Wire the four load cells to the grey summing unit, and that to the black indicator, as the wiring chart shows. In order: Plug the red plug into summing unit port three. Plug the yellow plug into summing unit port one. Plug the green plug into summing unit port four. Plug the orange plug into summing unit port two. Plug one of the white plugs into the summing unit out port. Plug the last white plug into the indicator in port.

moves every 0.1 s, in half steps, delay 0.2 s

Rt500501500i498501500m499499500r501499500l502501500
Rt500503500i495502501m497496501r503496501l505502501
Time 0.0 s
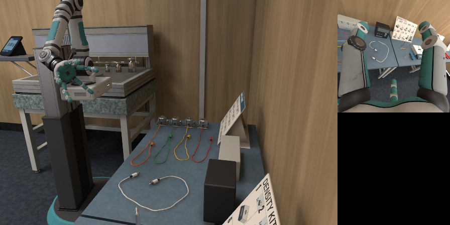C519 R402551522573533440432543441158t500410647i585472647m553573647r447573647l415472647e368462633

Rt500525507i485505505m491487505r509487505l515505505
Rt500525506i485505504m491487504r509487504l515505504
Rt500525505i485505504m491487504r509487504l515505504
Rt500518502i484505503m490487503r510487503l516505503
Rt500514500i484505502m490487502r510487502l516505502
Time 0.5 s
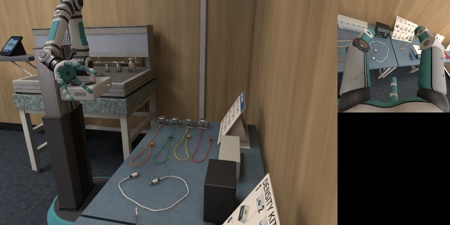C519 R402551522573533440432543441135t500429652i574476650m546563650r454563650l426476650e368462633

Rt500510499i484505501m490487501r510487501l516505501
Rt500507498i485505500m490487500r510487500l516505500
Rt500508497i488504499m491487499r509487499l515505499
Rt500510496i491503498m491487498r509487498l515505498
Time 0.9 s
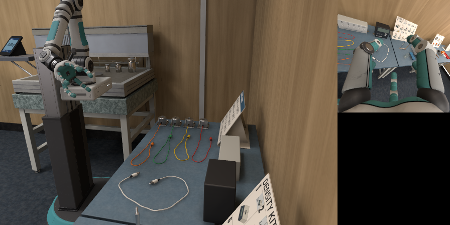C519 R402551522573533440432543441093t500450653i553483653m533546653r467546653l447483653e368462633

Rt500511496i493502499m491488498r509487498l514504498
Rt500508496i494502498m493490497r509487497l511503497
Ri494502498m495493497r509488496l508503497
R500496500m496495497r509488495l505502497
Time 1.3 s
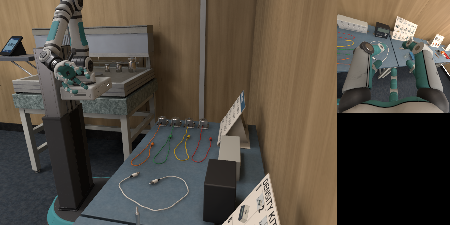C519 R402551522573533440432543441060t500462648i542486651m523531651r478531651l464488651e368462633

R500486500i496501498m497496497r509488495l505502497e500486500
R500472500i496501498m498497498r508488494e500472498
R502462500i496501497r508489493e500462500
R502452500r508489492e501460506
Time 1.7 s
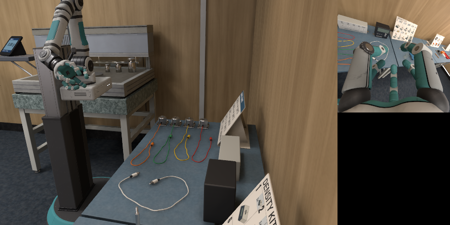C519 R402549522573533440432543441041t500465646i536488649m518525647r488516646l471491647e368459634

R500448500r508490492e501458508
R500454500r507490491e500458502
R500460500r507490491e500458498
R500458500r506491490e500458500
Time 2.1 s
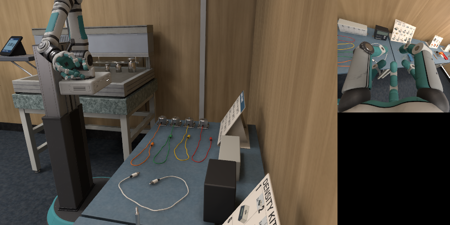C519 R402538522573533440432543441030t500465646i533489646m517524647r498503637l473491647e368450635

R500458500r506492490e500458500
R502458500r506492489e500458498
R502458500r506493489e500458500
R500460500r505493488e500458498
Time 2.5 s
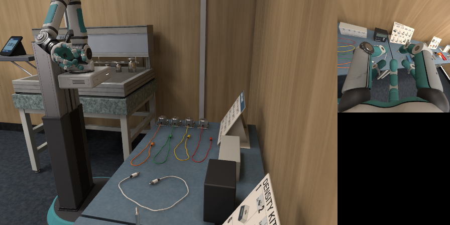C519 R402530522573533440432543441032t500465646i533489646m517524647r504494627l473491647e368443635

R500460500r505494488e500458498
R500458500r504495488e500458500
R500460500r502496490e500458498
R500468500r501498492e499458490
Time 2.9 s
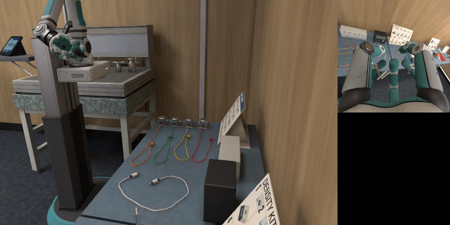C519 R402520522573533440432543441039t500465646i533489646m517524647r511485611l473491647e368431635

R502482500r500499494e498470488
Rr500500495
Rr500500495
Rr500500495
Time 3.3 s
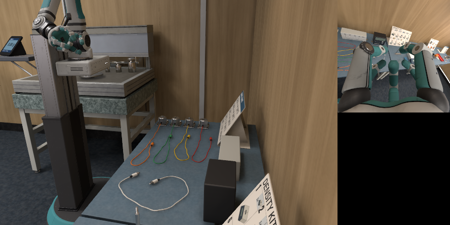C519 R402515522573533440432543441041t500465646i533489646m517524647r513482602l473491647e367425633

R500496500r500501495
Rr500501495
B501499500
B506495500
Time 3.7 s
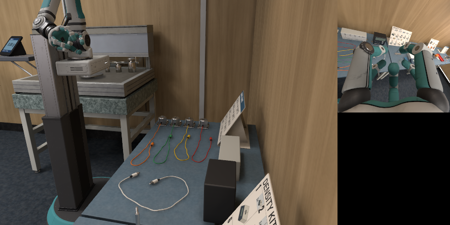C519 R402515522573533440432543441041t500465646i533489646m517524647r513482596l473491647e368425633

B513489500
B520482500
B527475500
B534470500
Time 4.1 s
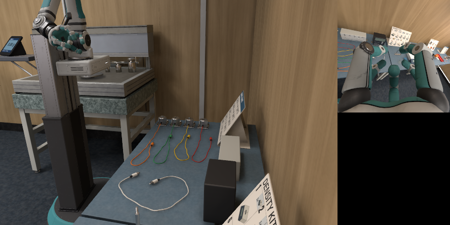C519 R404514520573532440432543441041t500465646i533489646m517524647r513483593l473491647e370425631

B539465500
B543461500
B546458499
B549456499
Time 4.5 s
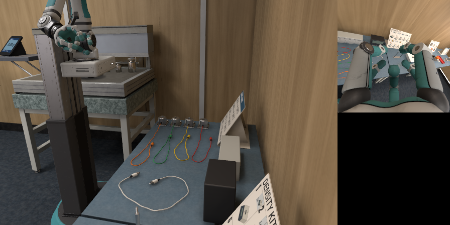C519 R419514503573533440432543441041t500465646i533489646m517524647r513483593l473491647e387425611

B550455500
B550455500
B549456500
B547459500
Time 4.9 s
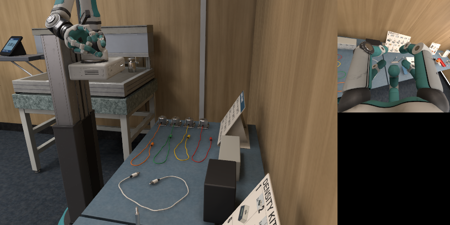C519 R438515481573533440432543441041t500465646i533489646m517524647r513483593l473491647e406425589

B543462500
B539465500
B533470500
B527476499
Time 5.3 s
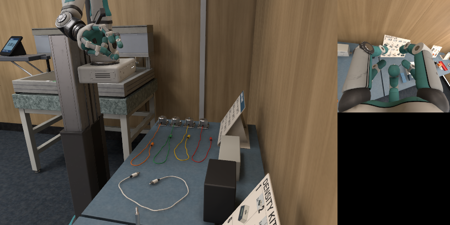C519 R454515462573533440432543441041t500465646i533489646m517524647r513483593l473491647e419425574

B520482499
B513488500
hold
hold
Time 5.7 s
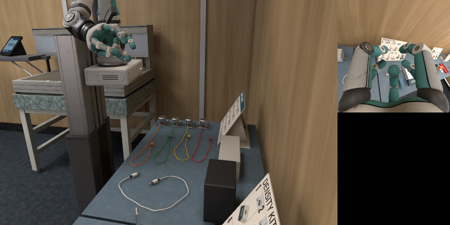C519 R465515450573533440431543441041t500465646i533489646m517524647r513483593l473491647e430425562

hold
hold
hold
hold
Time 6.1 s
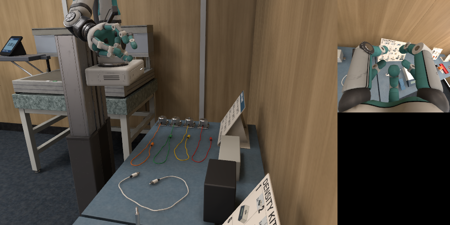C519 R466514449573533439432543441041t500465646i533489646m517524647r513483593l473491647e431425561

hold
hold
R517518518506496499500
R536538535512492500500
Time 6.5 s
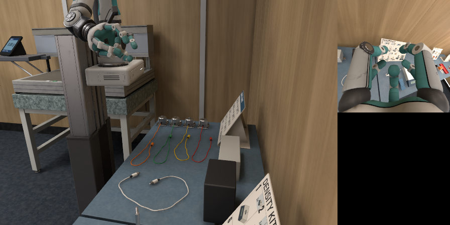C519 R466515449573533440432543441041t500465646i533489646m517524647r513483593l473491647e431425561

R547550546520486509500
R554556551525480519500
R556558552526476526500
R556556550526476528500
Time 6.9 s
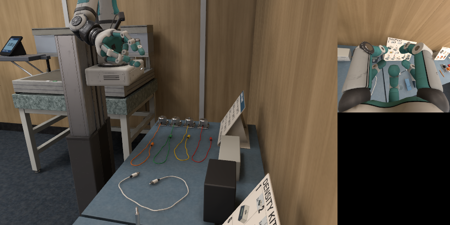C519 R474523457575542450434547441041t500465646i533489646m517524647r513483593l473491647e432425560

R556554548523476531500
R556554548517476534500
R554554549511476535500
R554554551509476535500
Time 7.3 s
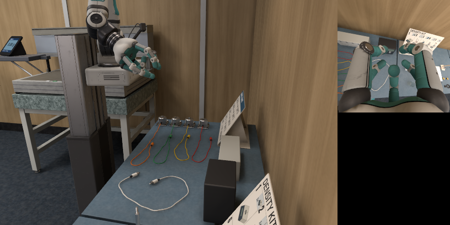C519 R485535467572563470435544438041t500465646i533489646m517524647r513483593l473491647e432425559

R554554553504476538500
R555556555499474536500
R555556557493472533500
R553560559489472532500
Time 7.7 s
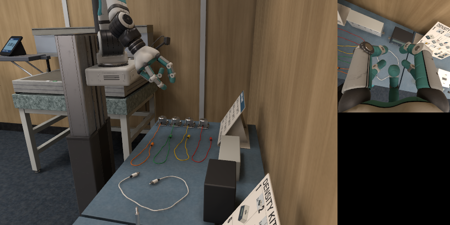C519 R498550480553584487438528427041t500465646i533489646m517524647r513483593l473491647e436426554

R550562563484472529500
R548562564483472525500
R544558562484472516500
R537552557485474510500
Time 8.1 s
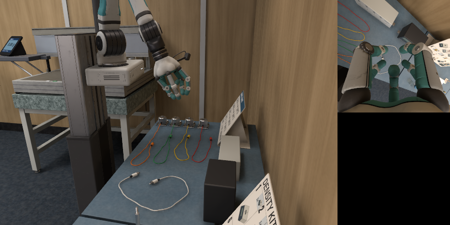C519 R509564494534593487450506413041t500465646i533489646m517524647r513483593l473491647e445427548

R528544550487478508500
R522536541492484503500
R519530536496486499500
R517528534496486499500
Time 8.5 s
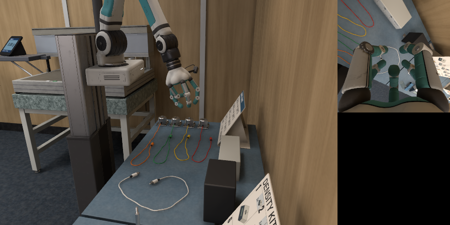C519 R516574504528594483466494406041t500465646i533489646m517524647r513483593l473491647e454429546

R519530536496486499500
R523538545497484496500
R528546554499482494500
R529550560505480491500
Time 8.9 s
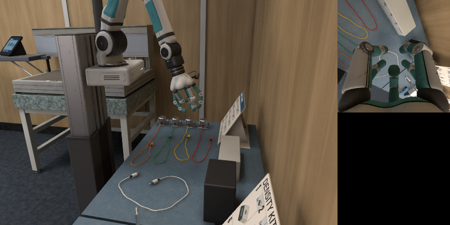C519 R521581512531594483476490404041t500465646i533489646m517524647r513483593l473491647e462432545

R530556568511480490500
R528560569517482489500
R528562569523482489500
R527564571527484490500
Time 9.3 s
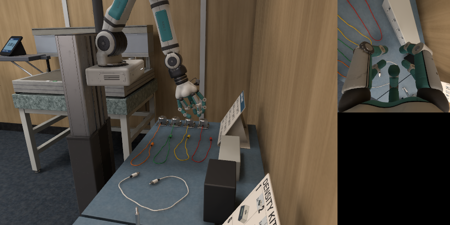C519 R528594526538592491490495401041t500465646i533489646m517524647r513483593l473491647e478441543

R525564571531486491500
R527564571535486493500
R526564569538486496500
R526566569538486498500
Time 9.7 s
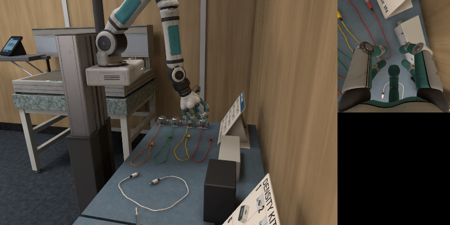C519 R535608543543589515502515401041t500465646i533489646m517524647r513483593l473491647e493454539

R526566569536486499500
R528566567535484501500
R528564567533482503500
R527560561527482502500
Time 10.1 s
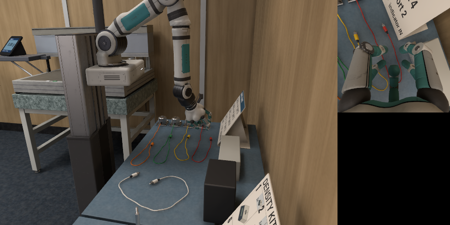C519 R541623559541581542512541410041t500465646i533489646m517524647r513483593l473491647e507474536

R523552549516486500500
R515536534506490499500
R506516515502494498500
hold
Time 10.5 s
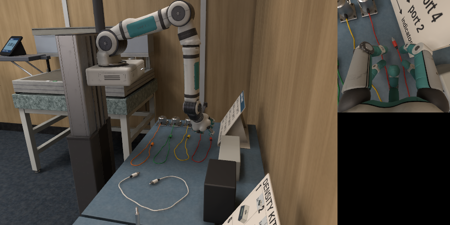C519 R547635572533573559521555419041t500465646i533489646m517524647r513483593l473491647e514489539

hold
hold
hold
hold
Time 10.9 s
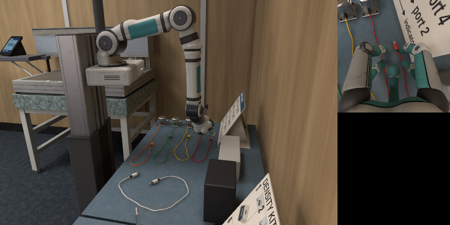C519 R547637573533573560523555420041t500465646i533489646m517524647r513483593l473491647e514490539

hold
R498496498
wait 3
Rm496495500l506502500
hold
Rm496495500l506502500
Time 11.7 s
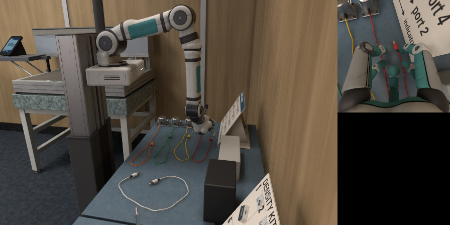C519 R547636573533573560523555420041t500465646i533489646m517524647r513483593l473491647e514490539

Rm496495500l506502500
Rm496494500l507502500
hold
hold
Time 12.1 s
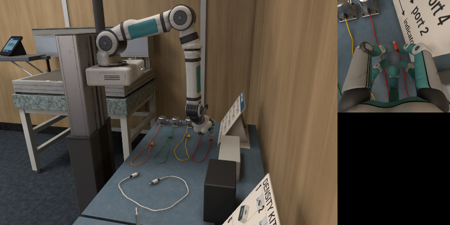C519 R547636573533573560523555420035t500465646i533489646m512517647r513483593l480494647e514490539

hold
hold
R512516510
R523534521
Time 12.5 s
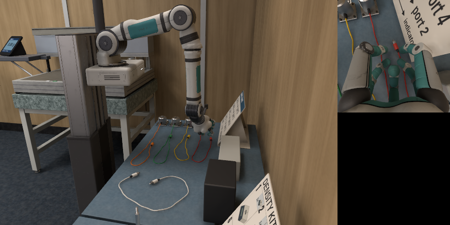C519 R547636573533573560523555420032t500465646i533489646m510513647r513483593l485495647e514490539

R528544526
R528544524
R521538519
R514530514
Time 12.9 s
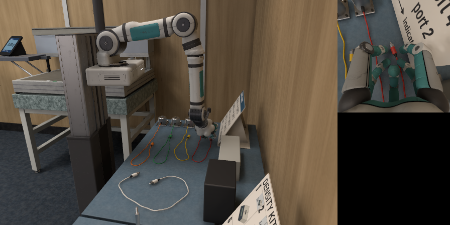C519 R553645578532573560523555420032t500465646i533489646m510513647r513483593l485495647e517499544

R507524507
R503518504
R500510502l499501500
Rm498505501l496503501
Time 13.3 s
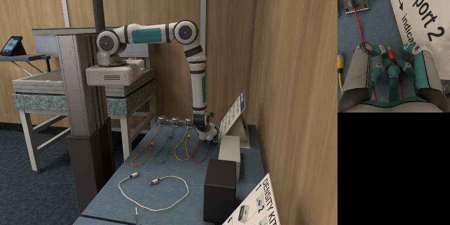C519 R556651581533573560523556420031t500465646i533489646m510510646r513483593l487493646e518505546

R498504502m497509502l492506502
Rm497513504l489508503
Rm497514504l488507504
R496504501m497515504l488508504
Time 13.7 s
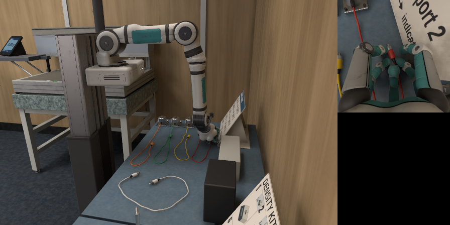C519 R556651581533573560523556420031t500465646i533489646m509510645r513483593l487494645e519505546

R496504501m498515504
hold
R496506499
hold
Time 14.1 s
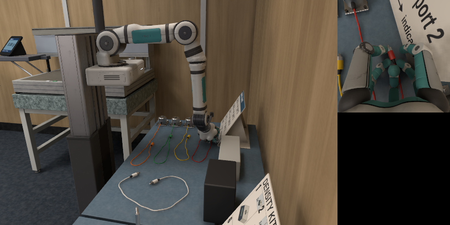C519 R556650581533572561524556420031t500465646i533489646m508513646r513483593l485496646e519505546

hold
Rm493489493l512503494
Rm493488492l513504492
hold
Rm495495496l505504497
hold
Rm494495495l505504497
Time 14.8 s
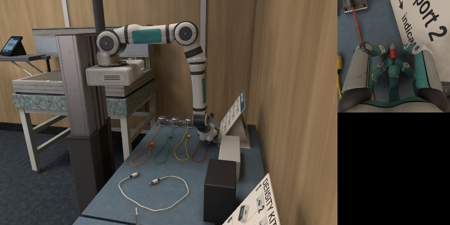C519 R556651581533573560523555420027t500465646i533489646m506507642r513483593l491495643e519505546

Rm494494495l506504496
hold
hold
R498486498
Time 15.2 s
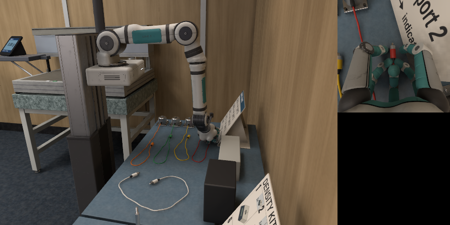C519 R556651581533573560523555420027t500465646i533489646m506507642r513483593l491495644e519505546

R498474498
R498466498
R498466500
R500478500
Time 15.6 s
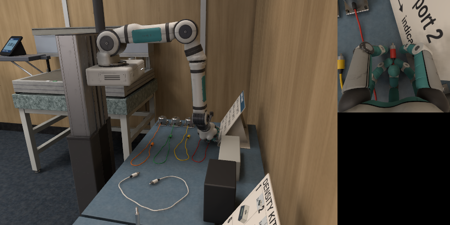C519 R556649581533573560523555420027t500465646i533489646m506507642r513483593l491495644e518503546

R498492498
hold
hold
Rm494493496l508504496
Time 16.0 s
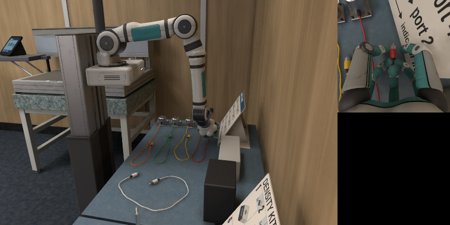C519 R556644581533573560523555420027t500465646i533489646m506507642r513483593l491495644e518498546

R498498500m492490491l512506491
hold
Rm492491491
Rm491492492l510507492
hold
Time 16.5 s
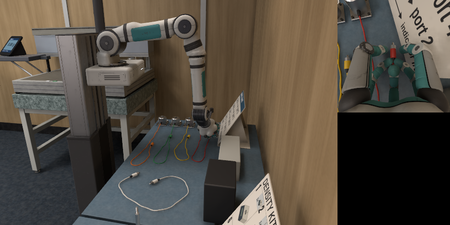C519 R556644581533573560523555420027t500465646i533489646m506505642r513483593l492494643e518498546

hold
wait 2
R482490501500504500500
R464480501500508500500
R448474494500518500500
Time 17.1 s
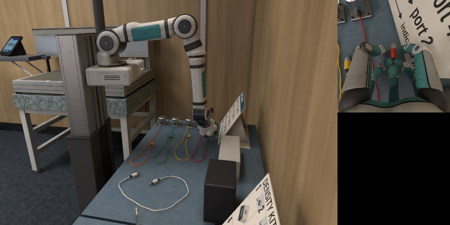C519 R555644581533573560522555420027t500465646i533489646m506505642r513483593l492494643e517497547

R443474482500530500500
R450480465500534500500
R467486452498534500500
R478492445498536500500
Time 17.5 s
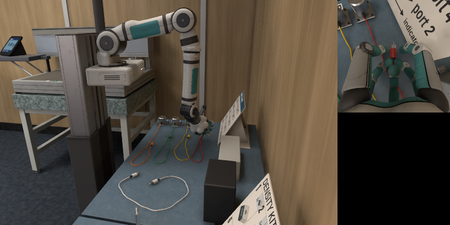C519 R545639579542573553509555417027t500465646i533489646m506505642r513483593l492494643e516492546

R486494445500536500500
R488496445500536500500
R488498447500536500500
R486498449500536500500
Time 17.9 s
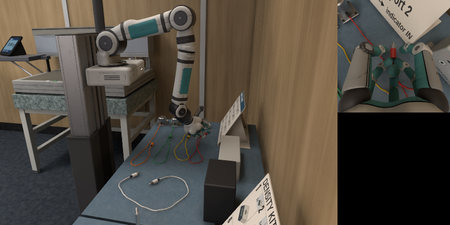C519 R541637566555574540486555418027t500465646i533489646m506505642r513483593l492494643e514490540

R484498450498536502500
R484498450498536500500
R485498452500536500500
R482498450500536500500
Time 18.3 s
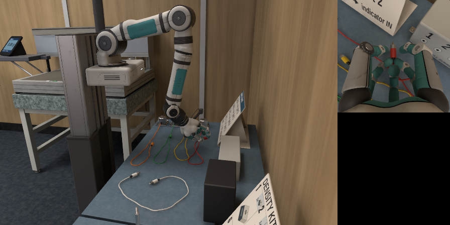C519 R538637553564574521462554425027t500465646i533489646m506505642r513483593l492494643e513490535

R480498448498536500500
R480498446498536500500
R480498446500536500500
R481500442500538502500
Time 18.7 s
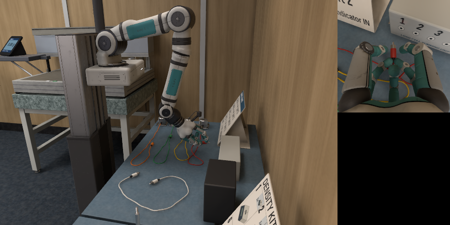C519 R535637541567574503443554438027t500465646i533489646m506505642r513483593l492494643e512491532

R487502439498536502500
R502506445498528500500
R514510456500520500500
R512506474500510500500
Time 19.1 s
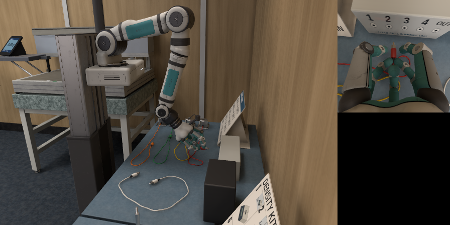C519 R533638528565575487429554455027t500465646i533489646m506505642r513483593l492494643e511492529

hold
hold
hold
hold
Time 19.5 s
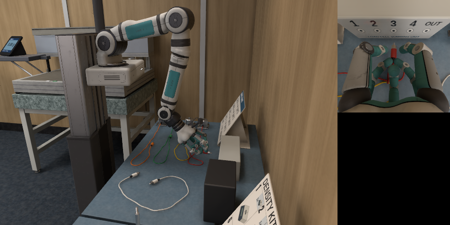C519 R534639525564575484427554458027t500465646i533489646m506506642r513483593l492494643e511492528

hold
R498500500
hold
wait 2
R510502497499498496500
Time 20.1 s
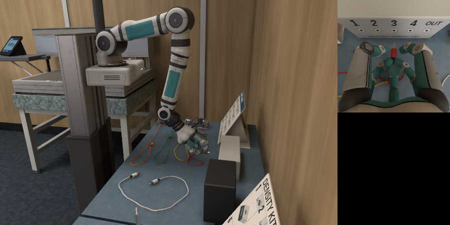C519 R534639525564575484427554458027t500465646i533489646m506506642r513483593l492494643e511492528

R521506493497496492500
R525506490497496492500
R525504492499496494500
R519502493
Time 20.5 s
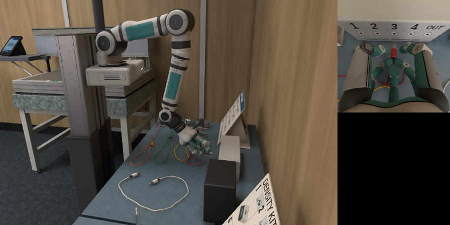C519 R538640524567572484430556455027t500465646i533489646m506506642r513483593l492494643e511495527

R515500494
R514500496
R512498496
R512496496
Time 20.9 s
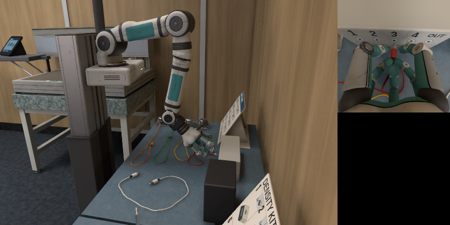C519 R542641523568571485431557455027t500465646i533489646m506506642r513483593l492494643e511495527

R512496496
R516494496
R519494495
R523494493
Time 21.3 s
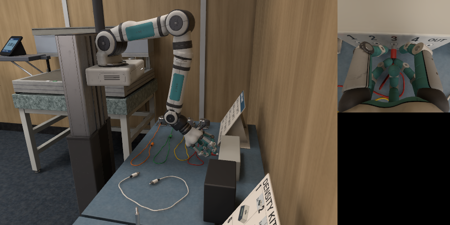C519 R545640522568572485431556455027t500465646i533489646m504507642r513483593l491495643e511494528

R525494492l512505492
R525494492m496487491
R523494493
Rm496486491
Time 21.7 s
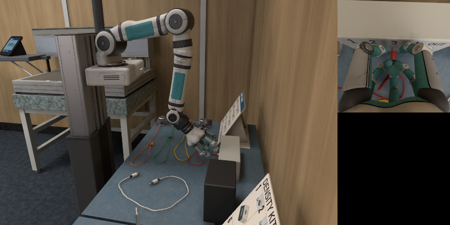C519 R547640522568572485431556455028t500465646i533489646m502510642r513483593l489497643e511494528

Rl514502492
R506500497
R498502500
R492502501
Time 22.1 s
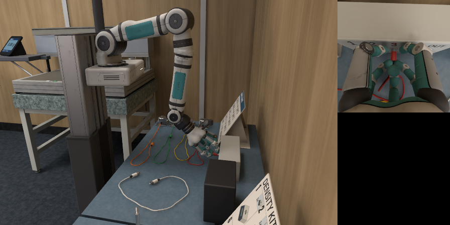C519 R547640522568572485430556455029t500465646i533489646m503511642r513483593l489498643e511493528

R490502501
R492500501
hold
hold
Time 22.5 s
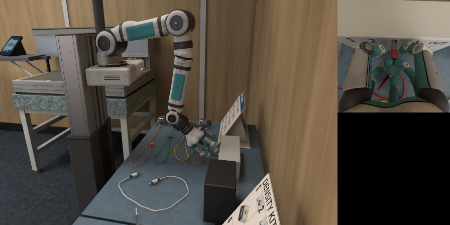C519 R546641522568571485431557455027t500465646i533489646m507506642r513483593l493494642e511495528

Rm503504500l494498500
Rm504505500
Rm503506500l494499500
Rm504507501l492499501
Rm502505503l495501503
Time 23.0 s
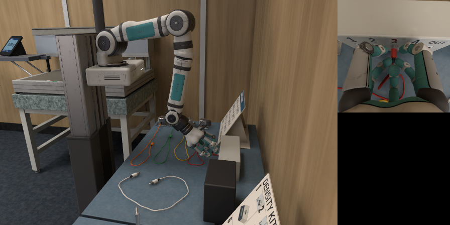C519 R545641522568571485431557455029t500465646i533489646m509508641r513483593l489492642e511495528

Rm499501502l499502502
Rm497498501l502503501
Rm497498501l502502501
Rm499499502l500501502
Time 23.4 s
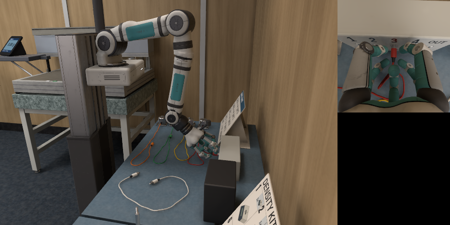C519 R545641522568571485431557455033t500465646i533489646m511513644r513483593l484493644e511495528

Rm500501502
Rm501501502
hold
R496494501
R489472506500492500500
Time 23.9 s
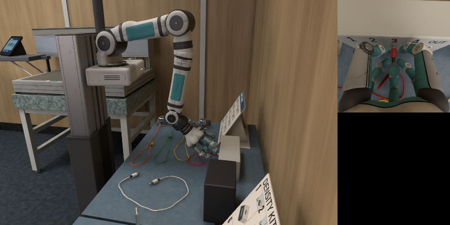C519 R545641522568571485431557455032t500465646i533489646m510513646r513483593l485495646e511495528

R480450515500484500500
R472446530500474498500
R470458543500466498500
R471472549500462500500
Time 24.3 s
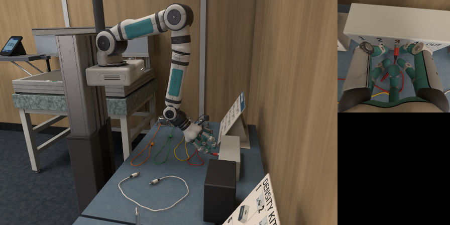C519 R542632526570571493437557447032t500465646i533489646m510513647r513483593l485495646e508487526

R473484550502462500500
R475494552502462500500
R475498552502462500500
R475500550502462500500
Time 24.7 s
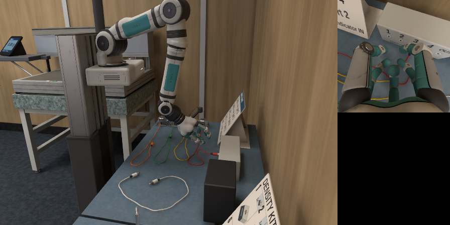C519 R536628538569571513454557432032t500465646i533489646m510513647r513483593l485495646e506483523

R477502548502462500500
R479504548500462498500
R479506548500462498500
R479508548502462500500
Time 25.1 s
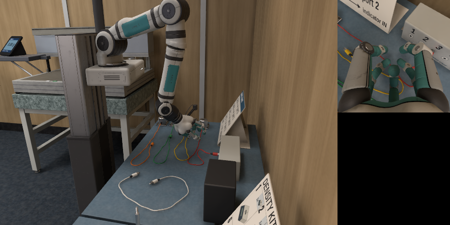C519 R532629548564571529473557423032t500465646i533489646m510513647r513483593l485495646e505484522

R479510548502462500500
R479510548502464500500
R479512550500464500500
R477514552500462500500
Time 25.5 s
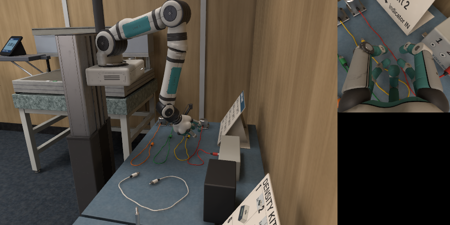C519 R527631561552570548499557418032t500465646i533489646m510513647r513483593l485495646e507487524

R478518554500462500500
R480524556502462500500
R482530555502464502500
R487534548500472500500
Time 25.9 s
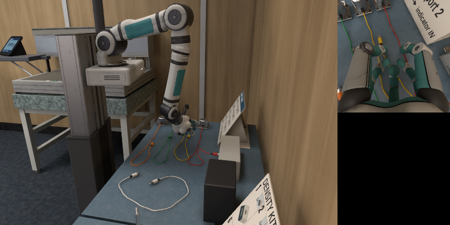C519 R522636573536570561522557421032t500465646i533489646m510513647r513483593l485495646e511491530

R494534539500480500500
R497522523
hold
hold
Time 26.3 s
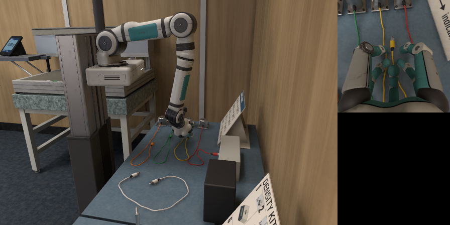C519 R520643582526570566534558426032t500465646i533489646m510513647r513483593l485495646e515498537

hold
R498498500
R498498500
R502504512
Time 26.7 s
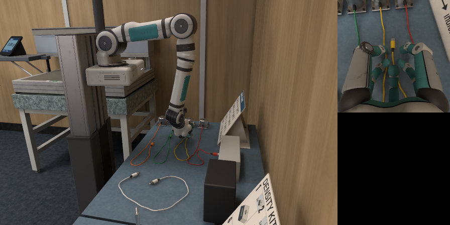C519 R520643582526570566534558426032t500465646i533489646m510513647r513483593l485495646e515498537

R509516531
R510526543
R510528539
R506526527
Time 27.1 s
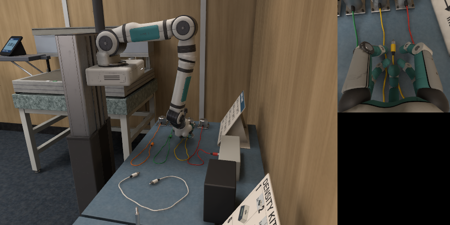C519 R522646588526570566534558426032t500465646i533489646m510513647r513483593l485495646e518501543

R504522516
R501514506
hold
Rm498505502l497503502
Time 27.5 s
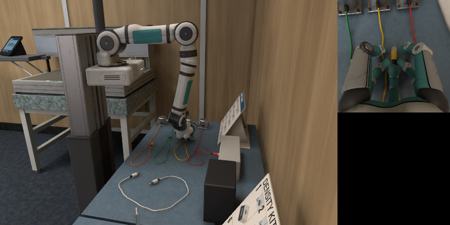C519 R523651592526570566534558426031t500465646i533489646m510511646r513483593l486493646e519506548

Rm497507502l495505503
Rm496510503l494507503
Rm489492493l511508493
R498504500m488492492l512508492
Rm490492493l510506493
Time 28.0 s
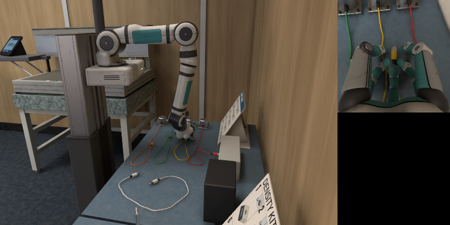C519 R523651592526570566534558426031t500465646i533489646m510511646r513483593l487494646e519506548

Rm493497497l506506496
Rm493498497
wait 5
R498490500
R498478500
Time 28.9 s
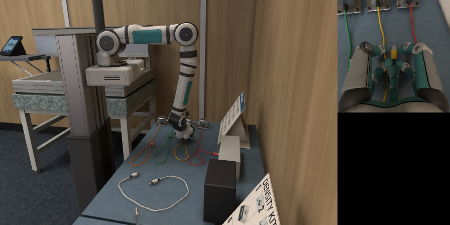C519 R523651592526570566534558426028t500465646i533489646m506508644r513483593l491496644e519506548

R498466498
R498464498
R498476498
hold
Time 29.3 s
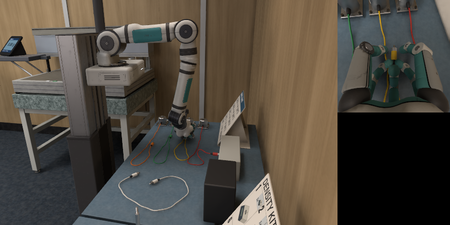C519 R523647592526570566533558425029t500465646i533489646m505510644r513483593l490498644e519502549

hold
hold
hold
Rm496492497l511502495
Rm494488491l513502491
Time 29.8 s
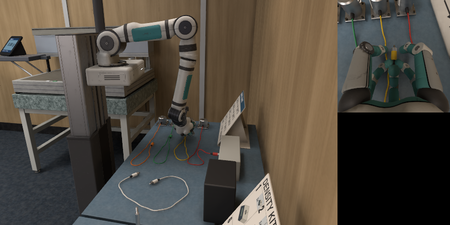C519 R523644592526570566533558425029t500465646i533489646m505510644r513483593l490498644e518499549

hold
Rm491491491l510506492
Rm491494493l508508493
Rl508508494
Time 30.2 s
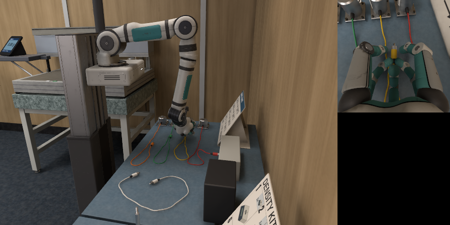C519 R523644592526570566534558425028t500465646i533489646m508506643r513483593l493494643e518499549

hold
hold
hold
R499482494500504500500
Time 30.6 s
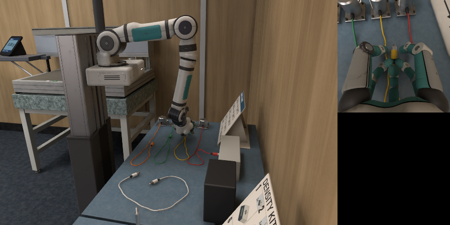C519 R523644592526570566534558425028t500465646i533489646m507507643r513483593l492496643e518499549

R502466488500512500500
R504460475500522500500
R505466467500530500500
R508474460500534500500
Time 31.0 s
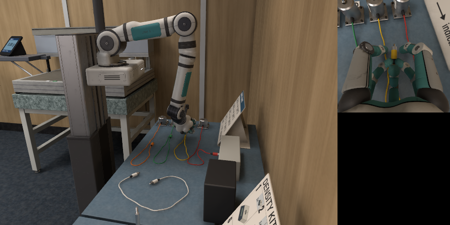C519 R524639589532571563527558423028t500465646i533489646m507507643r513483593l492496643e517494547

R510480460500534500500
R509486462500534500500
R509490462498534500500
R509490462498536498500
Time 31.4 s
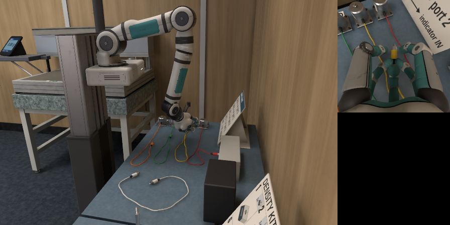C519 R526635582545571555508558419028t500465646i533489646m507507643r513483593l492496643e515491544

R507492465500536498500
R507494465500534500500
R509496464500534500500
R509496464498534500500
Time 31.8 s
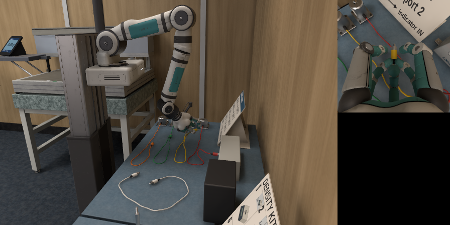C519 R529633572559571539484557420028t500465646i533489646m507507643r513483593l492496643e515490542

R507498467498536500500
R509500466500536500500
R509502464500534500500
R511502464498534500500
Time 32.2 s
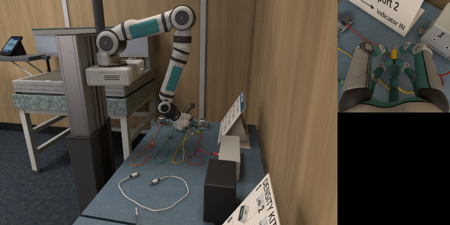C519 R531633565566571524466557425028t500465646i533489646m507507643r513483593l492496643e515490544

R511502464498536500500
R513504464500536500500
R515508463500534500500
R519512463500534500500
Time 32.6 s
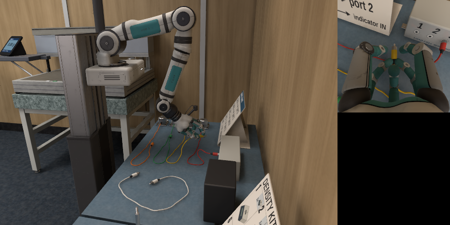C519 R534634557570572506447557437028t500465646i533489646m507507643r513483593l492496644e516491548

R523516464498534500500
R526522472498530502500
R527524478500522502500
R518514487500512500500
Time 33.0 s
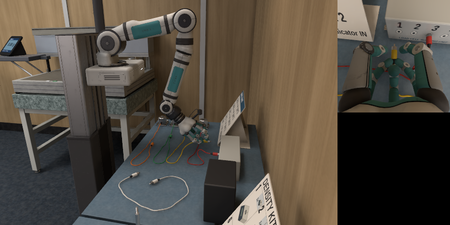C519 R539637549569572488433556452028t500465646i533489646m507507643r513483593l492496644e517492553

hold
hold
hold
hold
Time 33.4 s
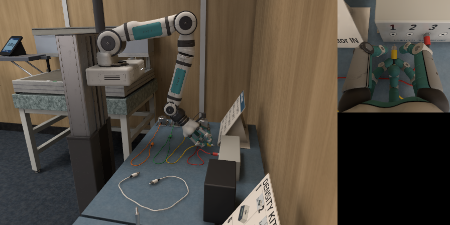C519 R543640546567572483429556458028t500465646i533489646m507507643r513483593l492496644e518495555

hold
R498500498
R497500496
hold
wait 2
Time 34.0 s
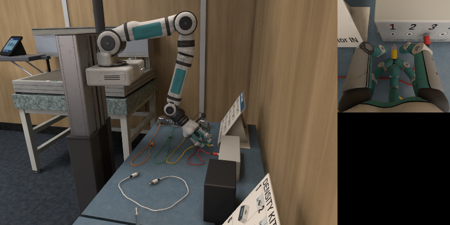C519 R542640546567572483429556457028t500465646i533489646m507507643r513483593l492496644e518495555

R514500498500496500500
R528500496500494498500
R527500494500496498500
R522500497500496500500
R516498496
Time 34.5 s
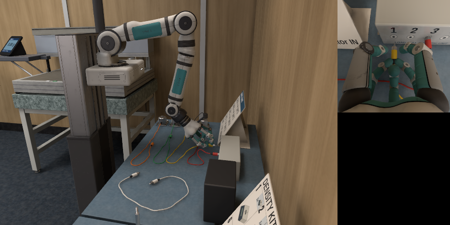C519 R546640546568572484430556456028t500465646i533489646m507507643r513483593l492496644e518495554

R514496496
R510496497
R512496496
R515496494
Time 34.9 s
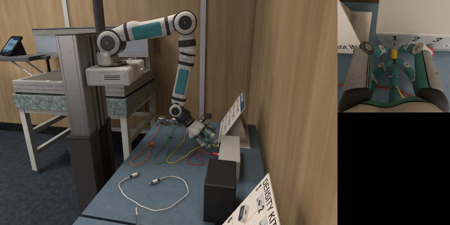C519 R550640545568572486431556455028t500465646i533489646m507508643r513483593l492496644e518494553

R517494493
R521492493
R521494493
R521494495
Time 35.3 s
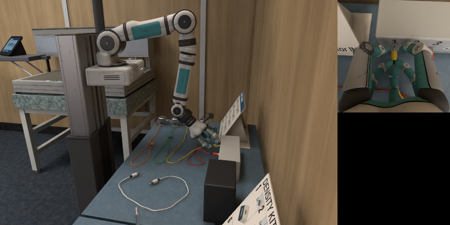C519 R552640545567572486430556455029t500465646i533489646m505510643r513483593l490499644e517493552

R521494495m495488493l513501493
hold
hold
R504500497i501500501
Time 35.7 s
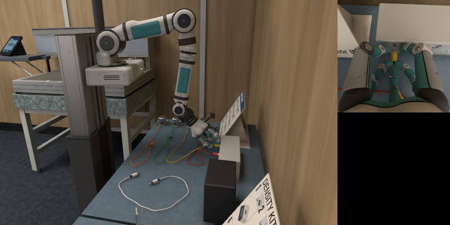C519 R553639544567573486430556455029t500465646i533489646m504512643r513483593l489500644e517493552

R496502499
R490502501
R488500502
hold
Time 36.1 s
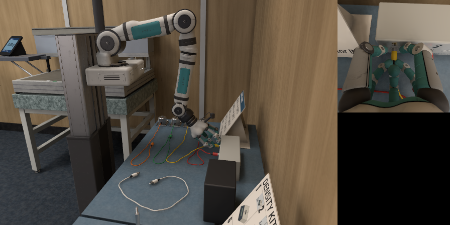C519 R552640544568572486431556455028t500465646i534489647m506509643r513483593l491497644e518494553

hold
hold
Rm504505500l494498500
hold
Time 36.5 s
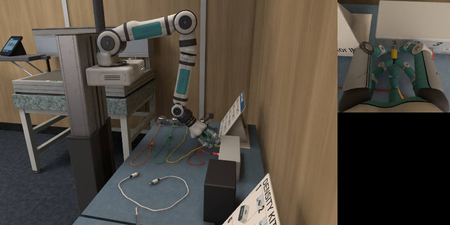C519 R552640545568572486431556455028t500465646i534489647m507507643r513483593l492495644e518494553

Rm503506500l494499500
Rm504506500l493499500
Rm501503502l496500502
Rm499500502
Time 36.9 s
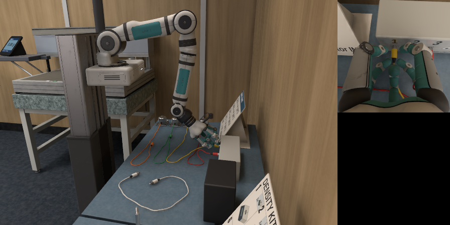C519 R551640545568572486431556455032t500465646i534489647m511513643r513483593l486494643e518494553

Rm497497501l501501502
Rm498498501l501501501
Rm499500501l501501501
Rm500501502
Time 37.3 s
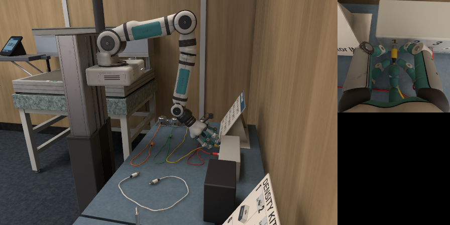C519 R551640545568572486431556455032t500465646i534489647m510512645r513483593l484494646e518494553

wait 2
R486476504500494500500
R475452508500486500500
R464448514500476500500
R456460519500468500500
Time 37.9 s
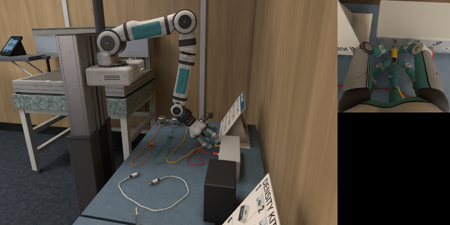C519 R550637546568572488432556452032t500465646i534489647m510513647r513483593l484495646e516489551

R455472521502466498500
R455482523502464498500
R455490525500464500500
R455494525500464500500
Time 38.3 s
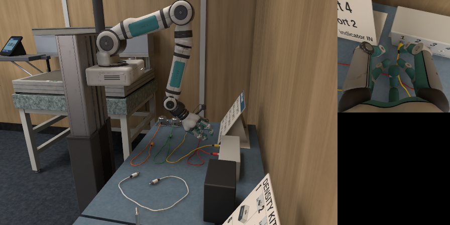C519 R541629550570572504445556438032t500465646i534489647m510513647r513483593l485495646e513484543

R455498523502464500500
R455500523502464500500
R459502522502464500500
R461502522502466500500
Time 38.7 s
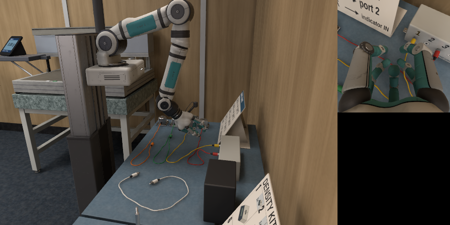C519 R532628556567572520462556427032t500465646i534489647m510513647r513483593l485495646e511484537

R461504522502466500500
R461504522500464500500
R461506522500464500500
R461506522502464500500
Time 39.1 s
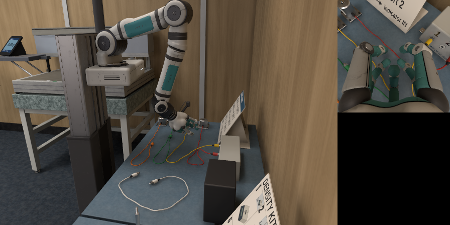C519 R524629562560571537482557420032t500465646i534489647m510513647r513483593l485495646e509486528

R461508522502464500500
R461510522500466500500
R459510524500466500500
R459512526500464500500
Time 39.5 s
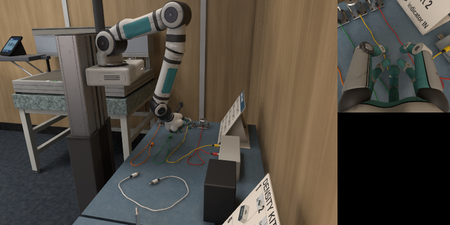C519 R514631568546571553507557418032t500465646i534489647m510513647r513483593l485495646e507488522

R459514526502464500500
R458518529502466502500
R458522531500466502500
R461526534500466500500
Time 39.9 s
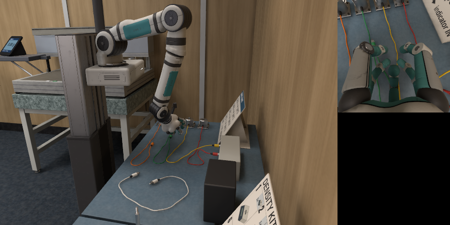C519 R505634574531571564529557423032t500465646i534489647m510513647r513483593l485495646e508492522

R469532535500472500500
R480534529500482500500
R490522516500490500500
hold
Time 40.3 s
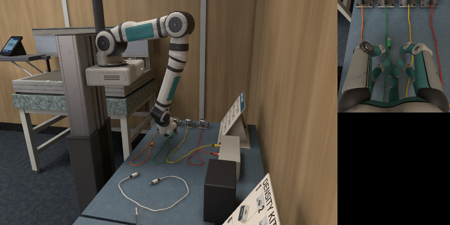C519 R497641581515571569545557431032t500465646i534489647m510513647r513483593l485495646e512499528

R496498499
hold
R499500504
R502510524
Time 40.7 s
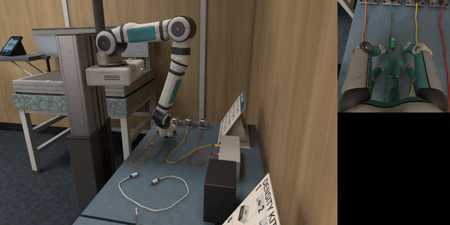C519 R496643583513571569547557433032t500465646i534489647m510513647r513483593l485495646e513500529

R504522542
R505528546
R504528538
R500524524
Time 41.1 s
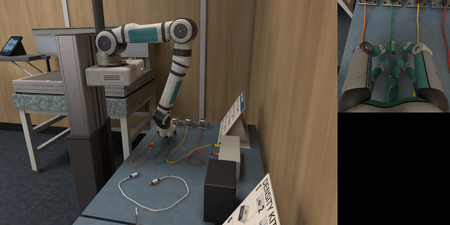C519 R497645587513571569547557433032t500465646i534489647m510513647r513483593l485495646e516503535

R500518512
R499510504
hold
Rm498503501
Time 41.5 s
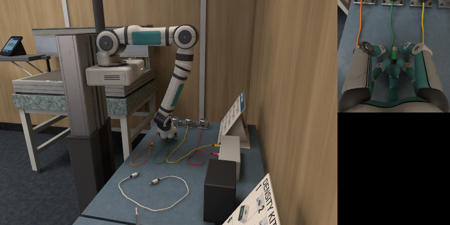C519 R497651593513571569547557433032t500465646i534489647m510512646r513483593l488494644e518509544

Rm497505501
Rm496507502
Rm497505501l506505499
Rm494496499l512506492
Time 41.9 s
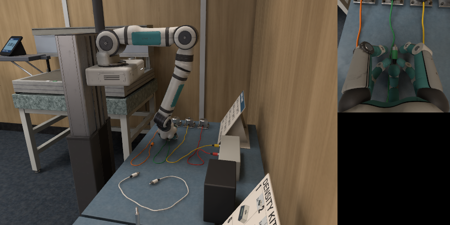C519 R497651593513571570547557433031t500465646i534489647m510511646r513483593l488493644e518509544

Rm490490492l512507491
R498502500l512506491
Rl511507490
Rl510509490
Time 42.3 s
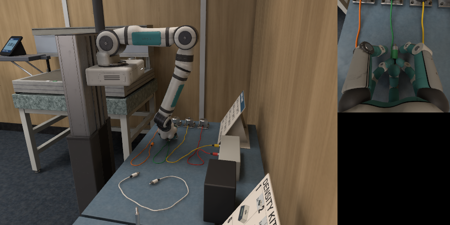C519 R498651594514571569547557433030t500465646i534489647m509509645r513483593l495497641e518510544

Rl510508491
hold
hold
hold
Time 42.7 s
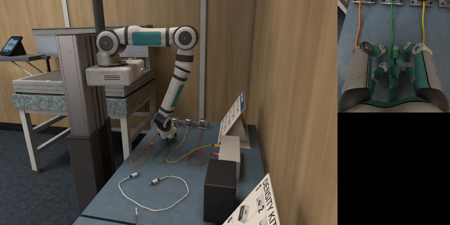C519 R498651594513571569547557433030t500465646i534489647m509508645r513483593l496497640e518510544

R500488498
R500476498
R498468500
R496466501
R498476498
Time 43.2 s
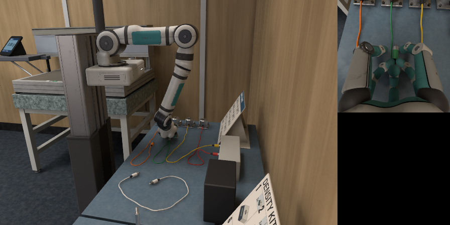C519 R498648594513571569547557433030t500465646i534489647m509509645r513483593l496498640e518505544

hold
hold
hold
Rm490491491l510505492
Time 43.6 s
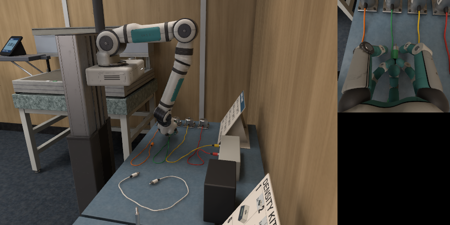C519 R498644594513571569547557433030t500465646i534489647m509509645r513483593l496498640e518502544

hold
Rm490491492
hold
hold
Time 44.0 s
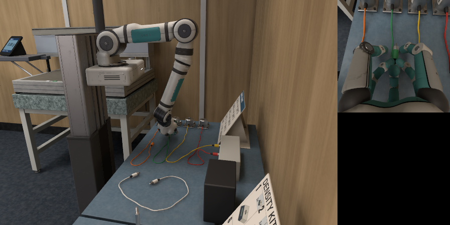C519 R498644594513571569547557433029t500465646i534489647m509508644r513483593l496497640e518503544

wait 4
R499482492500502500500
R497468480500504500500
R498462460500514500500
R497466442500526500500
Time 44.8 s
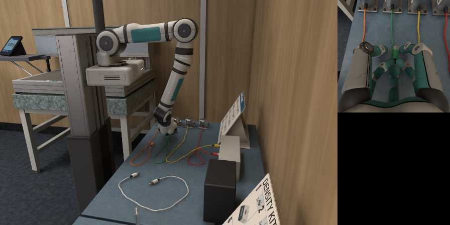C519 R498643593514571569546557432029t500465646i534489647m509508644r513483593l496497640e517501543

R498472432500532500500
R498480430500534500500
R498486432500534500500
R499490436500534500500
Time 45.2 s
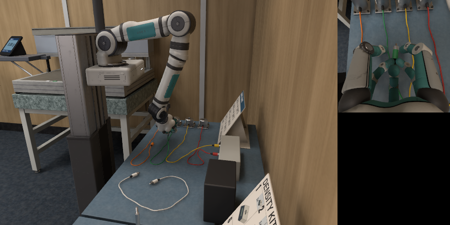C519 R498635580527571565532557424029t500465646i534489647m509508644r513483593l496497640e509494522

R503492437498534500500
R507494440498536500500
R512494444500536500500
R514496443500534500500
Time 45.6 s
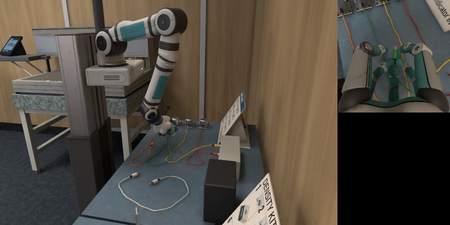C519 R499634567541571557514557419029t500465646i534489647m509508644r513483593l496497640e501494510

R516496445498534500500
R519496449498536500500
R523498450500536500500
R525500450500534500500
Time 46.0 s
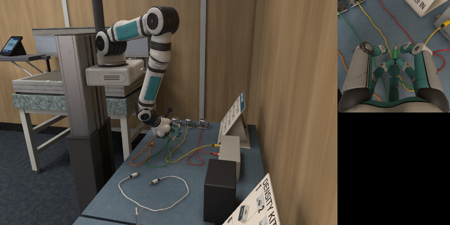C519 R502633554554571544492557418029t500465646i534489647m509508644r513483593l496497640e493493501

R527502450498534500500
R527502451498536500500
R530500455500536500500
R532502455500534500500
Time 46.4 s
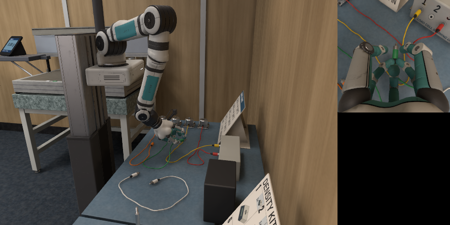C519 R509633541565572526468556424029t500465646i534489647m509508644r513483593l496497640e492492501

R535504452498534500500
R537504452498536500500
R541504451498536500500
R543508449500534500500
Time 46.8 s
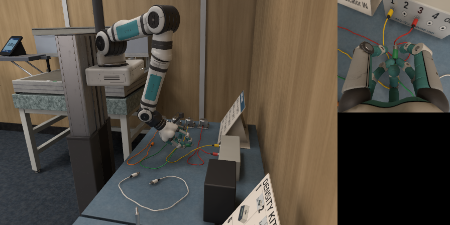C519 R517634529569572508448556435029t500465646i534489647m509508644r513483593l496497640e496492506

R547512449500534500500
R547514451498534500500
R545518461498524500500
R539522474500514502500
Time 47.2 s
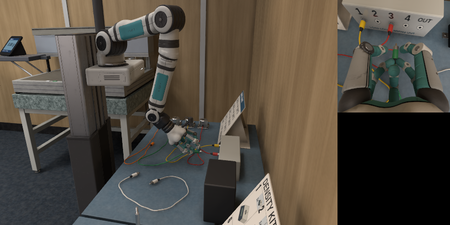C519 R526636519569572492435556449029t500465646i534489647m509508644r513483593l496497640e500492510

R520514485
R505502495498502500500
hold
hold
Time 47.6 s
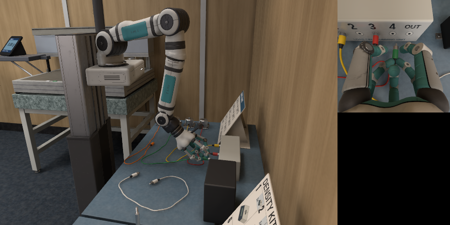C519 R534640512567573484429556458029t500465646i534489647m509508644r513483593l496497640e504494515

hold
hold
R498498502
hold
hold
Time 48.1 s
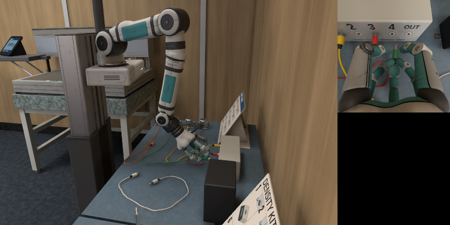C519 R534640512567573483428555457029t500465646i534489647m509508644r513483593l496497640e504494515

hold
R512500500500492500500
R526500500500486502500
R528500500500488502500
R522498499
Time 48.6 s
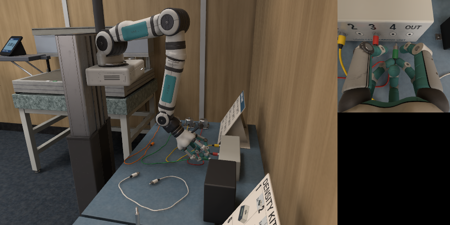C519 R535640513567573485430555456029t500465646i534489647m509508644r513483593l496497640e504494515

R516498498
R512498498502500500500
R512498498
R512496496500500500500
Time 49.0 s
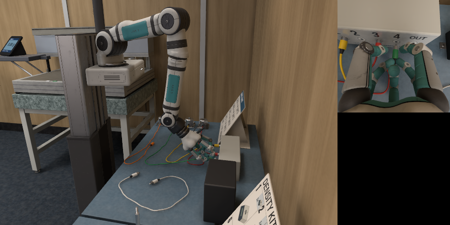C519 R541640512567573488431555452029t500465646i534489647m509508644r513483593l496497640e505493516

R516494496
R519492493
R521494493
R523494493l513503491
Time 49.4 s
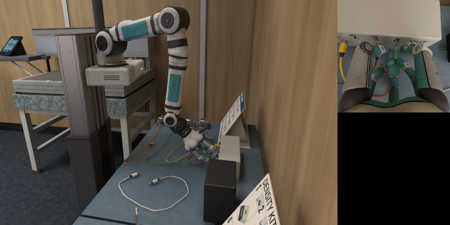C519 R543640512566574489431555452030t500465646i534489647m507510644r513483593l494499640e505492517

R525494490m494487492l514501491
R521496491
R517496491
Ri499500499m493488492l513502491
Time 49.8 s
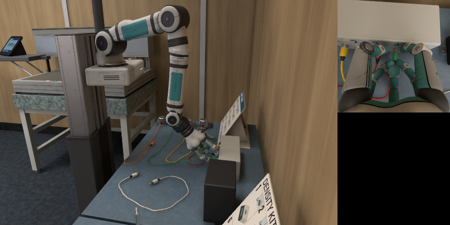C519 R544639512566574489431554453030t500465646i534489647m506512645r513483593l493500641e505491518

R507500495
R500502498
R492504499
R490504501
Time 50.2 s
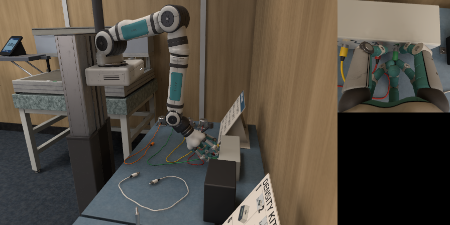C519 R544639512566574489431555452030t500465646i532490646m506512645r513483593l493500641e505492517

R492502501l511505491
R494498501m490493493l510507492
Rl509508492
Rm490493493
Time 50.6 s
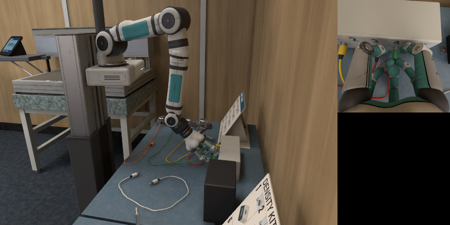C519 R543640512567573489431555452029t500465646i532490646m508508644r513483593l495497640e505493517

Rm503505500l494498501
Rm504505500l494498500
Rm504505500
Rm504505501l491497503
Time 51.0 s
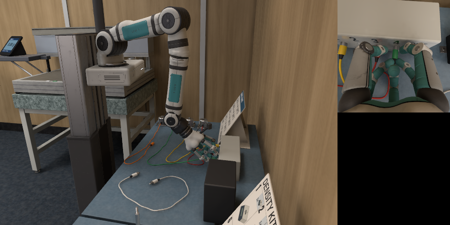C519 R543640512567573489431555452031t500465646i532490646m509511643r513483593l492496640e505492516

Rm500502502l493498505
Rm498499501l498500503
Rm497498501l501501502
Rm498498501l501501502
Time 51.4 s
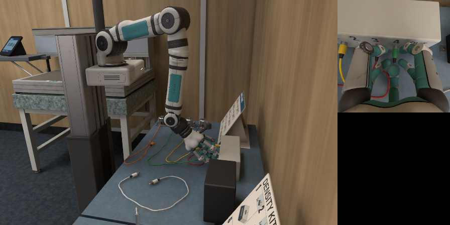C519 R543640512567573489431555452034t500465646i532490646m512515645r513483593l484494644e505492517

Rl499501502
hold
hold
R479478509500494500500
R456460519500486500500
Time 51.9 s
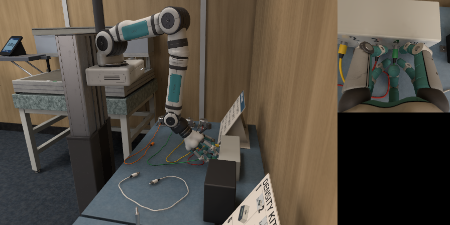C519 R543640512567573489431555452032t500465646i532490646m510513646r513483593l485495646e505492517

R440464529500474500500
R434478534500466498500
R434492534502464498500
R436500534502462498500
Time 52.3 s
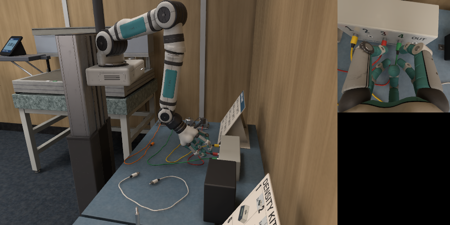C519 R535634516567574496437555445032t500465646i532489646m510513646r513483593l485495646e501487513

R438502533500462498500
R440504533500462500500
R444506533502462500500
R446506532502462500500
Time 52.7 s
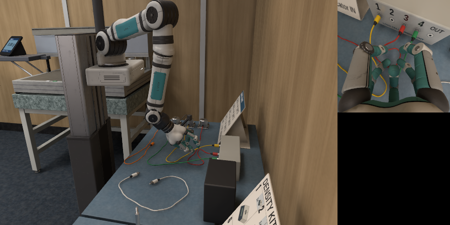C519 R521634524567573514455555430032t500465646i532489646m510513646r513483593l485495646e492488502

R446504530502462500500
R446504530502462500500
R446506530502462500500
R448506530502462500500
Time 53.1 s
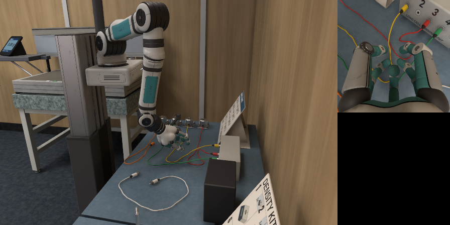C519 R508635532559572535480556420032t500465646i532489646m510513646r513483593l485495646e482490493

R448504530500462500500
R448504532500462500500
R446506532502462500500
R444506533502462500500
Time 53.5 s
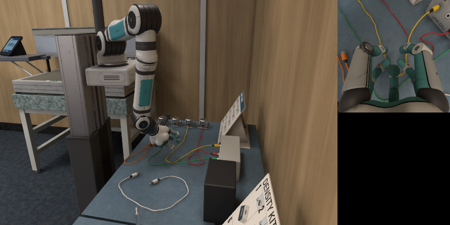C519 R496636539548572551503556417032t500465646i532489646m510513646r513483593l485495646e477492489

R444506535500464500500
R443506539500462500500
R440510543502462502500
R440514545502464502500
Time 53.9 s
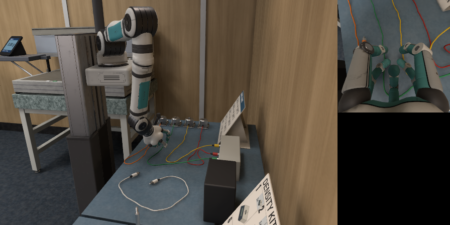C519 R484638547532571562527556422032t500465646i532489646m510513646r513483593l485495646e476495487

R450518546500474500500
R466522541500484500500
R481514525500490502500
hold
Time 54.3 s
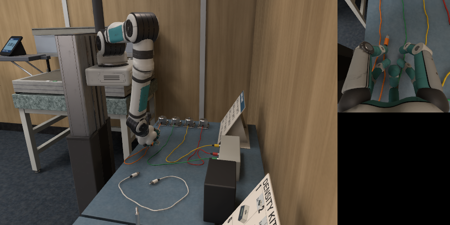C519 R472641557517571569544557430032t500465646i532489646m510513646r513483593l485495646e478501487

R498498500500500500500
hold
hold
R499508518500512500500
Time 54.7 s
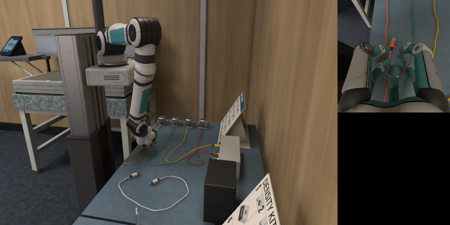C519 R470642559515571569545557432032t500465646i532489646m510513646r513483593l485495646e478502487

R499516535500526500500
R498518541500530500500
R497520537500526500500
R497520533500514500500
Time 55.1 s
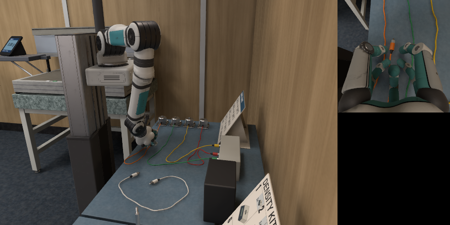C519 R471645563523570567537558427032t500465646i532489646m510513646r513483593l485495646e477509486

R500520524
R500518516
R499516510
R499508504498502500500
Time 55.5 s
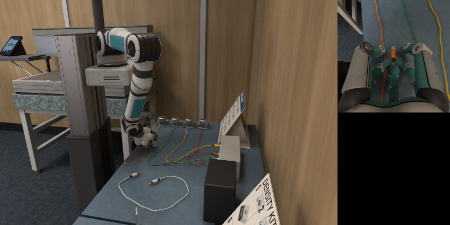C519 R471649569529570565530558424032t500465646i532489646m510513646r513483593l485495646e478516487

Rm499502501l498500502
Rm498504502
Rm497506502l497501502
Rm492497499l506504499
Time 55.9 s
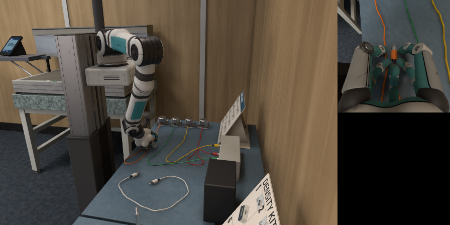C519 R470651570529571564529557423031t500465646i532489646m510511646r513483593l487495646e479518487

Rm489491492l512506492
hold
hold
R500500500m493495495l507505495
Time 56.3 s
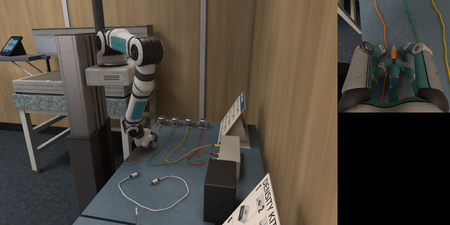C519 R470651570529571564529557423028t500465646i532489646m506508645r513483593l491496644e479518487

hold
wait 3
Rl506505495
hold
hold
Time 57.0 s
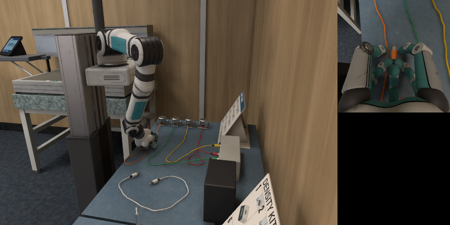C519 R471651570529571564529557423028t500465646i532489646m506508644r513483593l491496644e480519488

R500488500
R500476500
R500468502
R498466502
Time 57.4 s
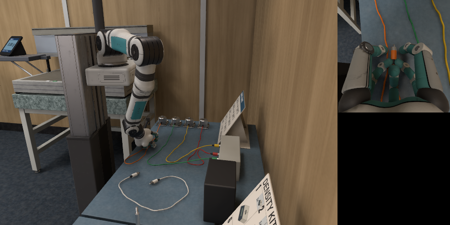C519 R471649570529571564529557423028t500465646i532489646m506508644r513483593l491496643e480516488

R498478500
hold
hold
hold
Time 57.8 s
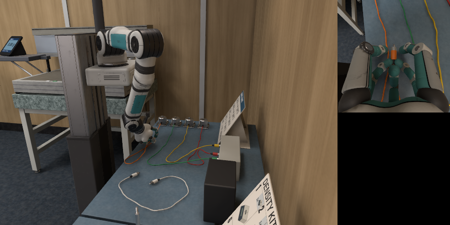C519 R471644570529571564529557423028t500465646i532489646m505508644r513483593l491496643e480512488

Rm493489491l512505491
hold
hold
Rm491492493l510507493
hold
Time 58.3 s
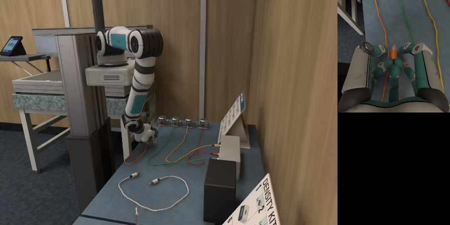C519 R471644570529571564529557423027t500465646i532489646m507506643r513483593l492495642e480512487

hold
hold
hold
hold
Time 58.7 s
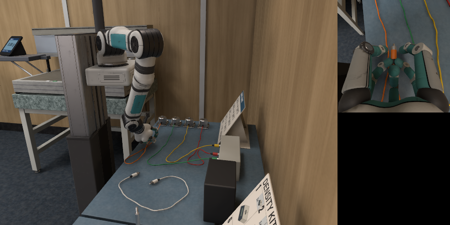C519 R471644570529571564529557423028t500465646i532489646m507507643r513483593l492495643e480512487

R506482497500502498500
R515466492500506500500
R532462483500516500500
R547466477500526500500
R554474472500532500500
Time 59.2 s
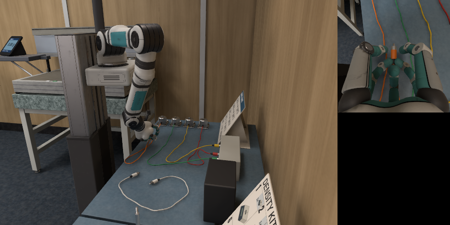C519 R475639568533571562525557422028t500465646i532489646m507507643r513483593l492495643e481505489

R556482469500534500500
R554486470500536498500
R552490472500536498500
R553492474500536500500
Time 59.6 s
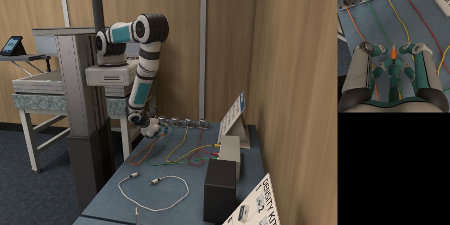C519 R487634561547571552504557418028t500465646i532489646m507507643r513483593l492495643e485499493

R551494474498536500500
R549494475498536500500
R549496475500536498500
R549498477500536498500
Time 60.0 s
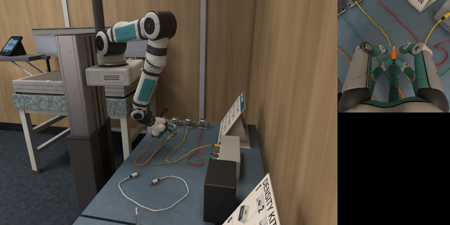C519 R499633555559572537482557420028t500465646i532489646m507507643r513483593l492495643e493496501

R547498477498534500500
R549498475498534500500
R551500474500536500500
R551504474500536500500
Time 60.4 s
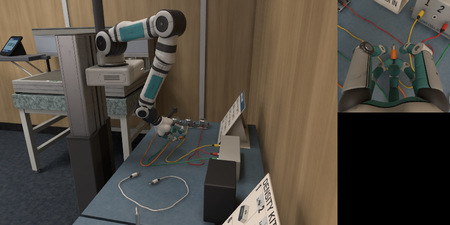C519 R511633549566572520461556427028t500465646i532489646m507507643r513483593l492495643e503495512

R553504474498536500500
R555506474498536500500
R557508473498536500500
R560514471498536500500
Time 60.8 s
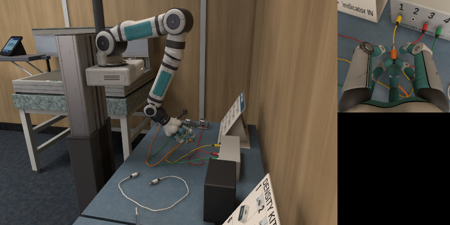C519 R521634543569572504445556438028t500465646i532489646m507507643r513483593l492495643e509493523

R565518472498534500500
R557522477500526500500
R544522483500516502500
R523514491500508502500
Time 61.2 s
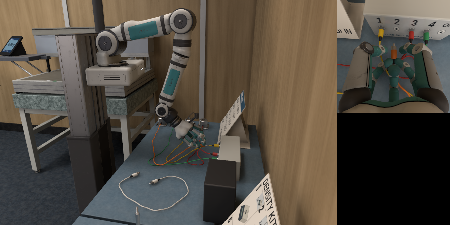C519 R536638536568572486431556455028t500465646i532489646m507507643r513483593l492495643e515494539

hold
R498500498
hold
hold
hold
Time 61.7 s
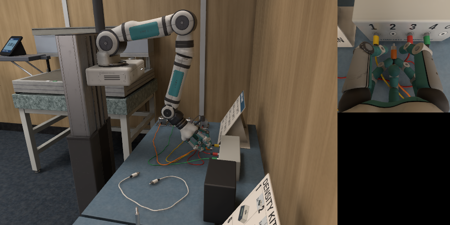C519 R540640535566573483428556458028t500465646i532489646m507507643r513483593l492495643e516494541

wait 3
R514500496500498502500
R529502494501498504500
R529502494501498504500
R523500494
R516498496
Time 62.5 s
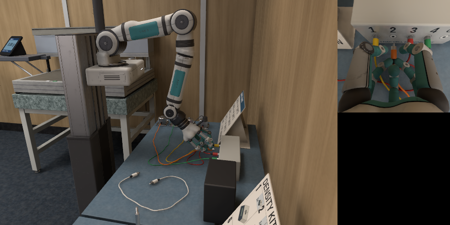C519 R544641534565574484428554457028t500465646i532489646m507507643r513483593l492495643e515493541

R512498496
R512496496
R512496496
R515494494500500500500
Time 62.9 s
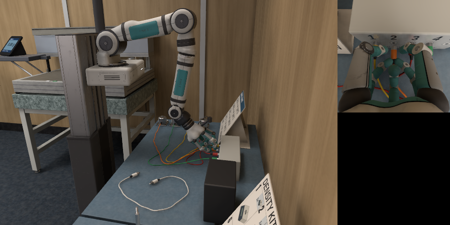C519 R547641534565575484428554457028t500465646i532489646m507507643r513483593l492495643e515493541

R519494493
R521494493
R521494493l513503492
R523494493m494488492l514501492
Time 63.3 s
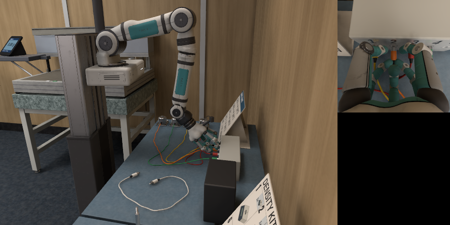C519 R549640533564575485427553457028t500465646i532489646m505509644r513483593l490498643e515492541

Rm495487492
R515498494
hold
R506500497
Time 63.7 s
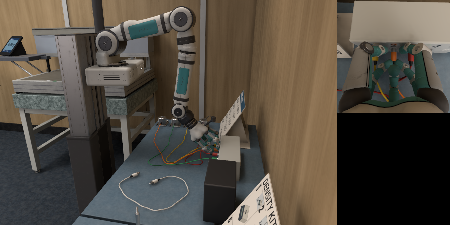C519 R550640533564576485427553457028t500465646i532489646m504510644r513483593l489499643e515491541

R498502498
R492504499
R490502501
R492500501
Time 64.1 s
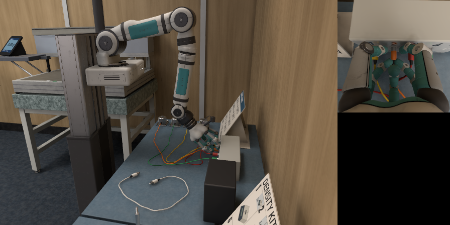C519 R550640533564575485427553457028t500465646i532489646m506507643r513483593l491496643e515492541

Rl511506493
Rm491493493l510507493
hold
R496498499m504505500l494498500
hold
Rm504505500l494498500
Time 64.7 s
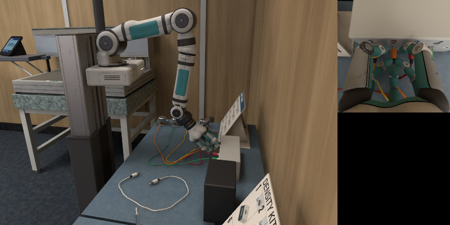C519 R549641533565575484428554457027t500465646i532489646m507506643r513483593l493494643e515492541

Rm504506501l493498501
Rm502505503l495500503
Rm499502502l498502502
Rm497500501l501503501
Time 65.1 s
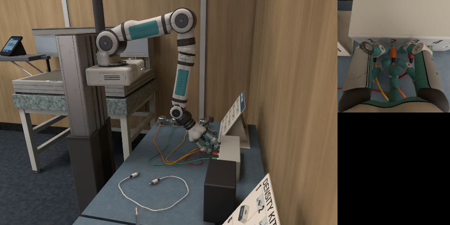C519 R548641533565575484427554457032t500465646i532489646m511511643r513483593l486492643e515492541

Rm498500501l501503501
Rm499500502l501502502
hold
hold
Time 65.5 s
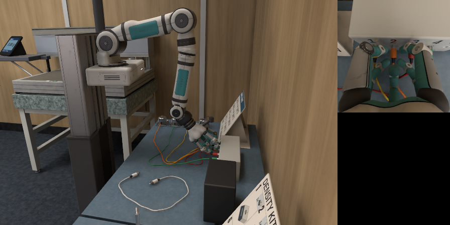C519 R548641533565575484428554457032t500465646i532489646m510513645r513483593l484494645e515492541

hold
R492474499500508500500
R484450498500516500500
R477444495500526500500
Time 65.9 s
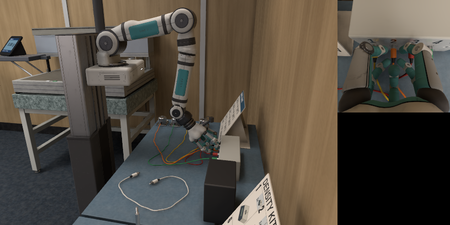C519 R548639533564575483426554459032t500465646i532489646m510513647r513483593l485495647e515490542

R474452490500534498500
R472460486500536498500
R469468484500536500500
R467474481498538500500
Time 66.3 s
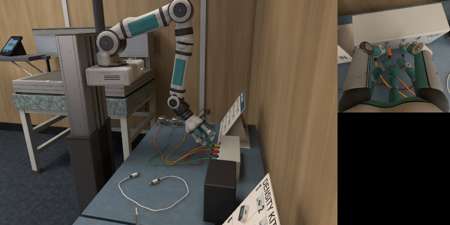C519 R543628531559574469420554476032t500465646i532489646m510513647r513483593l485495647e513480549

R467480479498538498500
R466484477498538498500
R468488474498538500500
R468492476498536500500
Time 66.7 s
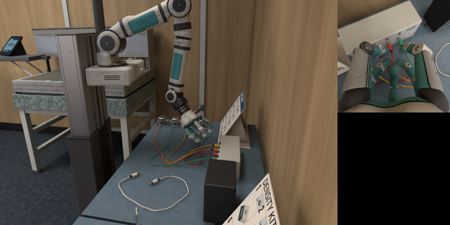C519 R535624526549574453417555499032t500465646i532489646m510513647r513483593l485495647e512476555

R468494476498536500500
R470496474500538500500
R470498476500538500500
R470500476498536500500
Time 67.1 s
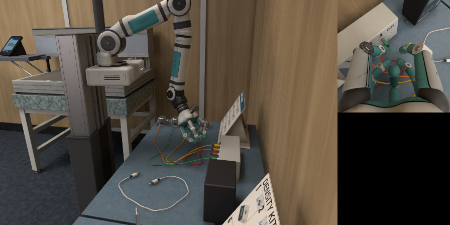C519 R528622521534573441420555522032t500465646i532489646m510513647r513483593l485495647e511475557

R470502476498536500500
R470502476498538500500
R470504476498538500500
R470506474498536500500
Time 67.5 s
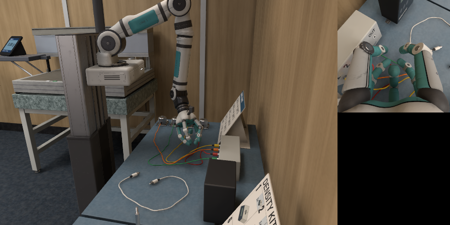C519 R522623516519573434427556541032t500465646i532489646m510513647r513483593l485495647e511475557

R472506474498536500500
R470508474500536500500
R472510476500536500500
R472510476498538500500
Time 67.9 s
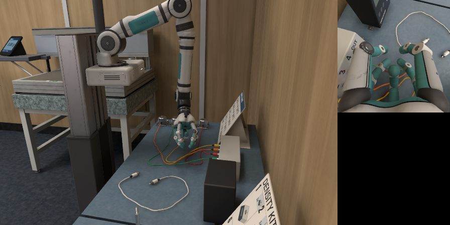C519 R515625510498572431443556561032t500465646i532489646m510513647r513483593l485495647e512478554

R472512474498538500500
R470514474500536500500
R470516474500536500500
R470518474498536502500
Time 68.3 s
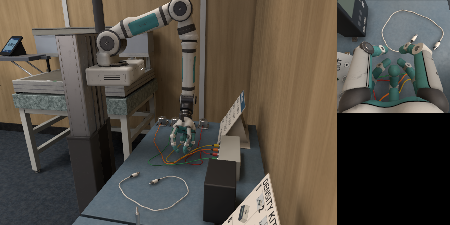C519 R509628505478572434463556574032t500465646i532489646m510513647r513483593l485495647e513481548

R470518474498536502500
R470520472500536500500
R470524472500536500500
R468528472500536500500
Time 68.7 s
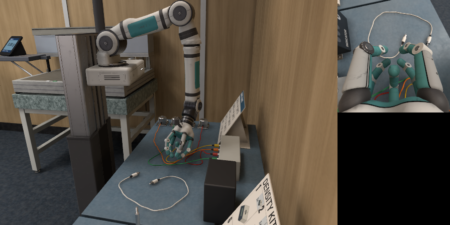C519 R502631500462571440481557580032t500465646i532489646m510513647r513483593l485495647e513485542

R470532472498536500500
R472538476498530500500
R477540481500520500500
R486524490500510500500
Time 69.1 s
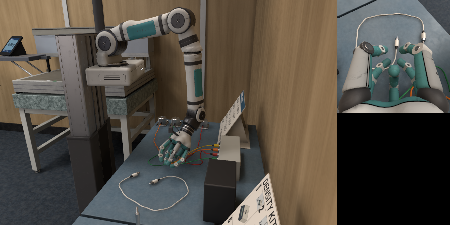C519 R495639494446570453505558582032t500465646i532489646m510513647r513483593l485495647e512495530

hold
R498498500
hold
R495500497
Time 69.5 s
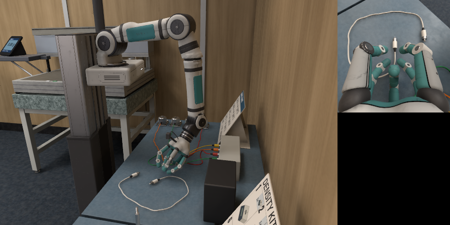C519 R493643493444570456508558581032t500465646i532489646m510513647r513483593l485495647e512498527

R482508487
R464518477
R462524475
R469524480
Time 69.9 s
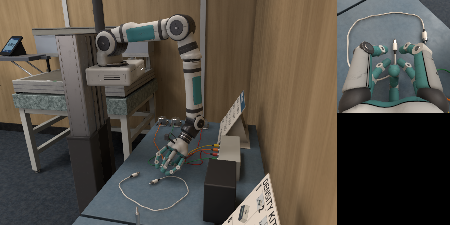C519 R490645490444570456508557581032t500465646i532489646m510513647r513483593l485495647e511500524

R478520489
R487518494
hold
hold
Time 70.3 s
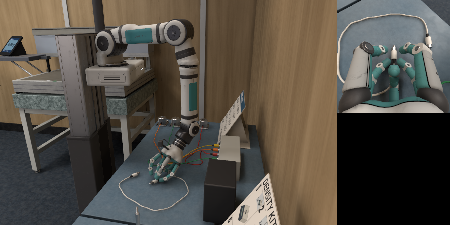C519 R485650487444570456508557581032t500465646i532489646m510513647r513483593l485495647e509505520

Rl499500500
hold
R498500500
hold
Rm492490494
Rm491489492l512504493
Rm491489492l513504492
Rm492490491l511504493
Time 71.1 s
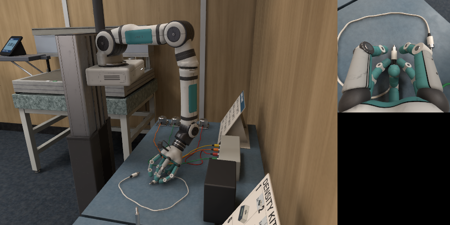C519 R485650487444570456508558581029t500465646i532489646m507509644r513483593l485495646e509505520

Rm492490491
Rl505504497
Rm492491491
hold
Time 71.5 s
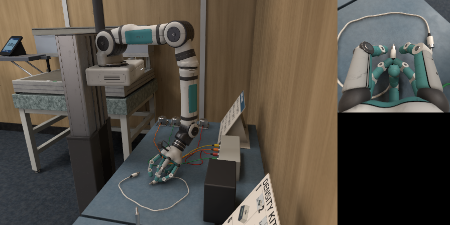C519 R485650487444570456508558581025t500465646i532489646m504504642r513483593l492495643e509505520

Rl505506496
Rm493492492
hold
hold
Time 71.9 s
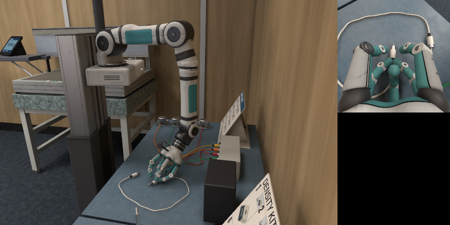C519 R485650487444570456508558581025t500465646i532489646m504504641r513483593l491495643e509505520

hold
hold
R498498502
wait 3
R498488500
R498476500
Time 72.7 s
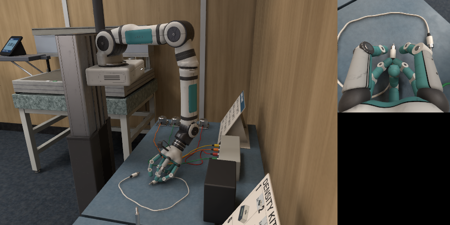C519 R485650487444570456508558581025t500465646i532489646m503504641r513483593l491495643e509505520

R500466500
R498466500
R500476500
hold
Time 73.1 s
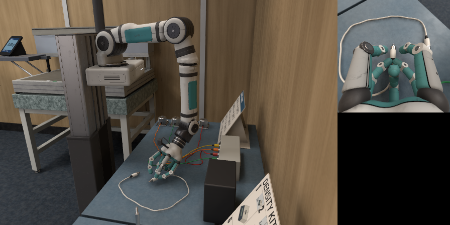C519 R485645487445571456508558581025t500465646i532489646m503504641r513483593l491495643e509499521

hold
R498500498
Rm493492494l508505497
Rm492490490l511507491
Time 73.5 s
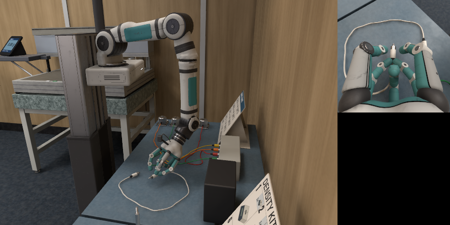C519 R485643487444571456508557581025t500465646i532489646m503504641r513483593l491495643e509498521

hold
hold
hold
Rm492491491l510509492
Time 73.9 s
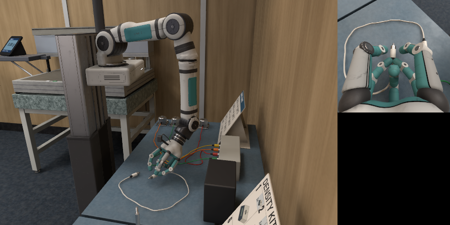C519 R485643487444570456508558581025t500465646i532489646m504503641r513483593l492494643e509498521

hold
hold
hold
hold
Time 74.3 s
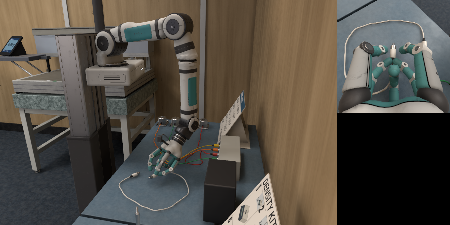C519 R485643487444570456508558581025t500465646i532489646m504503641r513483593l492494643e509498521

R503482504500492500500
R507468505500484500500
R511466508500476500500
R516472512500468500500
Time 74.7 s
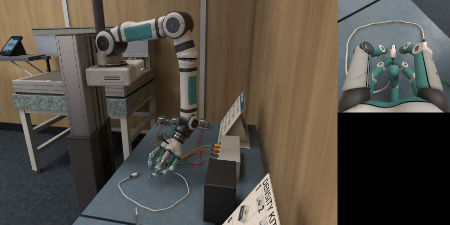C519 R485641487446570454505557582025t500465646i532489646m504503641r513483593l492494643e509497521

R522478513500464500500
R522484511502464500500
R522488511500464500500
R520490511500464498500
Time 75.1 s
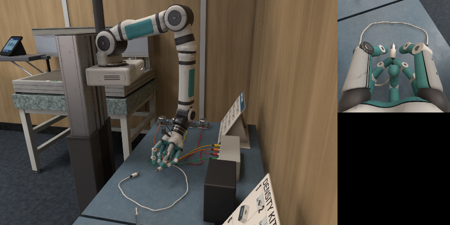C519 R490635489459571442485557581024t500465646i532489646m504503641r513483593l492494643e510490527

R520490511500464498500
R522492511500464500500
R522494509500464500500
R520494509502464500500
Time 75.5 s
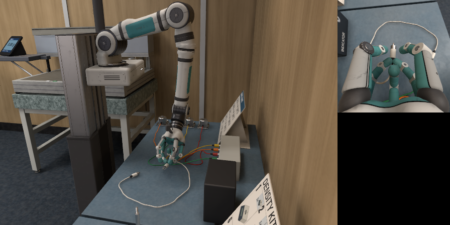C519 R496633492478571433461557572024t500465646i532489646m504503641r513483593l492494643e511487533

R518496510502464500500
R520496509500464500500
R520498509500464498500
R517498508500464498500
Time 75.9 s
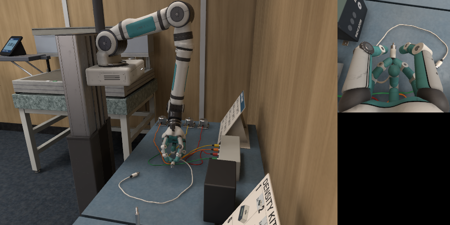C519 R502632494497571430443556560024t500465646i532489646m504503641r513483593l492494643e512486535

R517498508500464500500
R519498507502464500500
R519498507502464500500
R519500507500464500500
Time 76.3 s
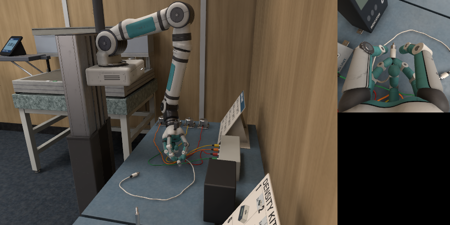C519 R507632496516572432429556542024t500465646i532489646m504503641r513483593l492494643e511487533

R519502507500464498500
R519502507502464498500
R519500507502464500500
R519500507500464500500
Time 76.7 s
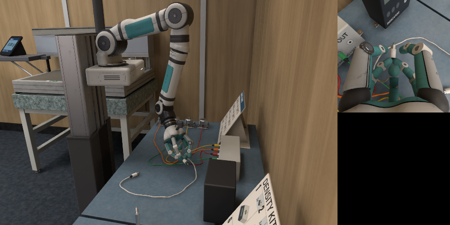C519 R512633498534572439420556521024t500465646i532489646m504503641r513483593l492494643e509488527

R519502507500464498500
R521504507502464498500
R523506505502464500500
R523506505500464500500
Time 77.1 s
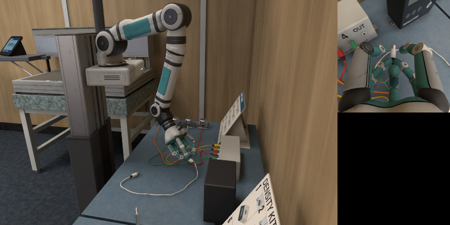C519 R517633499547572449417556502024t500465646i532489646m504503641r513483593l492494643e507489522

R523508505502464500500
R525508504502464500500
R527510502502464500500
R526514500502464500500
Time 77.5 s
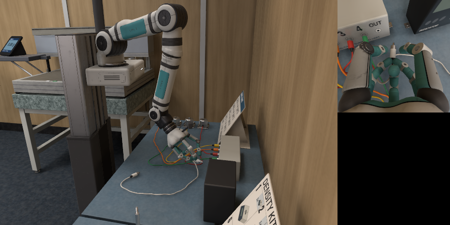C519 R524635501560572466420556477025t500465646i532489646m504503641r513483593l492494643e501490512

R528518496500468500500
R528520496500474500500
R516512500500484500500
R504502499
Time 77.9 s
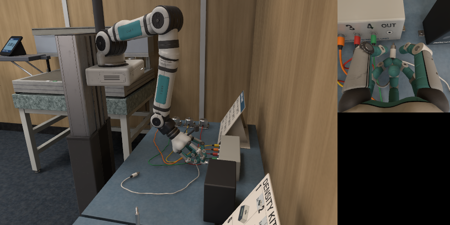C519 R530640501566573481428555459025t500465646i532489646m504503641r513483593l492494643e497493506

hold
hold
R512498498502496498500
R526500496502492498500
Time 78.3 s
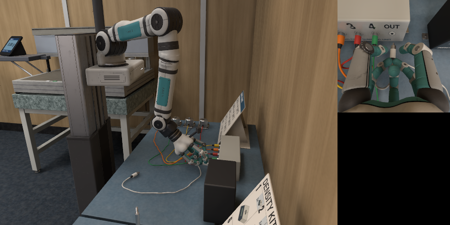C519 R531640501567573483429555457025t500465646i532489646m504503641r513483593l492494643e497494505

R525500494500494498500
R520498497
R514498498500498500500
R512498496
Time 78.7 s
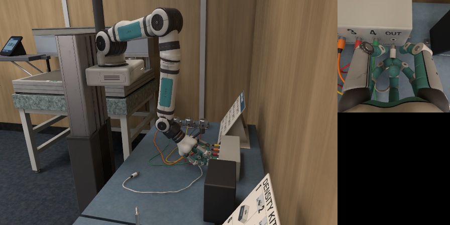C519 R536640500568572486431556454025t500465646i532489646m504503641r513483593l492494643e497494506

R510496497
R512494498
R518494495
R521494493
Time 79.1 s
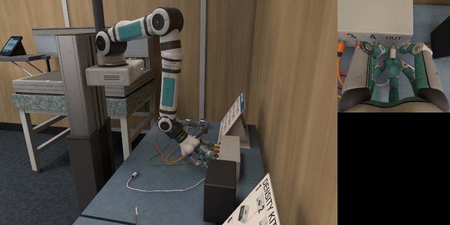C519 R538640500568572486431556454025t500465646i532489646m503504641r513483593l491495643e498493507

R523492493
R527492490
R527494490m496486490l514504491
R525494490m496486490l514504491
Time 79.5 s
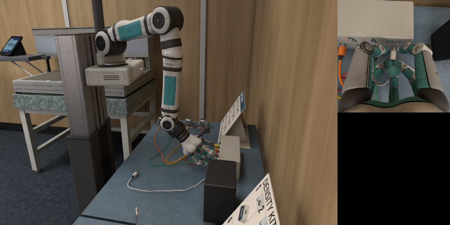C519 R540639500567573487431556454026t500465646i532489646m500507641r513483593l488498644e498493507

Rm496491493
R507500495i504497502
R497504496t500498501i506494503
R490506498i507491503
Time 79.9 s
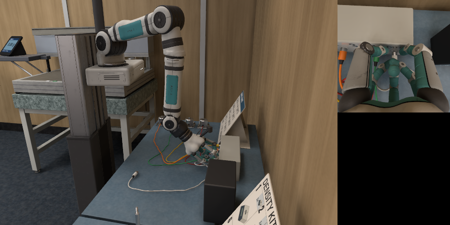C519 R543639499568572486431556454024t500467646i531492645m499493633r513483593l490500642e499492508

R484506500t500498501i508490503
R484504500i508491502
R490500499i505496501
Rt500501500i500503500
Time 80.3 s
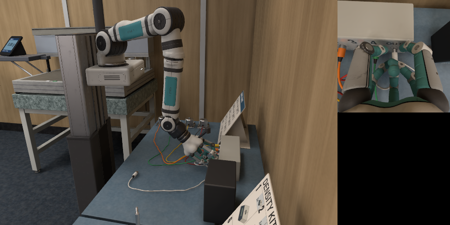C519 R540640500568572486431556454027t500465647i537483648m498492631r513483593l492501641e498493507

R498498498t500501500i495509498l509501494
Ri494508498
R500498498i495504498
R506496497
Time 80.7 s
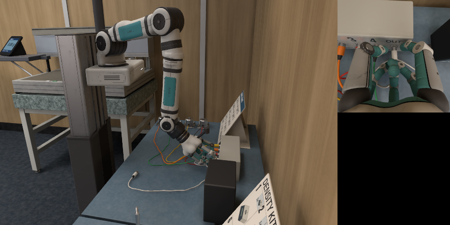C519 R540640500568572486431556454027t500466647i536488648m498492631r513483593l493501641e498493507

R514494496
R519494493i500499500
R521494491
R521494489
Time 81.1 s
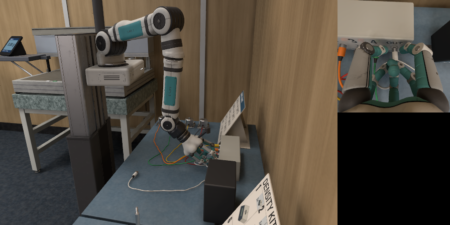C519 R541640500568572487431556454026t500466647i533490646m496493631r513483593l493506639e499493508

R520494487
R520494487
R520496487i501500501
Ri502499502
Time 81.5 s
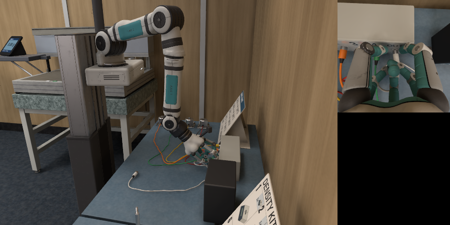C519 R542639500567573487431556454026t500466647i532490646m496493631r513483593l492510637e499492509

R516498487i504498502
R505502491i505497502
R493506495i507495502
R487506496i507495502
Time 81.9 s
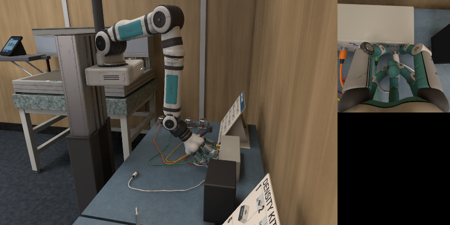C519 R542639500568573487431556454026t500466647i532490647m496493631r513483593l493509637e499492508

R488504498i502498500
Ri498502499
Ri496503498
Ri496503499
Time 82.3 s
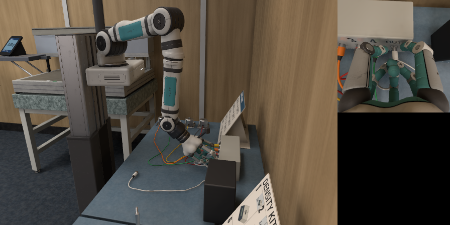C519 R540640500568572486431556454027t500466647i537486648m497491630r513483593l495503639e498493507

hold
R496498499
R488498500
R480498503
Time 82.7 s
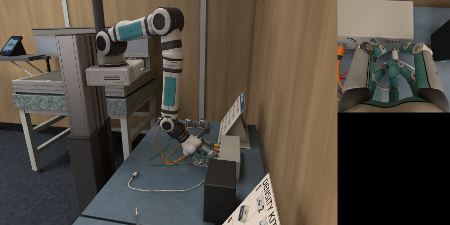C519 R540640500568572486431556454027t500466647i533489647m497491630r513483593l495503639e498493507

R473496506
R467496509
R465498509
R469498509
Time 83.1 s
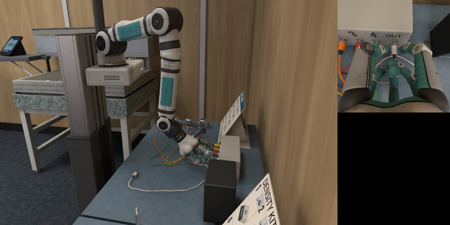C519 R535640500568572486431556454027t500466647i533489647m497491630r513483593l495503639e497493506

R482498505
R492498501
hold
hold
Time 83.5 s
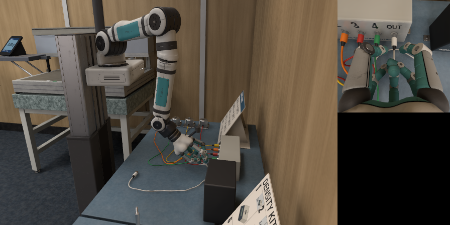C519 R531640502568572486431556454027t500466647i533489647m497491630r513483593l495503639e495493503

Rm498503502l511499494
hold
Rl511499494
Rl511499493
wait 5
R504492501500504500500
R509484503500506500500
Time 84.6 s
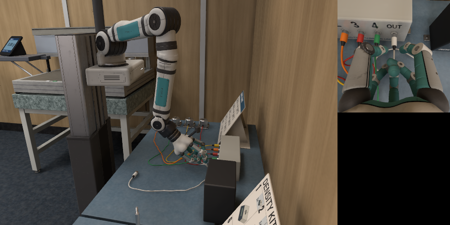C519 R530640502568572486431556454028t500466647i533489647m498490630r513483593l499504638e495493503

R510480502500506500500
R509482503500506500500
R504488501
hold
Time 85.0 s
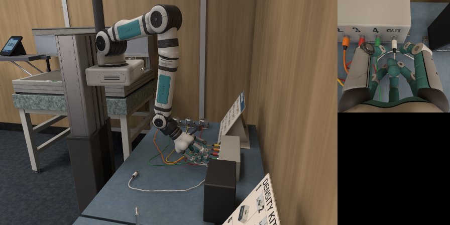C519 R532637502568572484430556456028t500466647i533489647m498490630r513483593l499504638e496491506

hold
hold
Rm504512510l489492508
hold
Rm504512510l489492507
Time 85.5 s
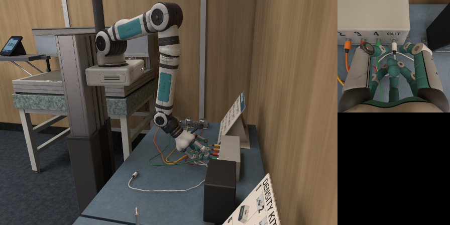C519 R533636502567572483429556457028t500466647i533489647m498490630r513483593l498504638e497489507

Rm505513509l494494503
Rm506512507
Rm507510506
Rm505507504
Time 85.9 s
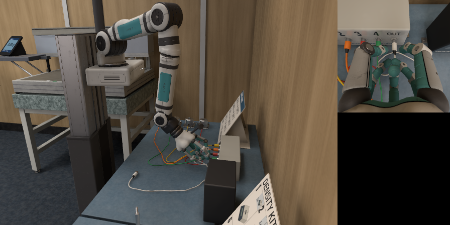C519 R533636502567572483429556457024t500466647i533489647m503504642r513483593l486496646e497489507

hold
hold
R512506496
R523514493
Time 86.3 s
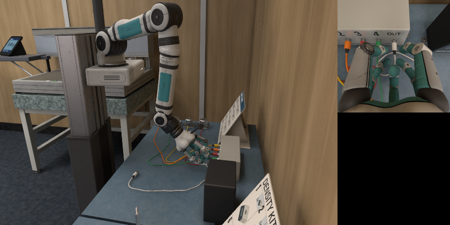C519 R533636502567572483429556457031t500466647i533489647m509512646r513483593l485495647e497489507

R525516492
R521514493
R515512494
R510510497
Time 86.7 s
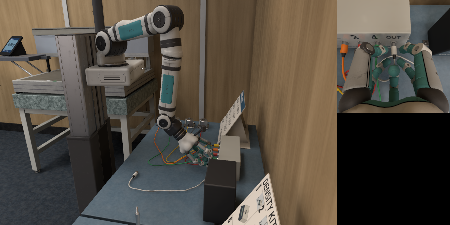C519 R537638501567572483429556457031t500466647i533489647m509512647r513483593l485495647e499492508

R504506499
hold
hold
hold
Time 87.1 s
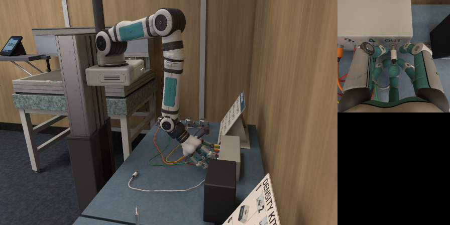C519 R540641500567572483429556457031t500466647i533489647m509512647r513483593l485495647e500494508

Rm492489493l512504494
Rm492489492l513504492
Rm492489492l513504492
Rm492490492l512505492
Rm491491492l512506492
hold
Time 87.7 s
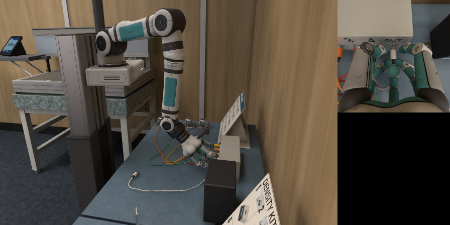C519 R540641500567572483429556457027t500466647i533489647m507507643r513483593l491496644e500494508

hold
hold
hold
Rm491491491l512506491
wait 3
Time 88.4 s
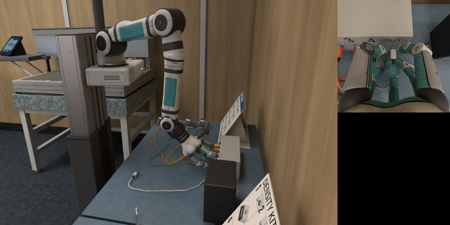C519 R540641500567572483429556457027t500466647i533489647m506506643r513483593l491496644e500494508

Rm490491492
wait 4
R504500497
R510502497
R514502496
R518498495
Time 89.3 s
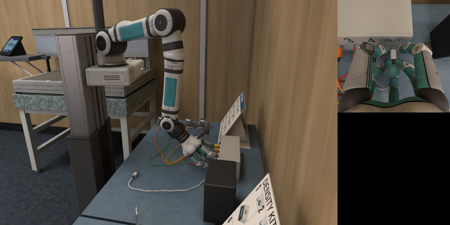C519 R540641500567572483429556458027t500466647i533489647m506506643r513483593l491496643e500494508

R521494495
R523492493
Rm494487492l515501491
R516498496m494487492l515502491
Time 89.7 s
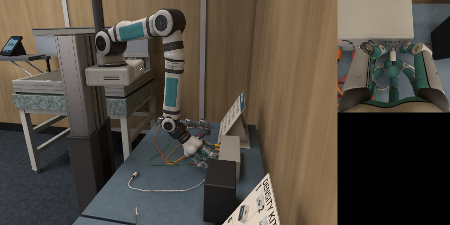C519 R541642499567573483428556458028t500466647i533489647m503510643r513483593l488500644e500494509

R504500497
R496502499m493488492
R490502501l514504492
R488502504
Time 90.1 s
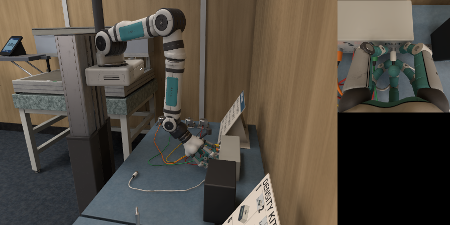C519 R541641499567572483429556458027t500466647i533489647m504508643r513483593l489497643e500495509

hold
hold
R492498501
hold
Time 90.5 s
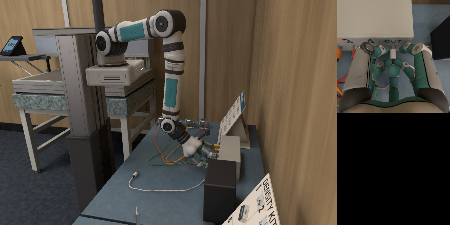C519 R540642499567572483429556457027t500466647i533489647m506505643r513483593l491495644e500495508

Rm503505501l495499500
Rm503506500l494498500
Rl494499500
Rm504506501l494499500
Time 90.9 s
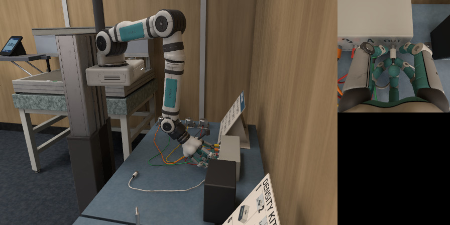C519 R540642499567572483429556457027t500466647i533489647m507506643r513483593l490494643e500495508

Rm502505503l496500502
Rm500503503l499501503
Rm499500502l502502502
Rm499499502l502502502
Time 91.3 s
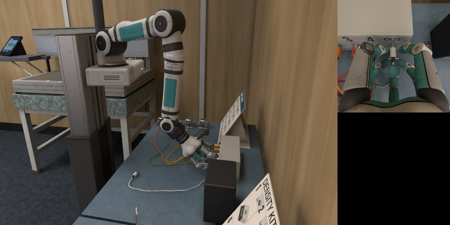C519 R540642499567572483429556457032t500466647i533489647m511513644r513483593l483493644e500495508

hold
hold
hold
R490472503500498500500
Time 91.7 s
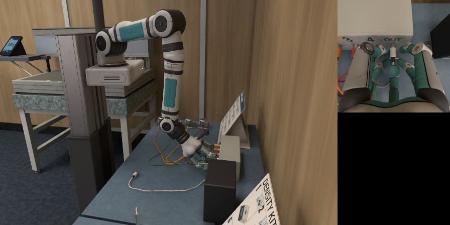C519 R540642500567572483429556457032t500466647i533489647m510513647r513483593l485495647e500495508

R479444505500492500500
R458428506500482500500
R441426509500474500500
R427436511500468498500
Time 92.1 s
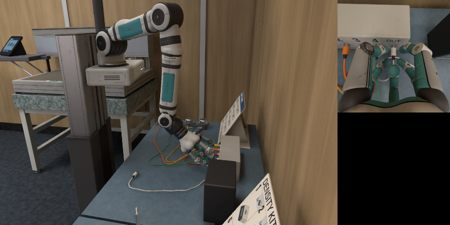C519 R537634500568572486431556454032t500466647i533489647m510513647r513483593l485495647e497489508

R419448514500464498500
R415460515502464500500
R413468515502464500500
R415476513502464500500
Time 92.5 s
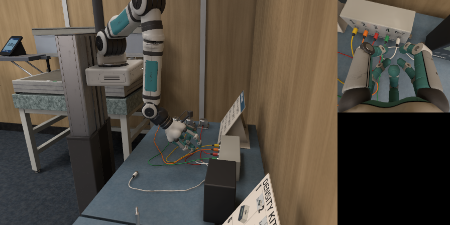C519 R518620504569572504446556437032t500466647i533489647m510513647r513483593l485495647e477474497

R417482512500462500500
R417486512500462500500
R417488510502464500500
R418492506502464500500
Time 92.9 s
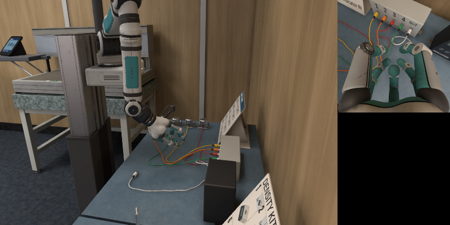C519 R502616507567572521462556426032t500466647i533489647m510513647r513483593l485495647e464470492

R419494502502462500500
R420500496500462500500
R419504488500464500500
R422512477500464502500
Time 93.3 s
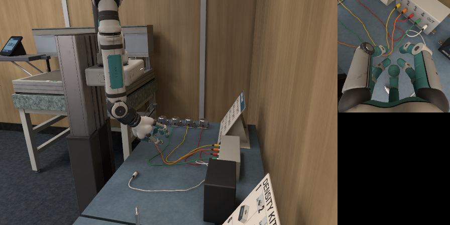C519 R482615508558571540487557419032t500466647i533489647m510513647r513483593l485495647e445469487

R426520466500462502500
R436530453500462502500
R445538441502464502500
R454548434500464502500
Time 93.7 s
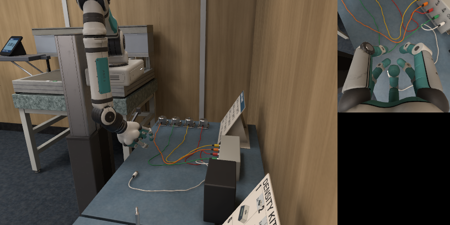C519 R466619501546571554509557418032t500466647i533489647m510513647r513483593l485495647e437474483

R460556433500464502500
R467566440500466502500
R475574453500470500500
R486570476498480500500
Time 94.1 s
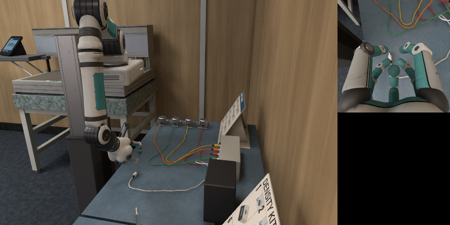C519 R456630487530570565530557424032t500466647i533489647m510513647r513483593l485495647e436489477

R495556495498490502500
R498532502
R500510502498498500500
hold
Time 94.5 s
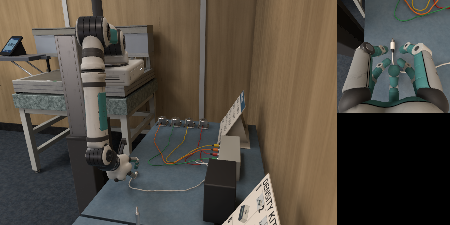C519 R454642484523570567537558427032t500466647i533489647m510513647r513483593l485495647e438502474

R500498502
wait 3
R502498502
hold
hold
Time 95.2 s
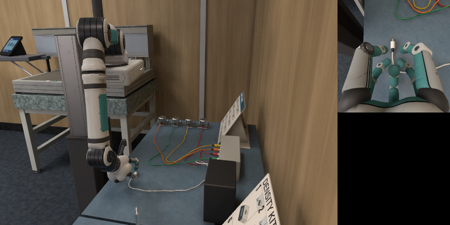C519 R454643484523571567537557427032t500466647i533489647m510513647r513483593l485495647e438502474

hold
R504512524
R508524543
R509528545
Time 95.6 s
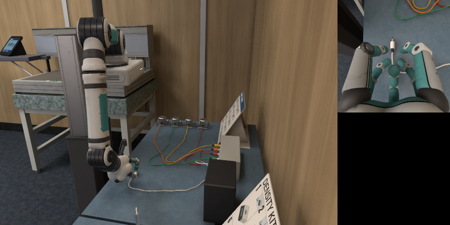C519 R454643484523571567537557427032t500466647i533489647m510513647r513483593l485495647e438502474

R507526535
R506524523
R502520514
R501510508
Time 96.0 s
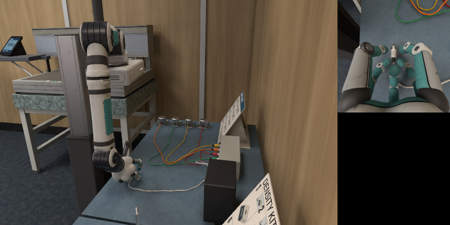C519 R456650493523571567537557427032t500466647i533489647m510513647r513483593l485495647e440506474

Rm499502500l497501500
Rm498505501l494502501
Rm497508501l492503502
Rm491497499l505506499
Rm489491492l512507492
hold
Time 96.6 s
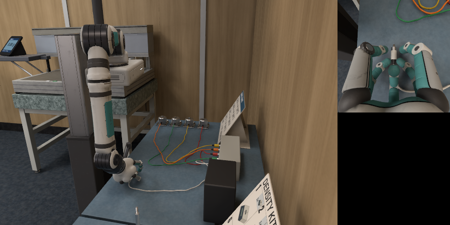C519 R457651494523571567537557427031t500466647i533489647m510511646r513483593l486494645e440507474

Rm494496495l507504494
hold
Rm494497497
Rl506504496
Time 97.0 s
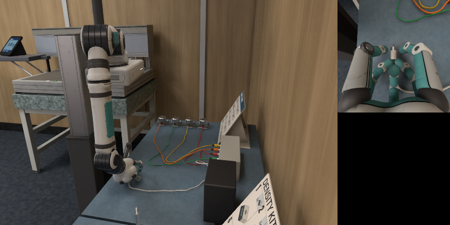C519 R457651494523571567537557427028t500466647i533489647m506508644r513483593l490497643e440507474

hold
hold
hold
R500488500
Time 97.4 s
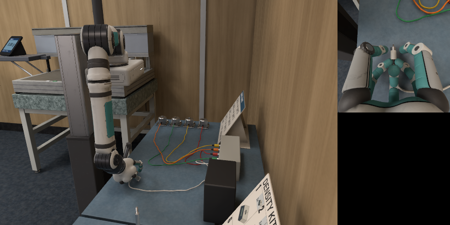C519 R457651494523571567537557427028t500466647i533489647m506508644r513483593l490497643e440507474

R500476500
R500468502
R500466502
R500478502
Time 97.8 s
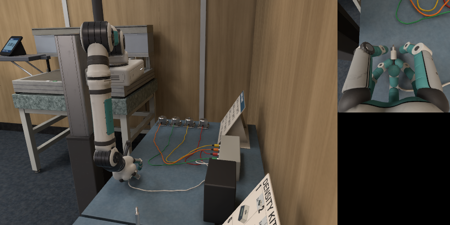C519 R457647494523571567537557427028t500466647i533489647m506509644r513483593l490497643e440503474

R500492502
R498498502502500500500
hold
hold
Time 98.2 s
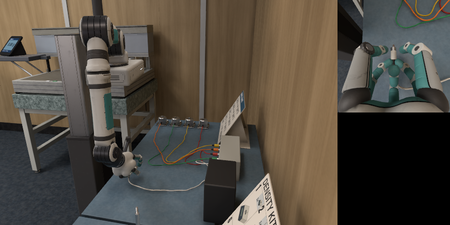C519 R457644494523571567537557427028t500466647i533489647m506509644r513483593l490497643e440501475

Rm495491496l508502498
Rm493489492l512504492
Rl512504491
Rl511506490
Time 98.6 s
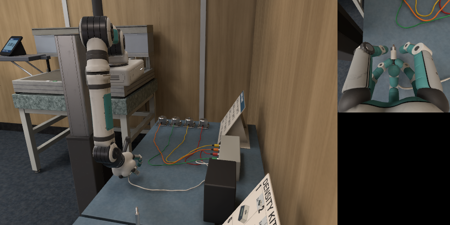C519 R456644494523570567537558427027t500466647i533489647m507507645r513483593l491496644e440501475

Rm491493493l510507492
hold
hold
hold
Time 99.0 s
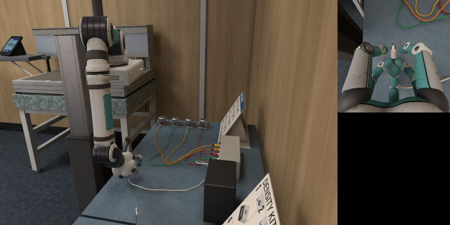C519 R456644494523570567537558427027t500466647i533489647m507506644r513483593l492495643e440501475

hold
R507482495500504500500
R514468484498508500500
R524466470498518500500
R532470459500530500500
R535476452500536500500
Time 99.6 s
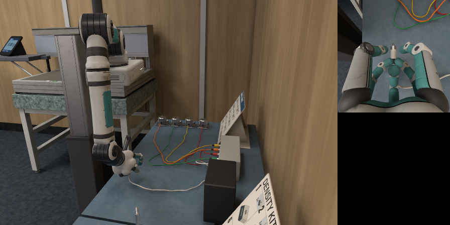C519 R458641492525571566535557426027t500466647i533489647m507506644r513483593l492495643e440498475

R533480453500536500500
R532486457500536500500
R532490459498538498500
R532492459498538498500
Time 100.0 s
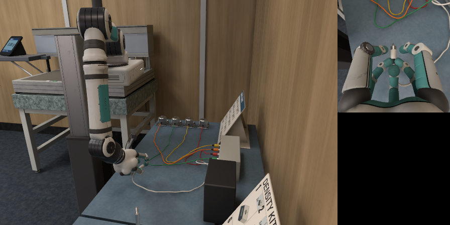C519 R467635480541571557513557419027t500466647i533489647m507506644r513483593l492495643e438494476

R531492461500536500500
R531492461500536500500
R533492463498538500500
R533494465498538500500
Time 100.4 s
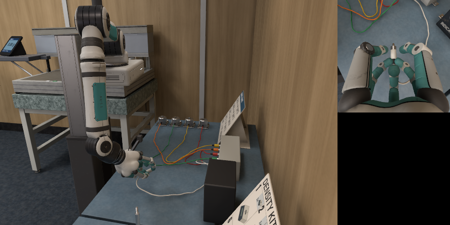C519 R473634472554571545493557418027t500466647i533489647m507506644r513483593l492495643e437493476

R531494465498536500500
R533494463500536500500
R535496462500538500500
R535498462498538500500
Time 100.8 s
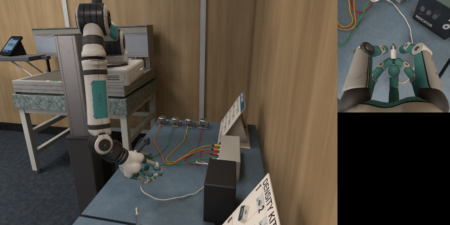C519 R481633463564572528470556423027t500466647i533489647m507506644r513483593l492495643e438491477

R537498462498536500500
R539500462498536500500
R541504462498538500500
R547512463498538500500
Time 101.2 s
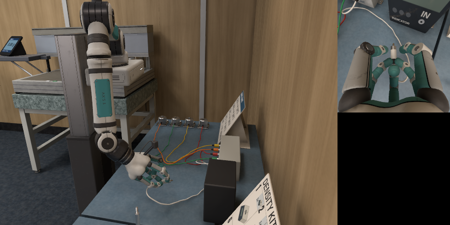C519 R490632452569572507447556436027t500466647i533489647m507506644r513483593l492495643e444490477

R550518466500534500500
R549524475500528500500
R542528482498520500500
R525518492498510500500
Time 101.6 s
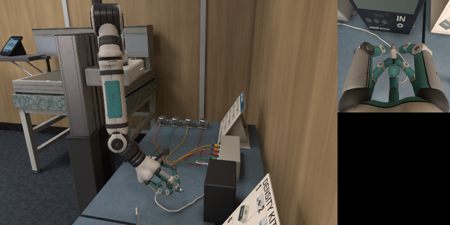C519 R500636443568573489432556453027t500466647i533489647m507506644r513483593l492495643e452493478

hold
hold
hold
hold
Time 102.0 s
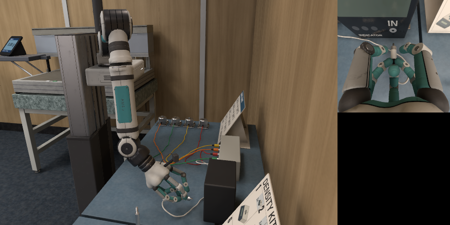C519 R505639441567573484429556457027t500466647i533489647m507506644r513483593l492495643e455496478

hold
R514502500500502500500
R528506498
R534506497500502498500
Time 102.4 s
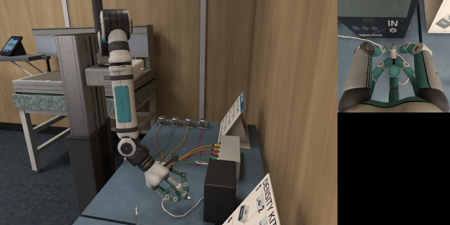C519 R506639441567573483429556457027t500466647i533489647m507506644r513483593l492495643e456496479

R532504495
R526502496
R518500497
R514498498
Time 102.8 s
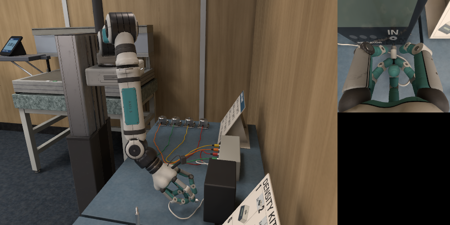C519 R513641440567572483429556458027t500466647i533489647m507506644r513483593l492495643e461498480

R512498500
R512496500
R512496498
R516494496
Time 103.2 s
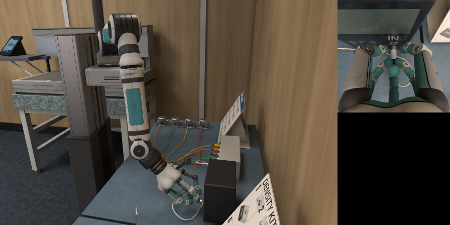C519 R515641440567572483429556458027t500466647i533489647m507507644r513483593l492495643e462499480

R518494495
R519492495
R521492495
R521494495498500498500l513502492
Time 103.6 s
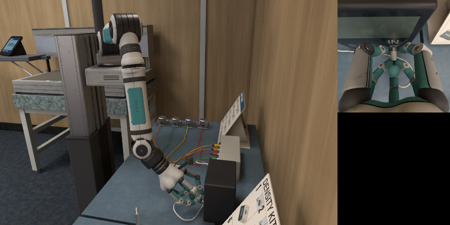C519 R517640439567573483428556459029t500466647i533489647m504511644r513483593l490499643e464499481

R521494495
Rm495488493
Rm495488493
R506500499l514502492
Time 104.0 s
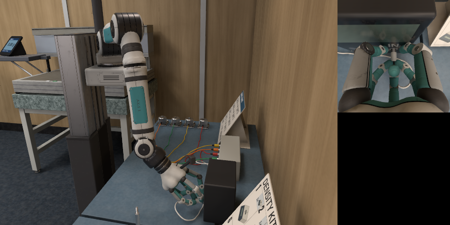C519 R519640439567573483428556458029t500466647i533489647m504511644r513483593l489500643e464499481

R496504501
R490504503
R490502503
R492500503
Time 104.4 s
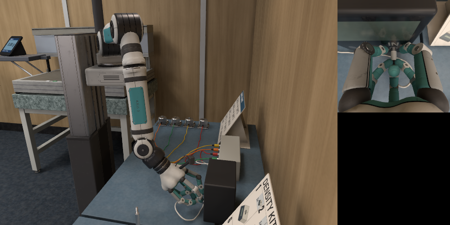C519 R518640439567572483429556458028t500466647i533489647m506508644r513483593l491496643e464499481

Rl510507493
Rm491493494
hold
Rm504505500l494498500
hold
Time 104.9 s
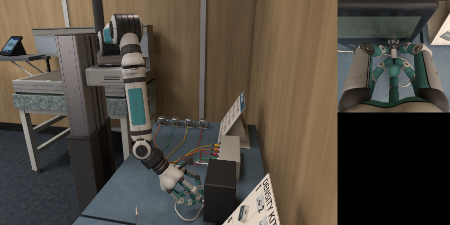C519 R517641439567572482429556458027t500466647i533489647m507506644r513483593l492495643e463499480

Rm504505500l494498500
Rm504506500l493498501
Rm501504502l495500503
Rm499502503l498502503
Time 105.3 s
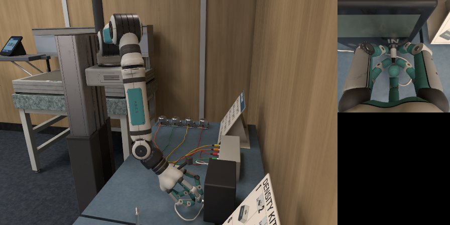C519 R517641439567572482429556458031t500466647i533489647m511511644r513483593l487493643e463499480

Rm497499502l502502502
Rm498499501l501502502
Rl501501501
hold
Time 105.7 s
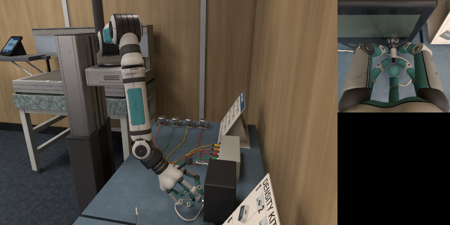C519 R517641439567572482429556458032t500466647i533489647m510513646r513483593l485494646e463499480

hold
R495468505500498500500
R489436510500496500500
R483412519500490498500
R480404529499484496500
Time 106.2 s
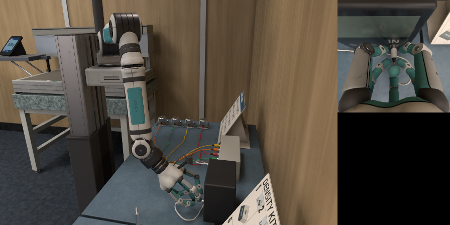C519 R516638439567572483429556458032t500466647i533489647m510513646r513483593l484495647e463497481

R480404541499482496500
R480410554499480496500
R479418566501480496500
R479424576501480496500
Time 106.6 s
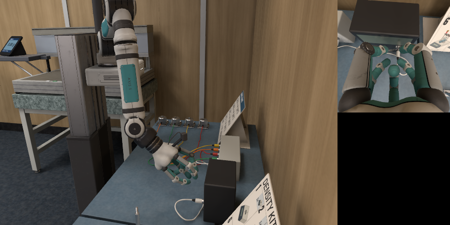C519 R512616447570570490435557449032t500466647i533489647m510513646r513483593l485495647e457474487

R478436584501480496500
R477448590501480496500
R474466599501482496500
R475484603501484496500
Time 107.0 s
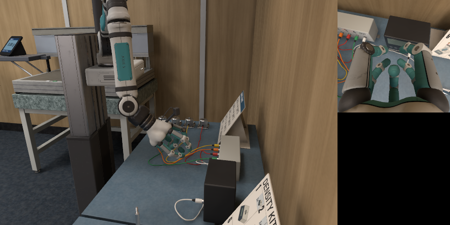C519 R508603461573569499444559442032t500466647i533489647m510513646r513483593l485495647e453463493

R475506603
R476524597
R481544578
R488554552
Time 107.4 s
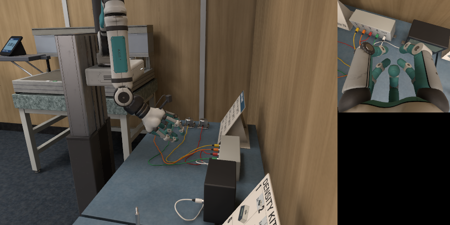C519 R503599483574567506451560437032t500466647i533489647m510513646r513483593l485495647e451457497

R492536527
hold
R498500502
hold
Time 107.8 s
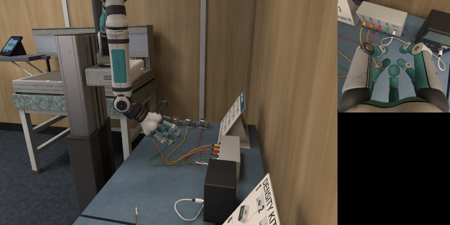C519 R500608495574567507451560437032t500466647i533489647m510513646r513483593l485495647e453465491

Rt500488500i508497500m504505500r499501508l494498500
Rt500477502i515495503r497504512
Rt500476502i515495503m509512505r497504512l487496504
Rt500476500i515495502m509512505r496505512l486495505
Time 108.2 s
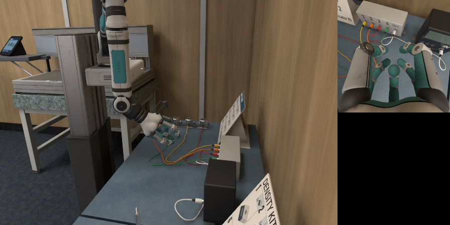C519 R500608495574567507451560437037t500460647i536488647m511515646r512484596l482494646e453465491

Rt500478498i515495500m509513504r496505511l485495504
Rt500482498i515495500m508511503r496506512l486496503
Rt500488499i515495499m508511502r495506511l487496502
Rt500492499i515495498m507510501r495507511l488496501
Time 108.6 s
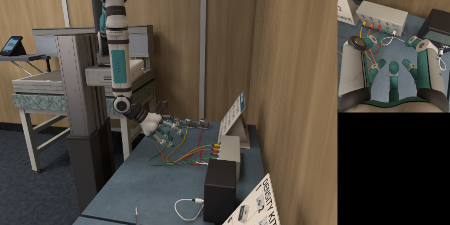C519 R500608495574567507451560437064t500429648i555482650m521529651r508489611l467489651e453465491

Ri512496498m506509500r494507511l489496500
Ri510497497m506509499r494508510l490497499
Rt500499500m506508499r494508510l490497499
Ri503499499m506509499r494509509l489497499
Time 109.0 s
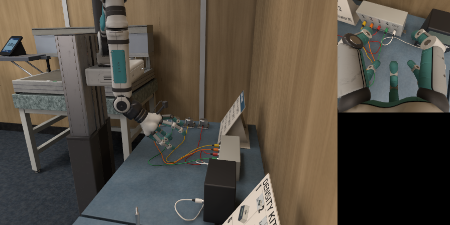C519 R500608495574567507451560437074t500419646i572477648m529540653r502497624l453485652e453465491

Rm507509499r493510509l489496499
Rm506509498r493510508l489496498
Rm506508498r492510508l490497498
Rm506508497r492511507l490497497
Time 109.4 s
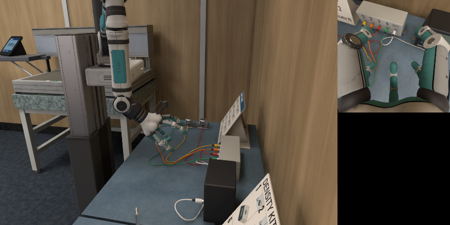C519 R500608495574567507451560437087t500418646i576475647m537551651r494508636l441481651e453465491

Rm506508497r492511506l490497497
Rm506508497r492512505l491497497
Rr492512505
Rr491512504
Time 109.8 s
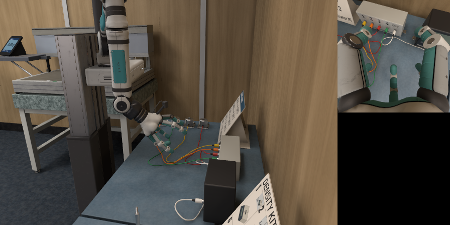C519 R500608495574567507451560437105t500418646i576475647m544560648r485520644l429477648e453465491

Rr491512503
Rr491512503
Rr491513502
Rt500501500r491513501
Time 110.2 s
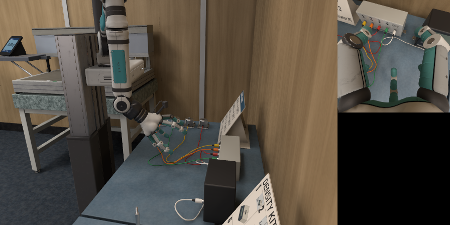C519 R500608495574567507451560437120t500418647i576475647m547564647r475534649l425476647e453465491

Rr491513500
Rt500502500r491512499
Rr492511498
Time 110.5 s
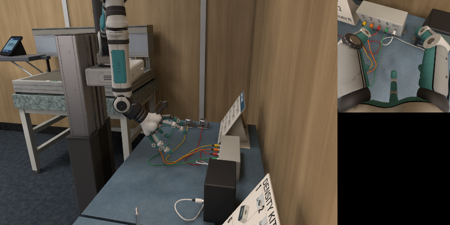C519 R500608495574567507451560437129t500419647i576475647m547564647r467546651l425476647e453465491

Rr493510498
Rr493509497
Rr495507497
hold
Rr498502499
done
